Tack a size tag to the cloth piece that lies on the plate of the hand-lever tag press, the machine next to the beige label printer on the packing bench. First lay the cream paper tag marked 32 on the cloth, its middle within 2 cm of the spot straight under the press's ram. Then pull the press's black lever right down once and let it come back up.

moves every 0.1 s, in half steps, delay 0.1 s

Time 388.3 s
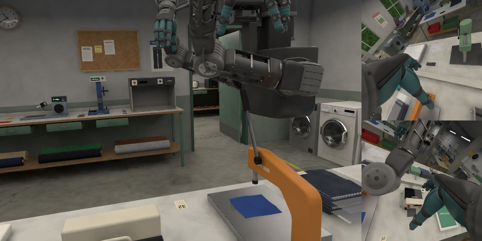C511 R493482479505600493481494402096t515488623i521606624m504606625r487607622e496484581 L537482381494600498417496555096t515512623i521394624m504394625r487393622e525494463

hold
B496500500
B487500500
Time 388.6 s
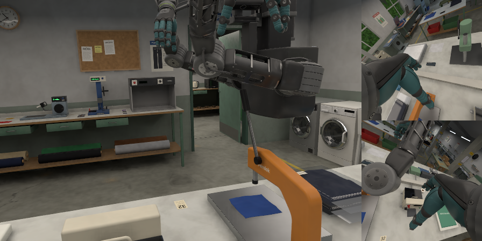C511 R493482479505600493481494402096t515488623i521606624m504606625r487607622e496484581 L537482381494600498417496555096t515512623i521394624m504394625r487393622e525494463

B474500500
B460500500
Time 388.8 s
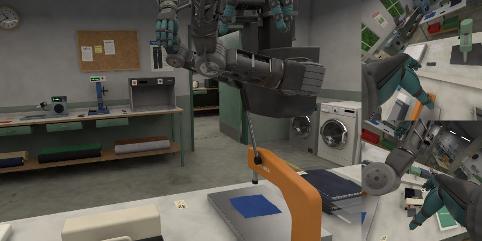C511 R495482480505600493481494402096t515488623i521606624m504606625r487607622e498484582 L539482382494600498417496555096t515512623i521394624m504394625r487393622e527494464

B449500500
B440500500
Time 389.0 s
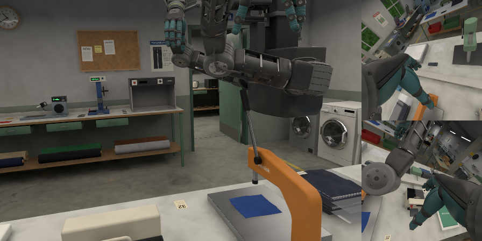C511 R504482482505600493481494402096t515488623i521606624m504606625r487607622e505484583 L547482384494600498417496555096t515512623i521394624m504394625r487393622e534494466

B434500500
B431500500
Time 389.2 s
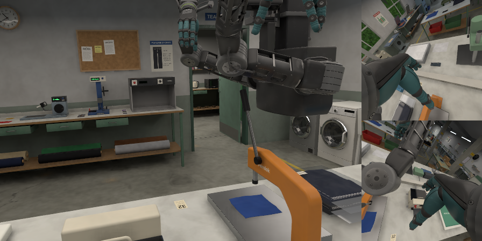C511 R516482485505600493481494402096t515488623i521606624m504606625r487607622e516484586 L560482387494600498417496555096t515512623i521394624m504394625r487393622e545494469

B432500500
B436500500
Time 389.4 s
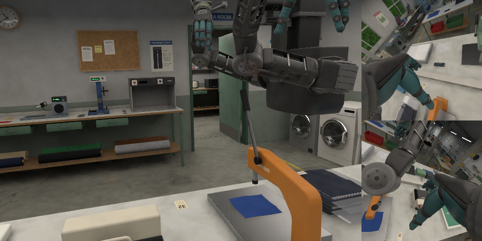C511 R530482489505600493481494402096t515488623i521606624m504606625r487607622e530484590 L573482391494600498417496555096t515512623i521394624m504394625r487393622e559494472

B442500500
B451500500
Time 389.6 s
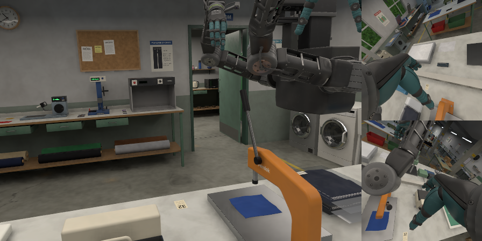C511 R542482492505600493481494402096t515488623i521606624m504606625r487607622e543484593 L586482394494600498417496555096t515512623i521394624m504394625r487393622e572494476

B462500500
B475500500
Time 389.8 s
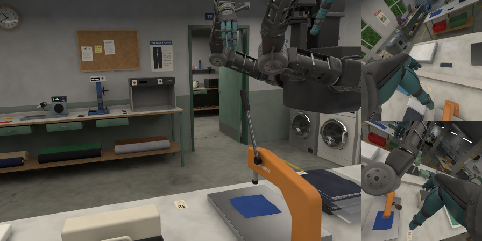C511 R552482495505600493481494402096t515488623i521606624m504606625r487607622e553484596 L595482397494600498417496555096t515512623i521394624m504394625r487393622e582494478

B488500500
hold
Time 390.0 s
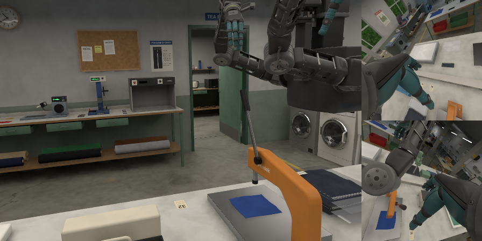C511 R556482496505600493481494402096t515488623i521606624m504606625r487607622e559484598 L600482398494600498417496555096t515512623i521394624m504394625r487393622e588494480

hold
hold
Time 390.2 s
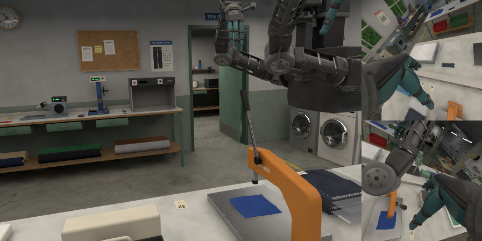C511 R556482496505600493481494402096t515488623i521606624m504606625r487607622e560484598 L600482398494600498417496555096t515512623i521394624m504394625r487393622e589494480

hold
hold
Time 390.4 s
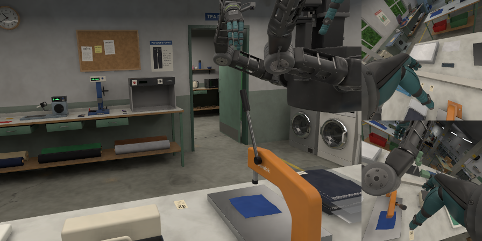C511 R556482496505600493481494402096t515488623i521606624m504606625r487607622e559484598 L599482398494600498417496555096t515512623i521394624m504394625r487393622e588494480

Rm500499500
Ri498500500m500488501r500494501
Ri496500500m500457488r500467498
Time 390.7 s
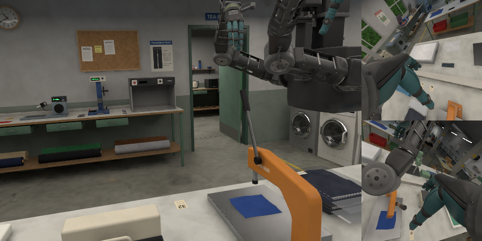C511 R556482496505600493481494402096t515488623i521606624m504605625r487607622e559484598 L599482398494600498417496555096t515512623i521394624m504394625r487393622e588494480

Ri495500500m502442464r502439474
Rm502457455r502446453
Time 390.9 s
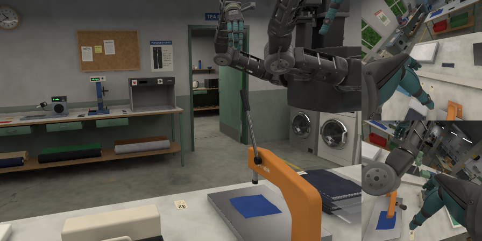C511 R556482496505600493481494402087t515488623i518605624m504574620r487583622e559484598 L599482398494600498417496555096t515512623i521394624m504394625r487393622e588494480

Ri498500500m502482466r505472451
Rr501493474
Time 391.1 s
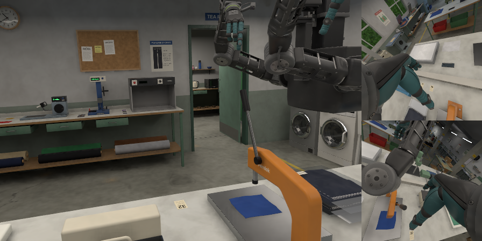C511 R556482496505600493481494402072t515488623i516604624m506546586r490542586e559484598 L599482398494600498417496555096t515512623i521394624m504394625r487393622e588494480

Rm500498493
Rm500499496r500500495
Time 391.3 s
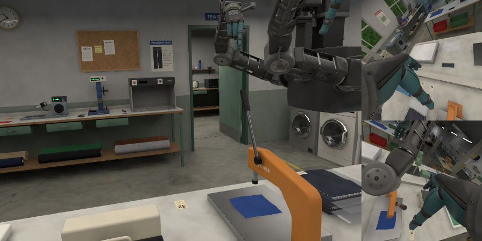C511 R556482496505600493481494402072t515488623i515605624m506544577r490540570e559484598 L599482398494600498417496555096t515512623i521394624m504394625r487393622e588494480

R498504500500502500500t500501500
R494514502498504498500
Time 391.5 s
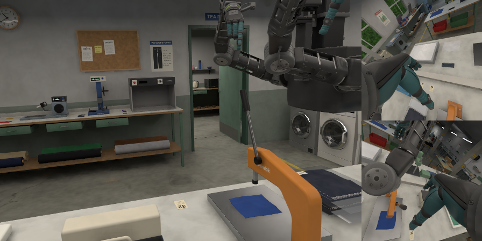C511 R556482496505600493481494402072t515488623i515605624m506543575r490540568e559484598 L599482398494600498417496555096t515512623i521394624m504394625r487393622e588494480

R486530505498510496500t500504501i500495501
R474550507496518496500t500501501i500498501
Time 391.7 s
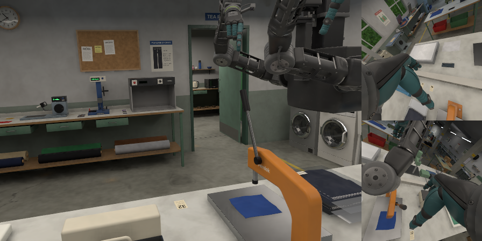C511 R555484496506600492479493403070t515489623i515605624m506543575r490540566e559485598 L599482398494600498417496555096t515512623i521394624m504394625r487393622e588494480

R464568508496526494500t500503501i500497501
R458584510494532492500
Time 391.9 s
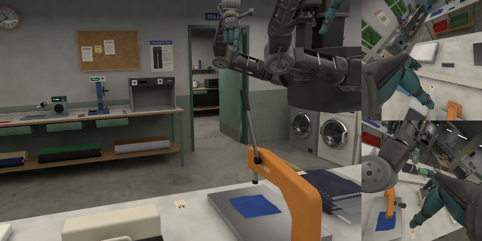C511 R552489496507599490472493404068t515490624i515603625m506543575r490540566e558488601 L599482398494600498417496555096t515512623i521394624m504394625r487393622e588494480

R453592512492536490500t500504501i500495501e490544546
R451596514492536490500t500510502i500489502m500500498r500500498e494540548
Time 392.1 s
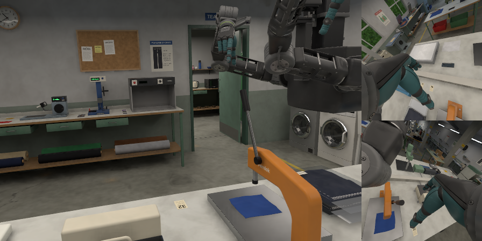C511 R548498497509599488460492409065t515492624i515601625m506543575r490540566e557492605 L599482398494600498417496555096t515512623i521394624m504394625r487393622e588494480

R451594514492536490500t500504500i500496500m500501500r499500500
R453596512494536490500r500500501
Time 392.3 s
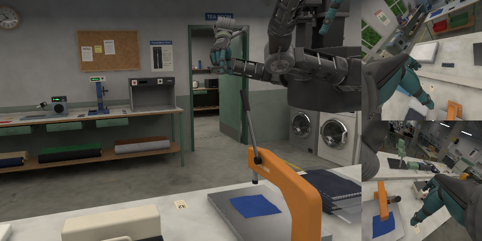C511 R543508499511598484449492415056t515498626i515594626m506543574r490540565e556496610 L599482398494600499417496555096t515512623i521394624m504394625r487393622e588494480

R453596512494536490500t500499499i500500499m500500501r500500501
R453596512494536490500t500502499
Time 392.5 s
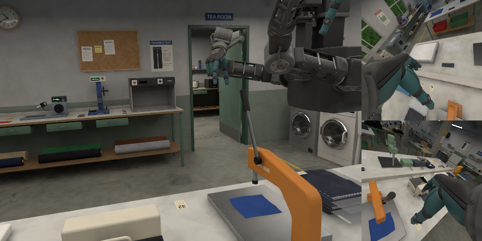C511 R538517500512597481438492422057t515497625i515595626m506544574r490540566e556501613 L599482398494600499417496555096t515512623i521394624m504394625r487393622e588494480

R451594514492536492500t500507501i500493501m500500499r500500499
R453596512492534492500t500502500i500497500m500500499r501500500
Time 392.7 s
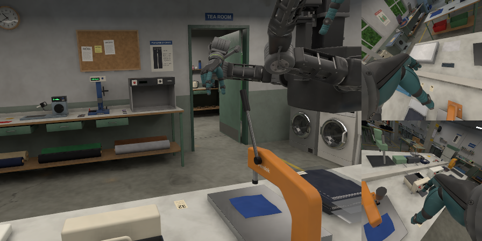C511 R534527501513596477428493431054t515499624i516593626m506544575r490540566e556505616 L599482398494600498417496555096t515512623i521394624m504394625r487393622e588494480

R451598512494532492500t500504499i500497498r500500501e501538516
R451598512494528492500t500502499i500499497r500500501
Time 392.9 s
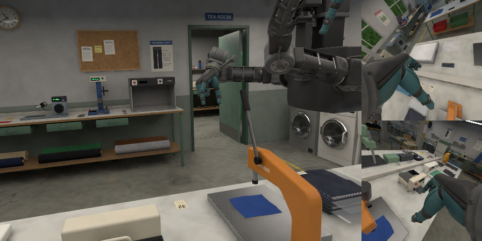C511 R529537502513595473420494440050t515502625i516590626m506544574r490540566e556510618 L599482398494600498417496555096t515512623i521394624m504394625r487393622e588494480

R449598512496524494500t500503498i500497495m500500501
R449604514496520494500t500504497i500498499
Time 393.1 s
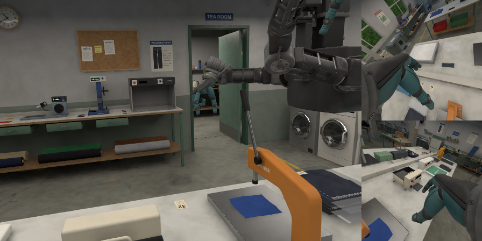C511 R524546503513595470415495448047t515504624i516588624m506544574r490540567e556514619 L599482398494600498417496555096t515512623i521394624m504394625r487393622e588494480

R449604512496516496500t500509500i500492501m500500499r500500498
R449604514496514498500t500501497i500498495m501500500r500500499e504542500
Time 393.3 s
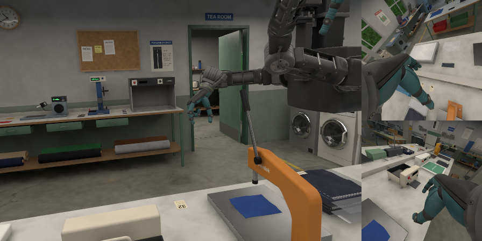C511 R519557505513594468412496453043t516507622i516587622m506544574r490540566e556519620 L599482398494600498417496555096t515512623i521394624m504394625r487393622e588494480

R449604512498514498500t499501493i499498492
R447604512498514498500i499501492m500500501r500500501
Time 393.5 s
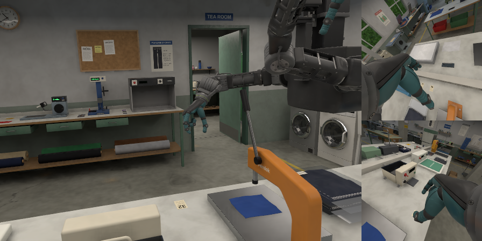C511 R514568506512594467409497458038t516509621i516582620m506544574r490540565e556524620 L600482398494600498417496555096t515512623i521394624m504394625r487393622e588494480

R449606512498514496500t500503491i500498493
R449604512498514496500t500505499i500496499m500500499r500500499e505544480
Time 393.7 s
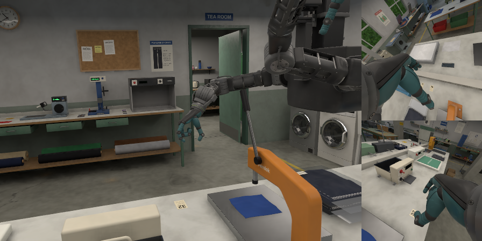C511 R508578507512593466407498462038t515510616i515583614m506544574r490540566e557528619 L599482398494600498417496555096t515512623i521394624m504394625r487393622e588494480

R449604512498512498500t501510498i501491498m500500497r500500497e505542476
R451604512498512498500t500503496i500499498m499500500r500500501e507542474
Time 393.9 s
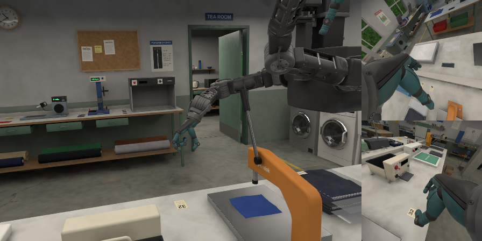C511 R503589508512593465406499467034t515513614i515580613m506544574r490540565e557533617 L599482398494600498417496555096t515512623i521394624m504394625r487393622e588494480

R460604508496512498500t500503497i500498498m499500500r500500501e509544472
R468600503498510498500t500496497i500503496m500500502r500500502
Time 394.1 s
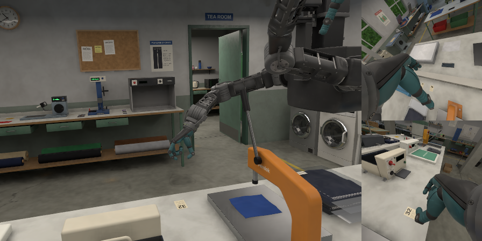C511 R498599510511592464405500470028t515517611i516577611m506544573r490540565e558537614 L599482398494600498417496555096t515512623i521394624m504394625r487393622e588494480

R480598499498506500500t500500501i500499499m501500500r500500499
R490594494t500507499i501493498m501500497r500500497
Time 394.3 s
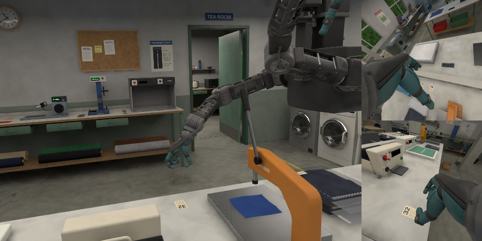C511 R496609510511592463404501473030t515516610i516577609m506544574r490540566e559541611 L599482398494600498417496555096t515512623i521394624m504394625r487393622e588494480

R498590494t500499500i500499500m500500501r500500501
R502578492t500502499i500497499m500500499r500500499
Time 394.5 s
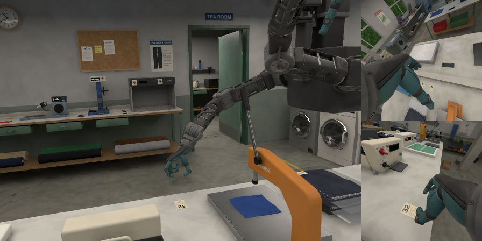C511 R495619509511592462404500474024t515519610i516573609m507544572r490540564e560546607 L599482398494600498417496555096t515512623i521394624m504394625r487393622e588494480

R500562494t501496497i500505499m500500502r500500502e509524468
R500544496i500504499m500500501
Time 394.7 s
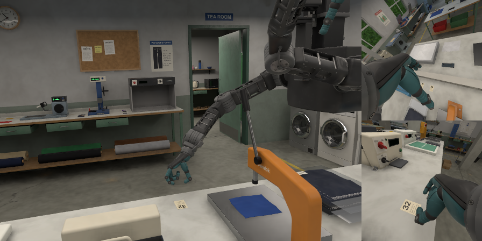C511 R495627509510592462404500474026t515518610i516574609m506544573r490540565e562550604 L599482398494600498417496555096t515512623i521394624m504394625r487393622e588494480

R498524498
Rt500499499
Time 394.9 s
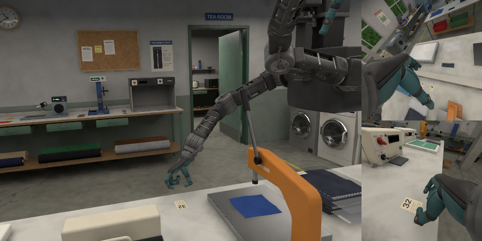C511 R495631508510592462404500474030t516516607i516578608m506544574r490540566e563552601 L599482398494600498417496555096t515512623i521394624m504394625r487393622e588494480

hold
hold
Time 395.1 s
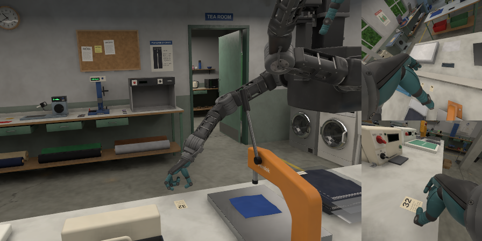C511 R495631508510592462403500474030t516516607i516578608m506544574r490540566e563552601 L599482398494600498417496555096t515512623i521394624m504394625r487393622e588494480

hold
R500514494
R501528486
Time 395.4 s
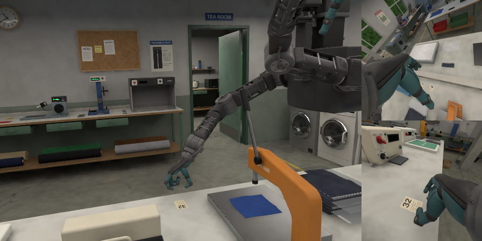C511 R495631508510592462403500474030t516516607i516578608m506544574r490540566e563552601 L599482398494600498417496555096t515512623i521394624m504394625r487393622e588494480

R503546476
R501556472
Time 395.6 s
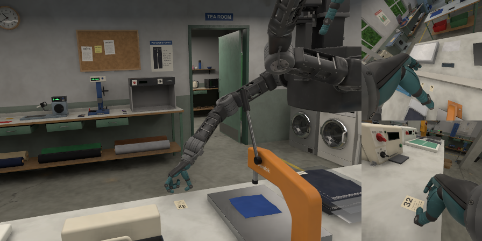C511 R495636506510592462404500474030t516516607i516578608m506544574r490540566e565554595 L599482398494600498417496555096t515512623i521394624m504394625r487393622e588494480

R499552478
R501540486
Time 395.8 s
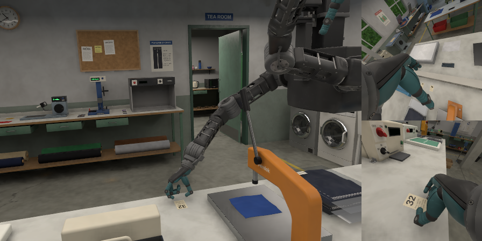C511 R495641504510592462404500474030t516516607i516578608m506544574r490540566e566556592 L599482398494600498417496555096t515512623i521394624m504394625r487393622e588494480

R498524494
R500516496
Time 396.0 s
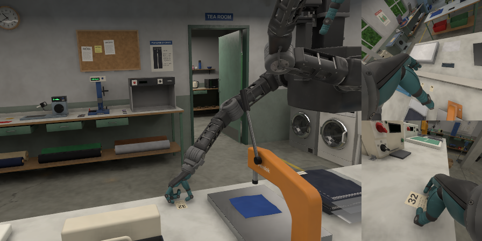C511 R495644503510592462404500474030t516516607i516578608m506544574r490540566e568557587 L599482398494600498417496555096t515512623i521394624m504394625r487393622e588494480

R500508498
hold
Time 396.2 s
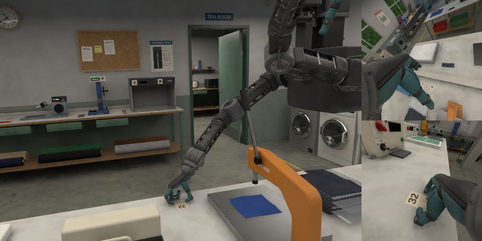C511 R495645502510592462404500474030t517516607i516578608m506544574r490540566e568558585 L599482398494600498417496555096t515512623i521394624m504394625r487393622e588494480

hold
Rt499505500i500495500
Rt500505500
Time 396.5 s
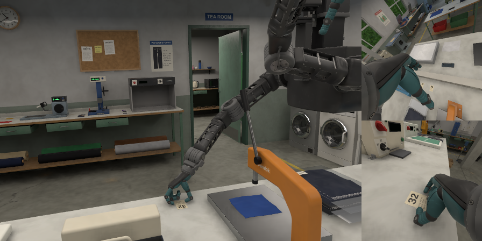C511 R495645502510592462404500474030t517516607i516578608m506544574r490540566e568558585 L599482398494600498417496555096t515512623i521394624m504394625r487393622e588494480

Ri501495500
Rt500504500i501495500
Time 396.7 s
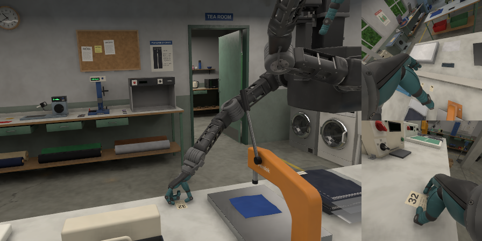C511 R495645502510592462404500474026t517518607i516575608m506544574r490540566e568558585 L599482398494600498417496555096t515512623i521394624m504394625r487393622e588494480

Rt499500500i500499500
Rt499502499i500497499m500500498r500500498
R502504500m500500497r500500497
R502500502t499503499m500500497r500500497
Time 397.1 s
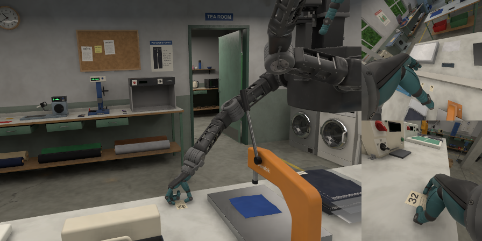C511 R495645502510592462403500474025t518519606i517574608m506544574r490540566e568558585 L599482398494600498417496555096t515512623i521394624m504394625r487393622e588494480

R508488500500498500500m500500497r500500497
R516472499500494500500
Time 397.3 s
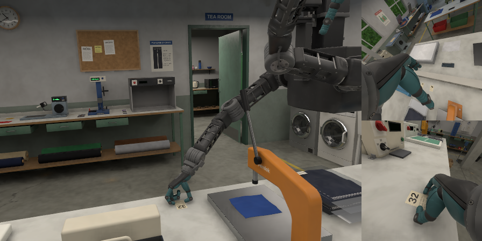C511 R495645502510592462404500474025t517519606i516574608m506544572r490540563e568558585 L599482398494600498417496555096t515512623i521394624m504394625r487393622e588494480

R532452493500486500500i500496499m500500497r500500497e476476553
R551442488498476498500
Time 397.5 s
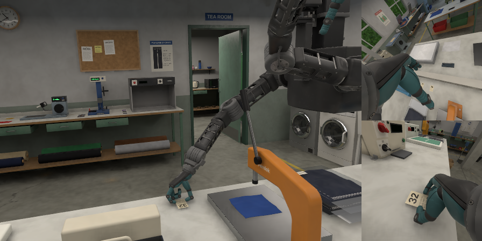C511 R497643502511592462404500472025t517519606i516574608m506544570r490540562e567557588 L600482398494600498417496555096t515512623i521394624m504394625r487393622e588494480

R569440485498470498500m500500497r500501498
R581446484498468498500
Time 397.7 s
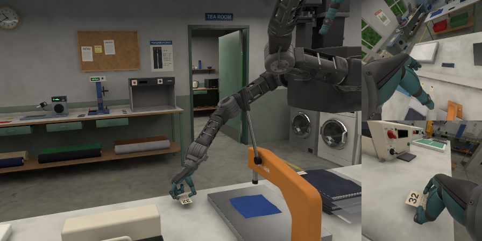C511 R501637501513592463406500465025t517519606i516574608m506544568r490540560e565554594 L599482398494600498417496555096t515512623i521394624m504394625r487393622e588494480

R593458482498468498500
R601478479498468498500e493486532
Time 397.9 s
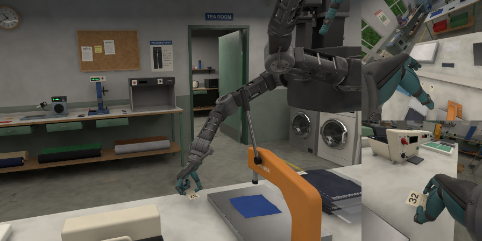C511 R509631499518592464410500455025t517519606i516574608m506544567r490541559e563552600 L599482398494600499417496555096t515512623i521394624m504394625r487393622e588494480

R607496477498470496500
R611504475498470496500
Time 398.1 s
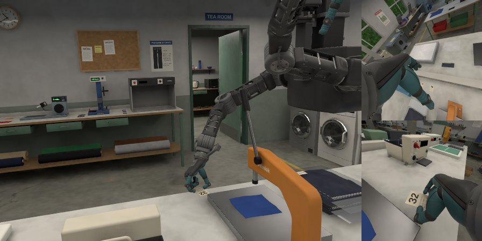C511 R519628497522591466416500446025t517519606i516574608m506544566r490541559e562551604 L599482398494600499417496555096t515512623i521394624m504394625r487393622e588494480

R613508477498470498500
R613508477498470498500
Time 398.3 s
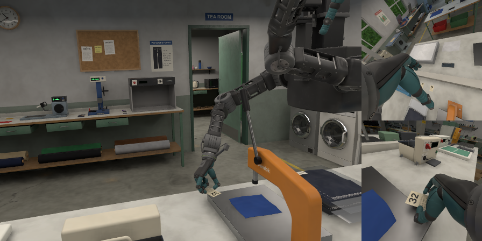C511 R530629495526591467422500438025t517519606i516574608m506544566r490541559e563551605 L599482398494600498417496555096t515512623i521394624m504394625r487393622e588494480

R609508477498470498500e502504494
R607508477498472498500e501502488
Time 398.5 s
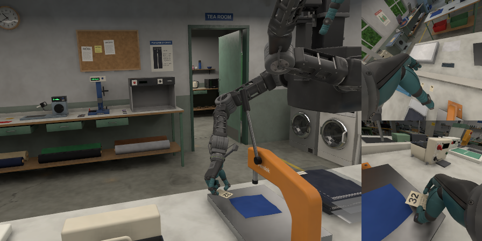C511 R541629492530591470429500430025t517519606i516574608m506544566r490541559e563552606 L600482398494600498417496555096t515512623i521394624m504394625r487393622e588494480

R589506478498476498500
R565506485500484498500
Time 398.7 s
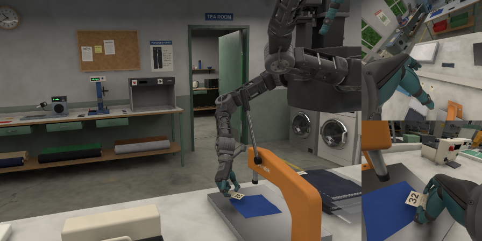C511 R552630490533590472436500423025t517519606i516574608m506544566r490541559e564553605 L599482398494600498417496555096t515512623i521394624m504394625r487393622e588494480

R536504492500490500500
hold
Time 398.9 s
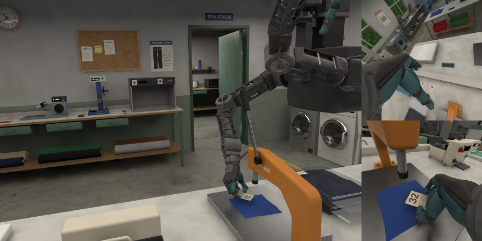C511 R560631488535590474441500419025t517519606i516574608m506544566r490541559e564553603 L600482398494600498417496555096t515512623i521394624m504394625r487393622e588494480

R506500500
R500498500500500498500
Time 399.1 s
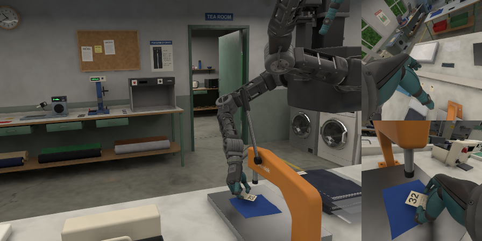C511 R562631488535590475443500418025t517519606i516574608m506544566r490541559e564554603 L599482398494600498417496555096t515512623i521394624m504394625r487393622e588494480

hold
hold
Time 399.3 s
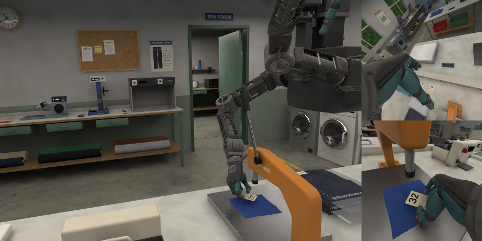C511 R562631488536590475443500418025t517519606i516574608m506544566r490541559e564554603 L599482398494600498417496555096t515512623i521394624m504394625r487393622e588494480

hold
R506504492
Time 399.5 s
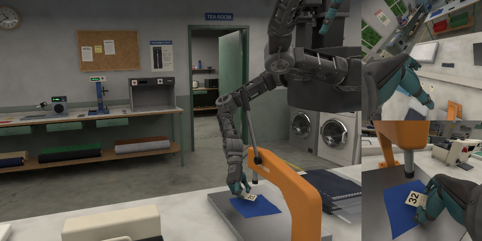C511 R562631488536590475443500418025t517519606i516574608m506544566r490541559e564553603 L599482398494600498417496555096t515512623i521394624m504394625r487393622e588494480

R511508484
R521512473
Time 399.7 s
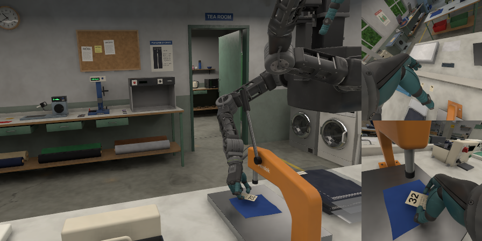C511 R562631487536590475443500418025t517519606i516574608m506544566r490541559e564554603 L599482398494600498417496555096t515512623i521394624m504394625r487393622e588494480

R523516469
R521518471
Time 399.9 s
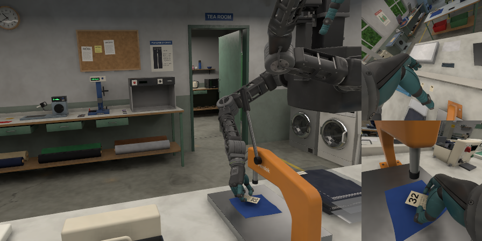C511 R565633484536590475443500418025t517519606i516574608m506544566r490541559e565555600 L599482398494600498417496555096t515512623i521394624m504394625r487393622e588494480

R515518479
R506514490
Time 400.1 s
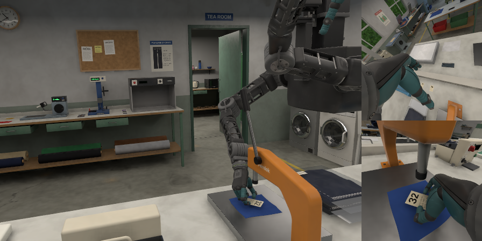C511 R567635481536590475443501418025t517519606i516574608m506544566r490541559e566557597 L600482398494600498417496555096t515512623i521394624m504394625r487393622e588494480

R502510496
R500506500
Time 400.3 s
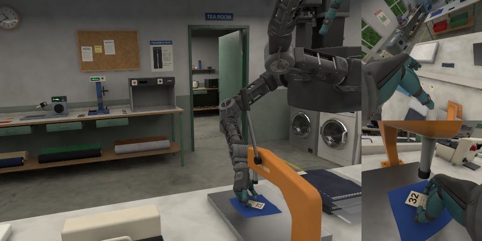C511 R567636480536590475443501418025t517519606i516574608m506544566r490541559e567559596 L599482398494600498417496555096t515512623i521394624m504394625r487393622e588494480

hold
hold
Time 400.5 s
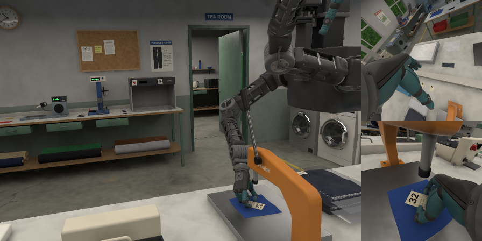C511 R567637480536590475443500418025t517519606i516574608m506544566r490541559e567559596 L599482398494600498417496555096t515512623i521394624m504394625r487393622e588494480

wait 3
R498500500
hold
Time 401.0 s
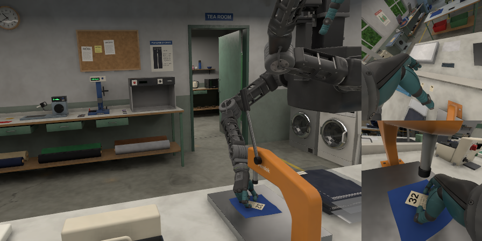C511 R567637480536590475443500418025t517519606i516574608m506544566r490541559e567559596 L599482398494600498417496555096t515512623i521394624m504394625r487393622e588494480

hold
hold
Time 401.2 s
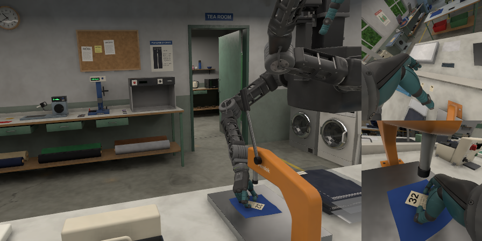C511 R567637480536590475443500418025t517519606i516574608m506544566r490541559e567559596 L599482398494600498417496555096t515512623i521394624m504394625r487393622e588494480

Rt500502500
Rt500501500i500499500
Rt500499500i500501500
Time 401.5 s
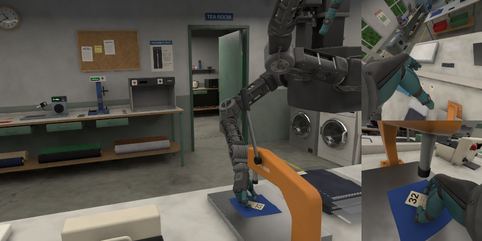C511 R567637480536590475443500418025t517519607i516574608m506544566r490541559e567559596 L599482398494600498417496555096t515512623i521394624m504394625r487393622e588494480

Rt499497501i499504500
hold
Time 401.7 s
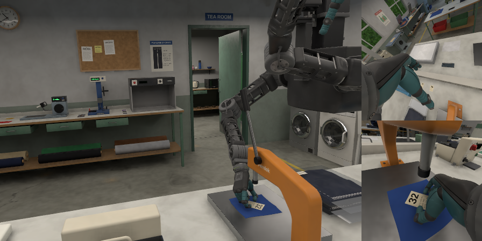C511 R567637480536590475443500418025t517519607i516575608m506544566r490541559e567559596 L599482398494600498417496555096t515512623i521394624m504394625r487393622e588494480

Rt500498500m500500503r500499503
Rt500499500i500501500m500500505r500499505
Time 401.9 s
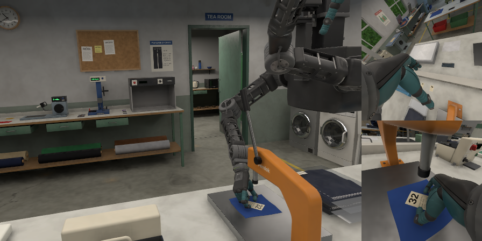C511 R567637480536590475443500418029t516517607i516578608m506544566r490541559e567559596 L599482398494600498417496555096t515512623i521394624m504394625r487393622e588494480

Rm500500506r500499505
R500498500
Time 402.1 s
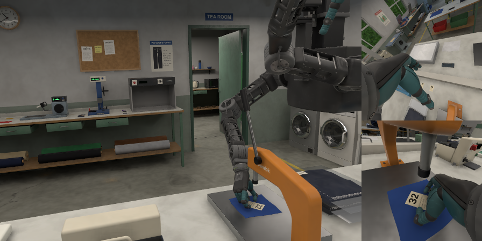C511 R567637480536590475443500418030t517516607i516578608m506543570r490540563e567559596 L599482398494600498417496555096t515512623i521394624m504394625r487393622e588494480

R498492502m500500503r500500502
R492484506
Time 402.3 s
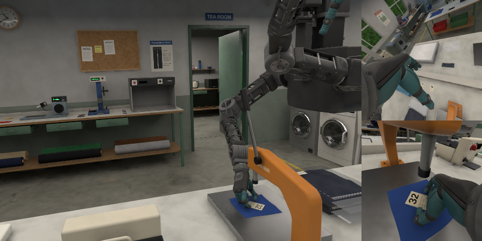C511 R567636480536590475443500418030t516516607i516578608m506543573r490540565e567559596 L599482398494600498417496555096t515512623i521394624m504394625r487393622e588494480

R477472519
R462460536e474460535
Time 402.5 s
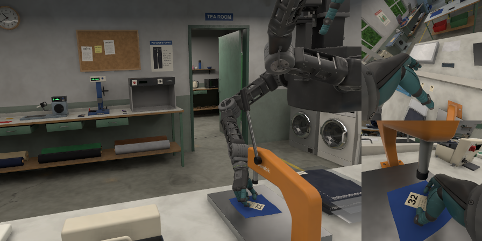C511 R566634481536590475443500418030t516516607i516578608m506543574r490540566e567558597 L599482398494600498417496555096t515512623i521394624m504394625r487393622e588494480

R443450555e468444549
R435448563e469438555
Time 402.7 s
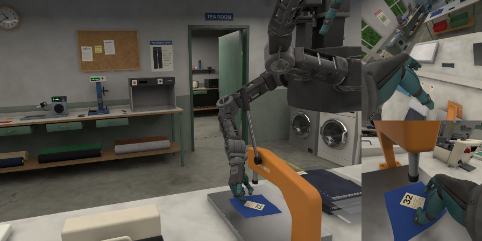C511 R562630485536590475443500418030t516516607i516578608m506543574r490540566e565555600 L600482398494600498417496555096t515512623i521394624m504394625r487393622e588494480

R443456555
R460468538
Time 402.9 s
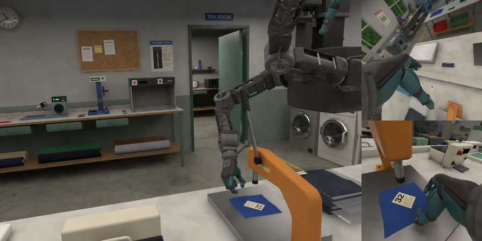C511 R555624492536590475442500418030t516516607i516578608m506543574r490540566e561549605 L599482398494600499417496555096t515512623i521394624m504394625r487393622e588494480

R481484519
hold
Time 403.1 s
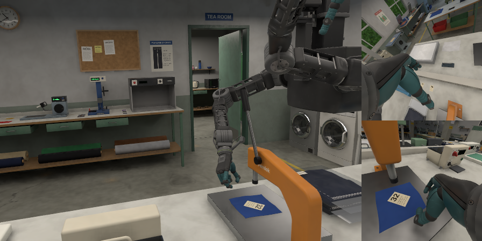C511 R552622495536590475442500418030t516516607i516578608m506543574r490540566e560545609 L599482398494600498417496555096t515512623i521394624m504394625r487393622e588494480

R500500500
hold
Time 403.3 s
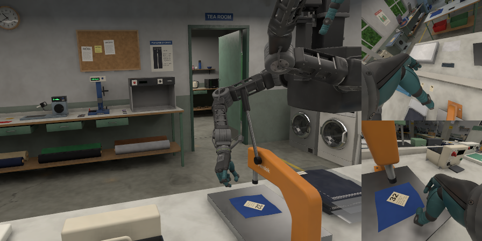C511 R551621495536590475443500418030t516516607i516578608m506543574r490540566e560544610 L599482398494600498417496555096t515512623i521394624m504394625r487393622e588494480

hold
Rt500499501i500501502m500500501
Rt501495508i500507510m499501512r500499505
Rt501487515i502517516m498511532r499502526
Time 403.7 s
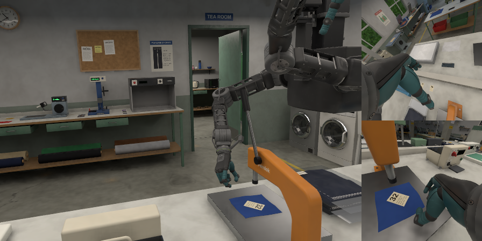C511 R551621495536590475443500418031t516515608i516579609m506543575r490540566e560544610 L599482398494600498417496555096t515512623i521394624m504394625r487393622e588494480

Rt498478514i504522513m498539546r497528551
Rt498479507i505515506m498559536r497556549
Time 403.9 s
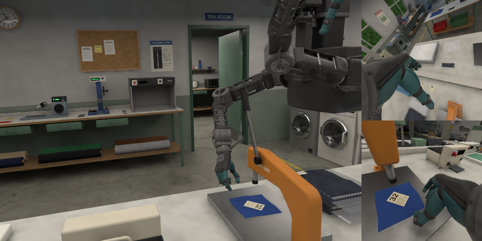C511 R551621495536590475443500418049t517506620i517592622m505548598r490539584e560544610 L599482398494600498417496555096t515512623i521394624m504394625r487393622e588494480

Rt499487501m500550517r499556527
Rt500495500i502503500m500523502r500535505
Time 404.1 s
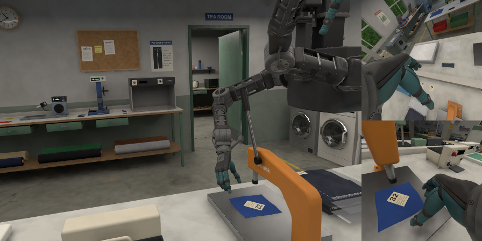C511 R551621495536590475443500418090t515492624i520603625m504590625r487579623e560544610 L599482398494600498417496555096t515512623i521394624m504394625r487393622e588494480

Rt500497499i501503499m500509499r500517498
Rr500510498
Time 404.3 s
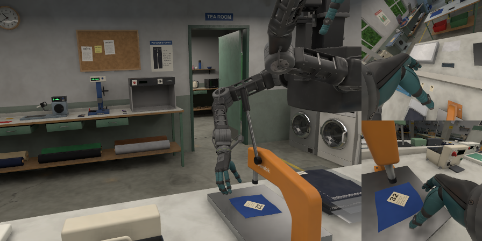C511 R551621495536590475443500418096t516488623i521604625m504603625r488601623e560544610 L599482398494600498417496555096t515512623i521394624m504394625r487393622e588494480

Rt499500500i500501500m500502500r500505499
R498492500500500502500
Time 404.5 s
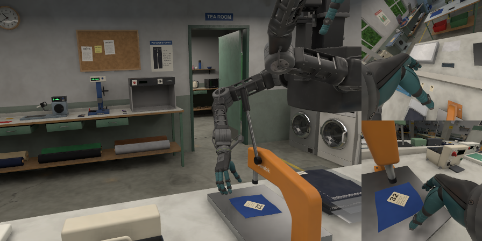C511 R551621495536590475443500418096t515488623i521604625m504606625r487605622e560544610 L599482398494600498417496555096t515512623i521394624m504394625r487393622e588494480

R496480500500498502500t500503501i500499500m500497500r500498500
R492456500498496504500
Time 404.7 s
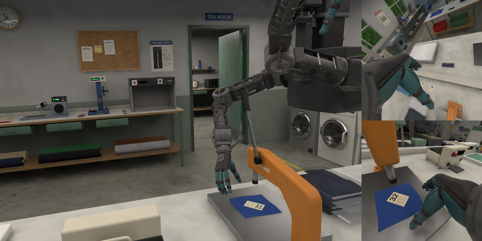C511 R551620495535590475443500418096t515489623i521605625m504606625r488606622e560544610 L599482398494600498417496555096t515512623i521394624m504394625r487393622e588494480

R488434499498494508500t500503501i500496501m500497500r500497500
R482412499496494510500t500505501i500496501m500499500r500496500e487452517
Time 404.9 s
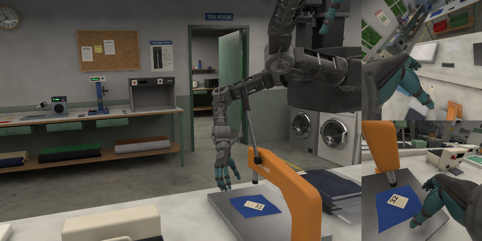C511 R550616495535590475444498417096t515491624i521603625m504603625r488604622e559542611 L599482398494600498417496555096t515512623i521394624m504394625r487393622e588494480

R480398499495492512500t500504500m500497500r500498500
R478390499495492512500t500505500i500496500m500495500r500495500
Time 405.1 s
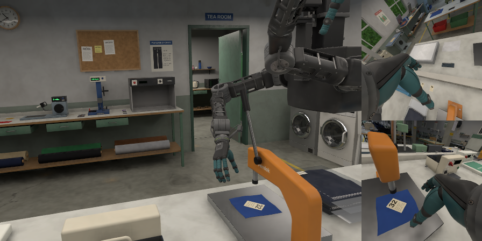C511 R548606495532591474446495416093t515494625i521600626m504603625r488601622e558538613 L600482398494600498417496555096t515512623i521394624m504394625r487393622e588494480

R480388499495492512500t500504500i500496500m500495500
R482388497495492512500t500505500m500495500r500496500e493446518
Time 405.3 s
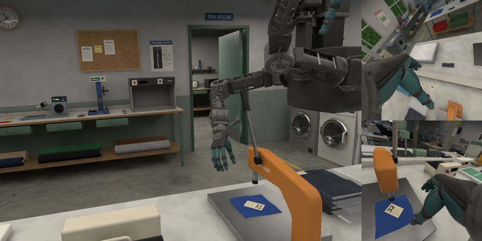C511 R546595495528592474449491415087t515496624i521597626m504599625r488599622e557532615 L599482398494600498417496555096t515512623i521394624m504394625r487393622e588494480

R484390497495492512500t500505500i500497500m500495500r500495500e493444512
R488388493495492512500t500504500i500497500m500495500e496448510
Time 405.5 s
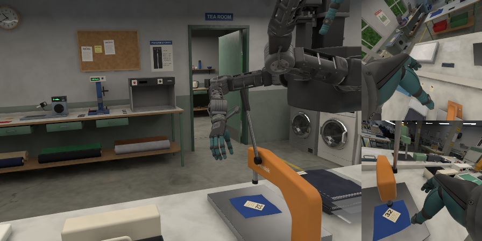C511 R544584495525593473452488413081t515500625i521596626m504596625r488597622e556527616 L599482398494600498417496555096t515512623i521394624m504394625r487393622e588494480

R494390490495490512500t500505500i500493500m500495500r500495500e496450502
R503388484493490514500t500505500i500497500m500495500r500495500
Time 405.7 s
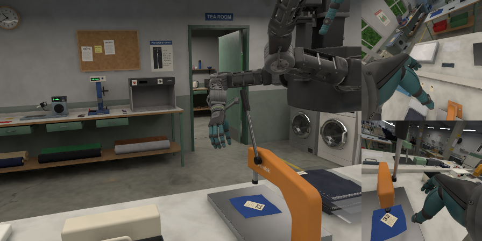C511 R543573494522593472455484412076t515502624i521593626m504593625r488593622e556521617 L599482398494600498417496555096t515512623i521394624m504394625r487393622e588494480

R509390482493490514500i500494500m500495500r500495500
R513390481493490514500t500504500i500497500m500495500r500495500
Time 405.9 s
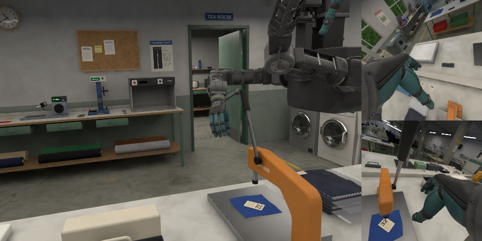C511 R543561492518594470459480411069t515505624i521590626m504590625r488590622e555517617 L599482398494600498417496555096t515512623i521394624m504394625r487393622e588494480

R513392481495490514500t500504500i500494500m500495500r500495500e500452492
R511400482495492512500t500504500i500497500m500495500r500495500e500454490
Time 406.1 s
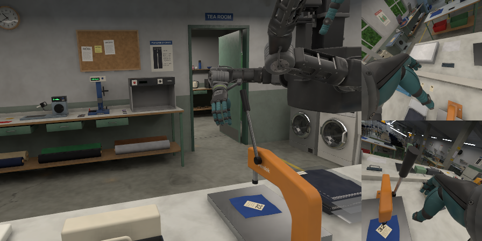C511 R544550490514594469463476410064t515507624i521587626m504587625r488587622e555513617 L599482398494600498417496555096t515512623i521394624m504394625r487393622e588494480

R511412484496494510500t500504500i500497500m500495500r500495500e501464488
R507438488498494508500t500504500i500496500m500496500e500474490
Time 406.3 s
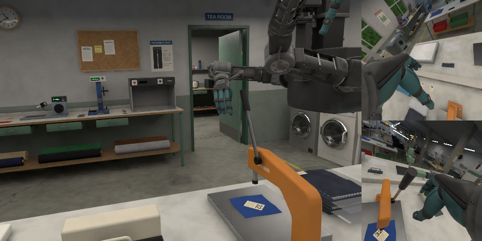C511 R545540489511594468466473410059t515510624i521584626m504584625r488584622e555508616 L600482398494600498417496555096t515512623i521394624m504394625r487393622e588494480

R506462492498496506500i500499500m500499500
R502478496t500511499i500494499m500497499
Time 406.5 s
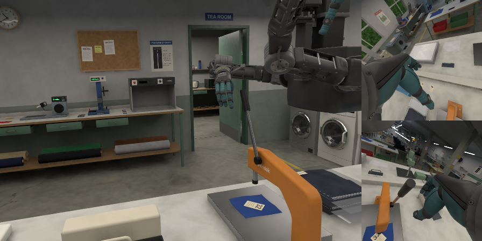C511 R546535487510594468469472409054t515512624i521582626m504581625r488581622e555505615 L599482398494600498417496555096t515512623i521394624m504394625r487393622e588494480

Rt500502500i500498500m500499500
Rt500498500i500499500
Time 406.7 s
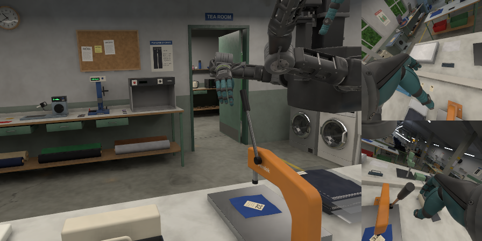C511 R546533487509594467469471409047t515517624i521579625m504580625r488581622e555504615 L599482398494600498417496555096t515512623i521394624m504394625r487393622e588494480

hold
hold
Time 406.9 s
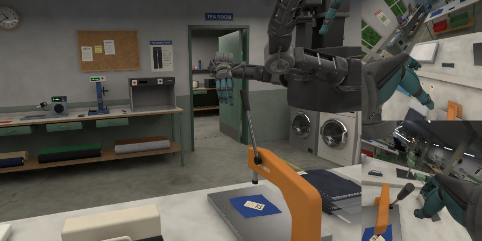C511 R546533487509594467469471409050t515515624i521580626m504580625r488581622e555504614 L599482398494600498417496555096t515512623i521394624m504394625r487393622e588494480

Rt500499500
hold
R504498500t500501500r500499500
R512496497
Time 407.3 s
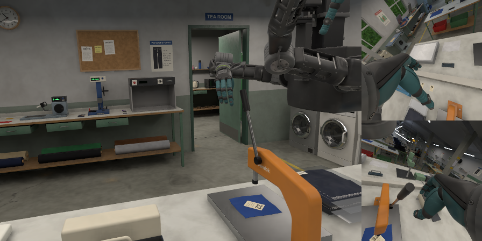C511 R546533487509594467469471409052t515513624i521580626m504580625r488581622e555504614 L599482398494600498417496555096t515512623i521394624m504394625r487393622e588494480

R526492493t500502500i500499500r500498500
R545488488t500507500i500496500m500498500r500498500
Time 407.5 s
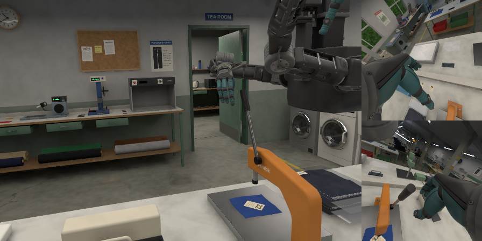C511 R547532487509594467469471409051t515514624i521580626m504580625r488581622e555503614 L599482398494600498417496555096t515512623i521394624m504394625r487393622e588494480

R555486486t500504500i500495500m500495500r500495500
R553486486t499500500i500499500m500499500
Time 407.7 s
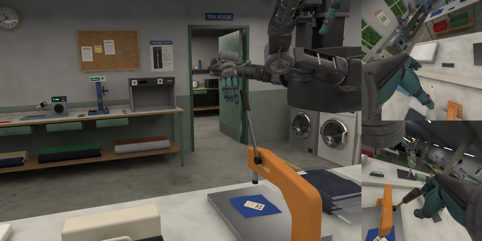C511 R552531485509594467469471409046t515517624i521578626m504579625r488579622e556502614 L599482398494600498417496555096t515512623i521394624m504394625r487393622e588494480

R542490490t500507499i500495499m500498500r500494500
R528492493t500501500i500497500m500498500r500498500
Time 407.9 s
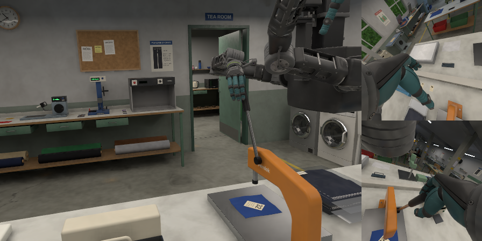C511 R557530484509594467469471409044t515518624i521576626m504577625r488576622e556501612 L599482398494600498417496555096t515512623i521394624m504394625r487393622e588494480

R514496495t500504500i500495500m500495500r500497500
R506500498m500495500
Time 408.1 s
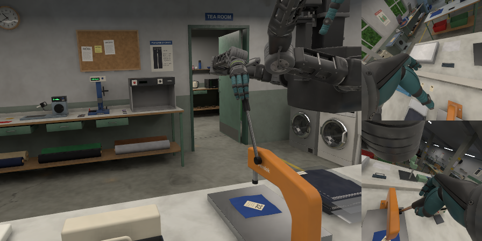C511 R560529483509594467469471409038t515521624i521573625m504576625r488574622e556500611 L599482398494600498417496555096t515512623i521394624m504394625r487393622e588494480

Rt500505500i500497500m500499500
Rt501515497i500491498m500497499
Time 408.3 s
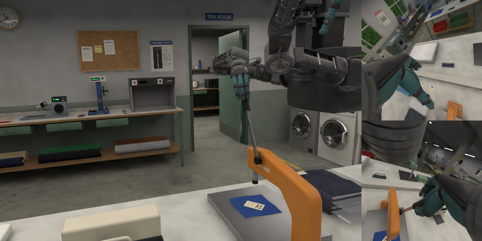C511 R560529483509594467469471409035t515522624i521571625m504572625r488572622e556500611 L599482398494600498417496555096t515512623i521394624m504394625r487393622e588494480

R500500500t500501500i500499500m500498500r500496500
Rt500505499i500496500m500497500e502490500
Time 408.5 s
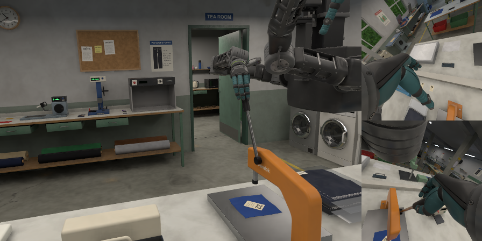C511 R560529483509594467469471409024t516530623i521566624m504571625r488572622e556500611 L599482398494600498417496555096t515512623i521394624m504394625r487393622e588494480

Rt501510497i500494499m500495499r500494500
Rt501516495i500490497m500494498r500499500
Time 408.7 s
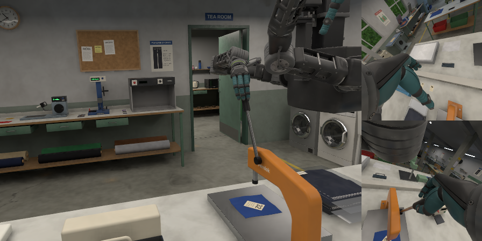C511 R560529483509594467469471409024t515529623i521566625m504570625r488568622e556499611 L599482398494600498417496555096t515512623i521394624m504394625r487393622e588494480

R500502504498500500500t501510497i500494498m500496499r500496500
R493508518490500498500t500508498r500496500
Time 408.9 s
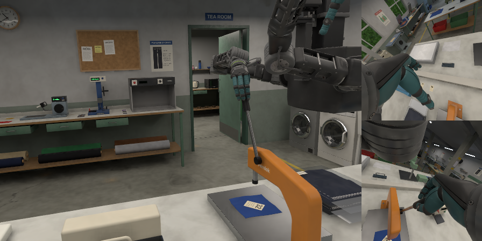C511 R560529484509594467469471409014t516534622i521559623m504566624r488567622e556498611 L600482398494600499417496555096t515512623i521394624m504394625r487393622e588494480

R486520537482500495500m500497500
R479538561474500493500t499505499m500495499r500497500
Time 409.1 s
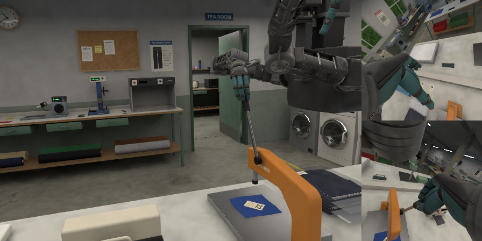C511 R560530485510592463469468411014t517535622i521560623m504567624r488564622e556500613 L600482398494600498417496555096t515512623i521394624m504394625r487393622e588494480

R477552573468500491500t498503499i500498500
R476562577464500488500t498501500i500500501m500497500
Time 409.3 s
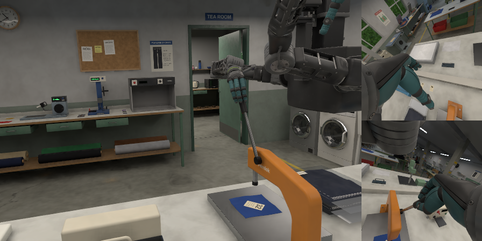C511 R558535493513587452468457415013t517535622i521560623m504567625r488562622e558509627 L600482398494600498417496555096t515512623i521394624m504394625r487393622e588494480

R479566569466500490500t498500501i500501501
R483560555472500491500t498498501i499501501m500498500
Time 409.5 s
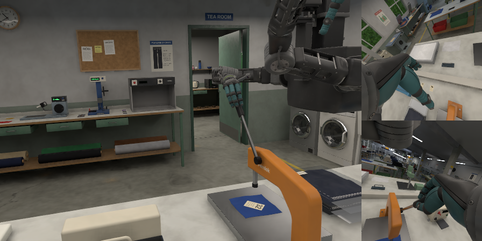C511 R557539498515581444467450420015t517535622i521561624m504568625r488562622e560514632 L599482398494600499417496555096t515512623i521394624m504394625r487393622e588494480

R486554541478498493500t498497500i499501500
R488550534480498493500t499496500i500501500m500498499
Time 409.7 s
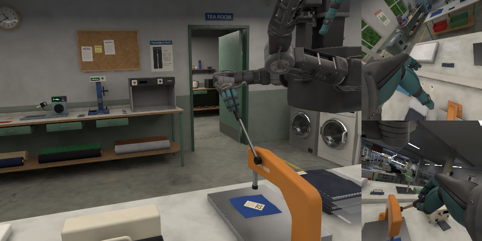C511 R555544503517575436466444425017t516533623i521562625m504568625r488562622e564519640 L599482398494600499417496555096t515512623i521394624m504394625r487393622e588494480

R491548530482500493500i500501500m500498500
R491546526482502493500t500496502i500502501m500497500r500505500
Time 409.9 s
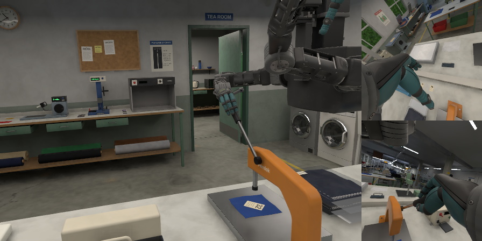C511 R554548506519570431465439429021t515531623i521564625m504569625r488562622e566522643 L599482398494600498417496555096t515512623i521394624m504394625r487393622e588494480

R493546524484502493500t500497501m500496499
R493548524484500493500i499500500m500494499
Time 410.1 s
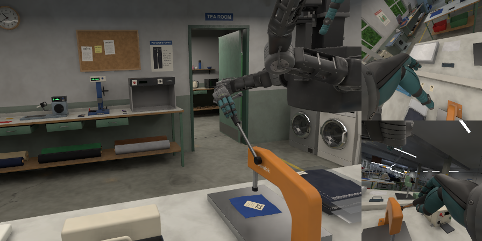C511 R554552508519566427464436433025t515529624i522568626m504570626r488564622e570532646 L599482398494600498417496555096t515512623i521394624m504394625r487393622e588494480

R493550524482500493500i499497499e564612507
R493558524480500493500m501493498e572612499
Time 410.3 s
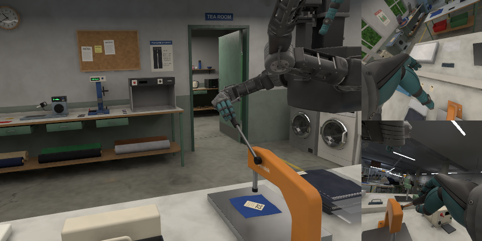C511 R553555510521561424463433436027t515528624i522569626m503570626r488566622e575544647 L599482398494600498417496555096t515512623i521394624m504394625r487393622e588494480

R493564526478500493500i499495499m501492498e578608492
R493574524476500493500i499494498e591612480
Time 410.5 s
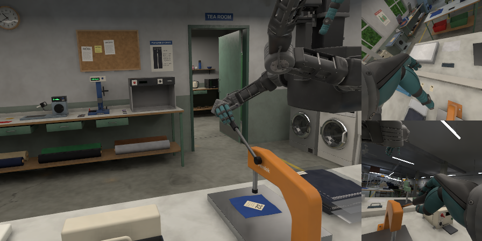C511 R552560512522555419461429441027t515528624i522570626m504569626r488566622e582554647 L599482398494600498417496555096t515512623i521394624m504394625r487393622e588494480

R495582522472502491500i499493498m501492497
R495582518472502491500m501492497
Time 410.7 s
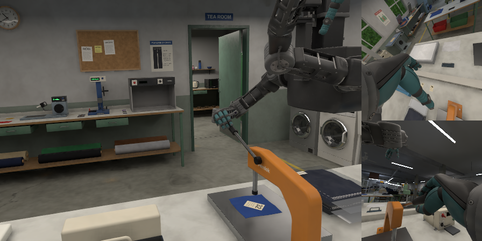C511 R552566514523547415460425447026t515528624i522569626m504568626r488566622e590565645 L599482398494600498417496555096t515512623i521394624m504394625r487393622e588494480

R497574514476502493500i499493498m500492497
R500558510482500495500i498492498e560554457
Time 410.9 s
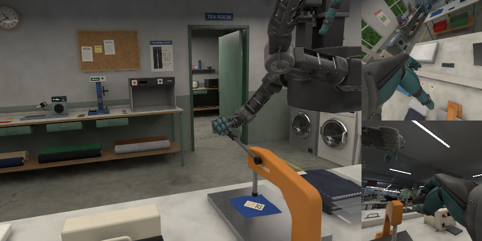C511 R551573515524538410458421456025t515528624i522569625m504567626r488566622e600576641 L599482398494600498417496555096t515512623i521394624m504394625r487393622e588494480

R500550506488500495500m500492497e550544458
R502544504490500496500i499491498e542536460
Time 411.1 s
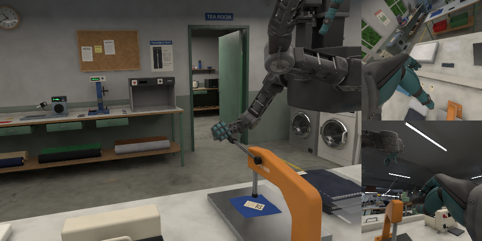C511 R551578516525532408457419460025t515528624i521569625m504567625r488566622e606581636 L599482398494600498417496555096t515512623i521394624m504394625r487393622e588494480

R502536502492500496500i499491499m501492498
R504526502i499490499
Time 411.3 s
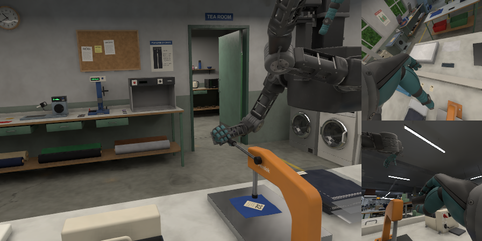C511 R551581516525528407456418464025t515528624i521569625m504566625r488566622e610585632 L599482398494600498417496555096t515512623i521394624m504394625r487393622e588494480

R504520502500500498500i499489498
Ri499487497
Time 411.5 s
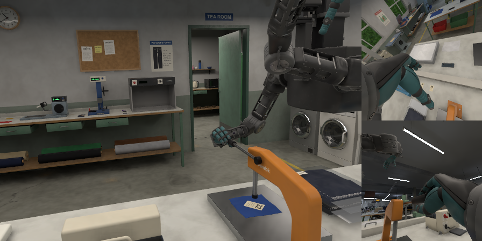C511 R551581516525526407455418465026t515528624i521571627m504566626r488566622e611586630 L599482398494600498417496555096t515512623i521394624m504394625r487393622e588494480

Ri499485497
Ri499484496
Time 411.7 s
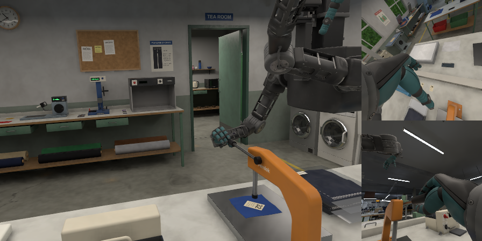C511 R551581516525525407455417466026t515528624i521571627m504566626r488566622e612587630 L599482398494600498417496555096t515512623i521394624m504394625r487393622e588494480

R506514500i499483496m500493497
R506502500508500500500i499482495
R506484498514500503500i499482495m500493497
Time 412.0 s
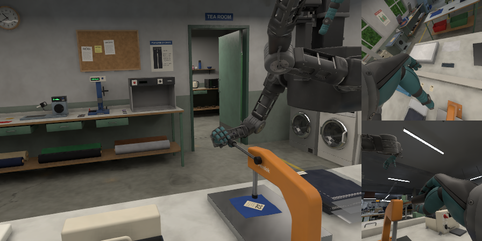C511 R551581516525526407455418465025t515528624i521571626m504565625r488566622e612587630 L599482398494600498417496555096t515512623i521394624m504394625r487393622e588494480

R508454496524500505500i499482495
R510428490532500507500i499483495
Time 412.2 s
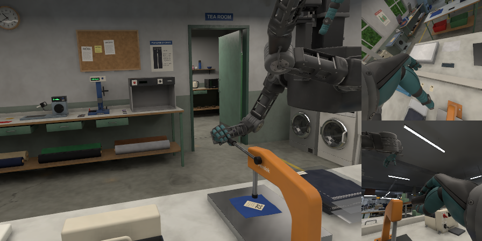C511 R551578516524531408456419461023t515528624i521568626m504563624r488566622e610585632 L599482398494600498417496555096t515512623i521394624m504394625r487393622e588494480

R513414485538498510500m501497498
R515412479540498510500m501498499
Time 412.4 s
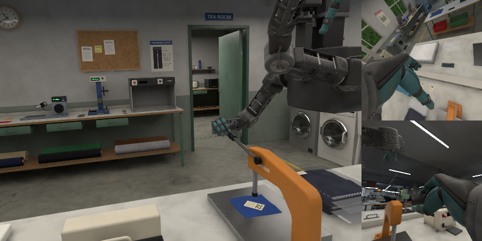C511 R551570514523542412458423452022t515528624i521566626m504562624r488566622e603580638 L599482398494600498417496555096t515512623i521394624m504394625r487393622e588494480

R517420475538500510500i500485495e386370539
R517428475534500510500m500499500e407388512
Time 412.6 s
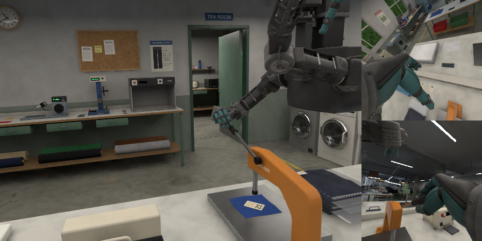C511 R551561512522554419461428442021t515528624i520565625m504563624r488566622e591567644 L599482398494600498417496555096t515512623i521394624m504394625r487393622e588494480

R519430469532498507500m500499500e425412487
R520428459534498510500m500499500e428426461
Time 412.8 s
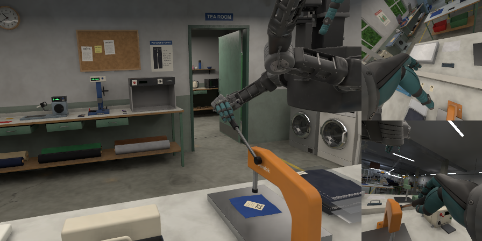C511 R553555509520563425463434435020t515528624i521560624m504564624r488566622e581556645 L599482398494600498417496555096t515512623i521394624m504394625r487393622e588494480

R518426447538502510500i499493498m500499500
R517428439540502512500i499496499
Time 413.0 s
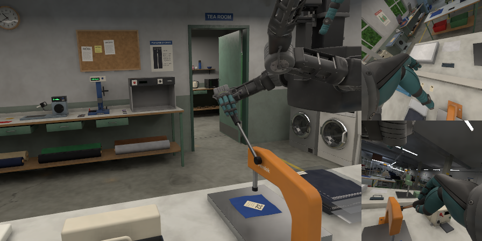C511 R555547505518572433466441427018t515528624i521557623m504565625r488566622e574548642 L599482398494600498417496555096t515512623i521394624m504394625r487393622e588494480

R517432437538502510500i500499500m500499500
R519440435536502510500i500501500m500500499
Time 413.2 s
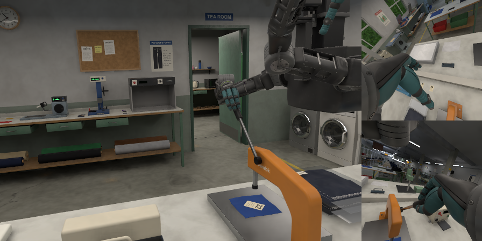C511 R556540499516581443467450420018t515528624i520557623m504565625r488566622e566543634 L599482398494600498417496555096t515512623i521394624m504394625r487393622e588494480

R517450439532502509500t500497500i500505500m500502499r500503500
R514462449526500509500i500506501m500502499
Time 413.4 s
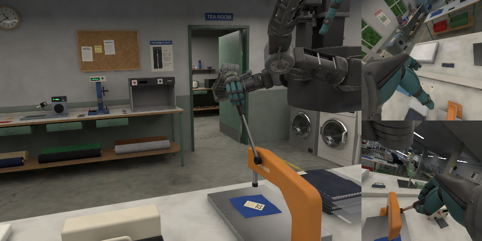C511 R558535492513587453468459415020t515528624i521559624m504566625r488567622e560537623 L599482398494600498417496555096t515512623i521394624m504394625r487393622e588494480

R510474460520500507500t500495500i500509501m501504500r500505500
R507484472516502505500i500508501m501504500
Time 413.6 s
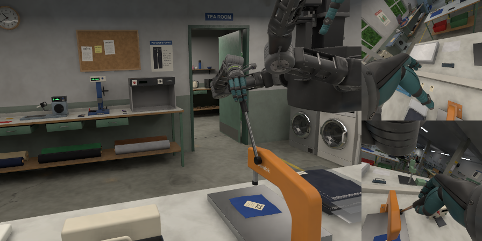C511 R559531488511591460469465412026t515525624i521564624m504569625r488569622e557531614 L599482398494600498417496555096t515512623i521394624m504394625r487393622e588494480

R503490480510502502500t500495500i500510501m500506500r500505500
R497494488506500502500i499508500m500505500
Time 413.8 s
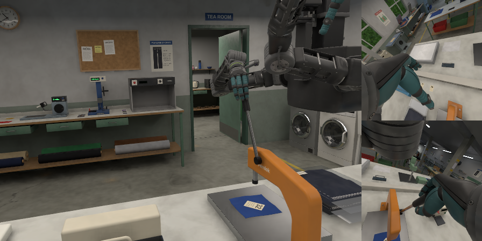C511 R560530485509593464469469410033t515523624i521570625m505572625r488572622e555527609 L599482398494600498417496555096t515512623i521394624m504394625r487393622e588494480

R490498496t500494500i500508500m499506500r500506500
R476502501502500502500i500504500
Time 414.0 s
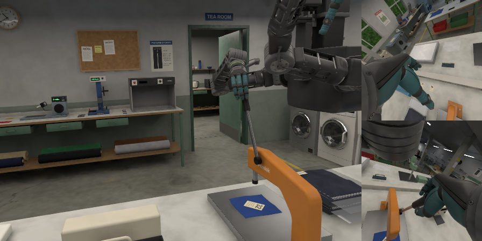C511 R559529484509594466469470410041t515520624i521576625m504576625r488575622e555526607 L599482398494600498417496555096t515512623i521394624m504394625r487393622e588494480

R461506514502504500500t500493500i500505500m500505500r500507500
R447508532502510500500i500503500
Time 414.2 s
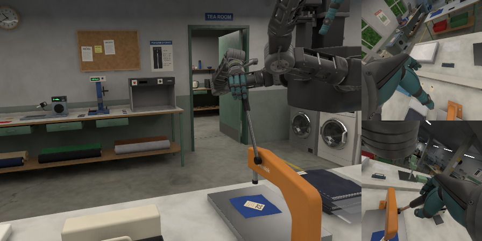C511 R556530485509594466469470410047t515517624i521579625m504578625r488578622e555526606 L599482398494600498417496555096t515512623i521394624m504394625r487393622e588494480

R440508549502518500500t500493500i500506500m500506500r500507500
R437508563500524500500e509500564
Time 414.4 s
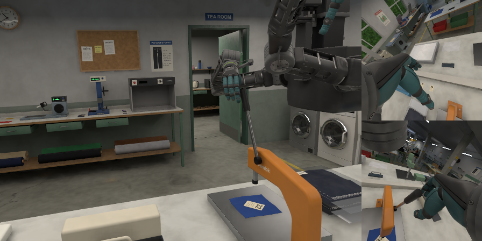C511 R551531488507594467466471411053t514513624i521581625m504581625r488582622e555526609 L599482398494600498417496555096t515512623i521394624m504394625r487393622e588494480

R441508565500524500500t501495500i500504500m500505500r500504500e511500567
R452508554500520500500e510498548
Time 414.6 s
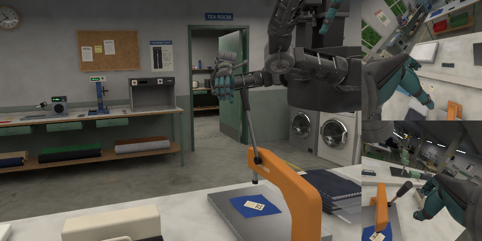C511 R544531495505594466458471414060t514510624i521585625m504584625r488586622e556526615 L599482398494600498417496555096t515512623i521394624m504394625r487393622e588494480

R470506535500512500500
R485502515500506500500t500499500
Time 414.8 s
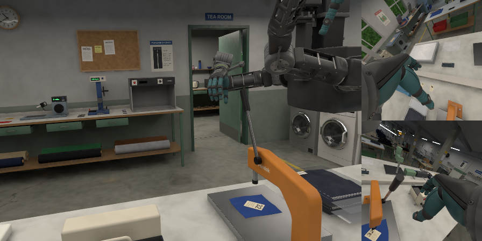C511 R540532500502594466453471417064t515508624i521586625m504586625r488587622e557526620 L599482398494600499417496555096t515512623i521394624m504394625r487393622e588494480

hold
hold
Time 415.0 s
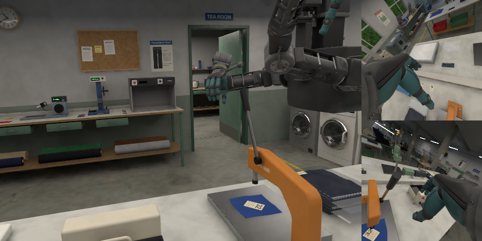C511 R539532501502594466451471418064t515507624i521586625m504587625r488587622e558526622 L599482398494600498417496555096t515512623i521394624m504394625r487393622e588494480

hold
hold
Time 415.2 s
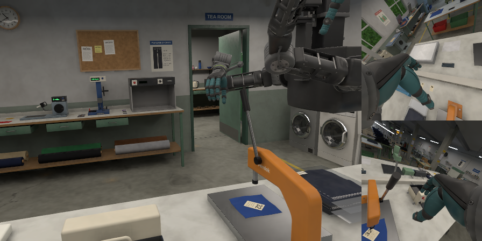C511 R539532501502594466451471418065t515507624i521586625m504587625r488587622e557526622 L599482398494600498417496555096t515512623i521394624m504394625r487393622e588494480

hold
hold
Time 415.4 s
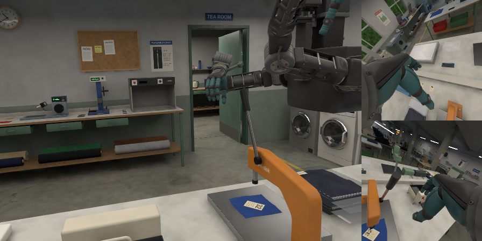C511 R539532501502594466451471418065t515507624i521586625m504587625r488587622e557526622 L599482398494600498417496555096t515512623i521394624m504394625r487393622e588494480

hold
hold
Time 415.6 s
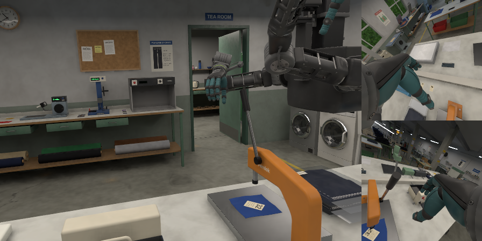C511 R539532501502594466451471418065t515507624i521586625m504587625r488587622e557526622 L599482398494600498417496555096t515512623i521394624m504394625r487393622e588494480

done
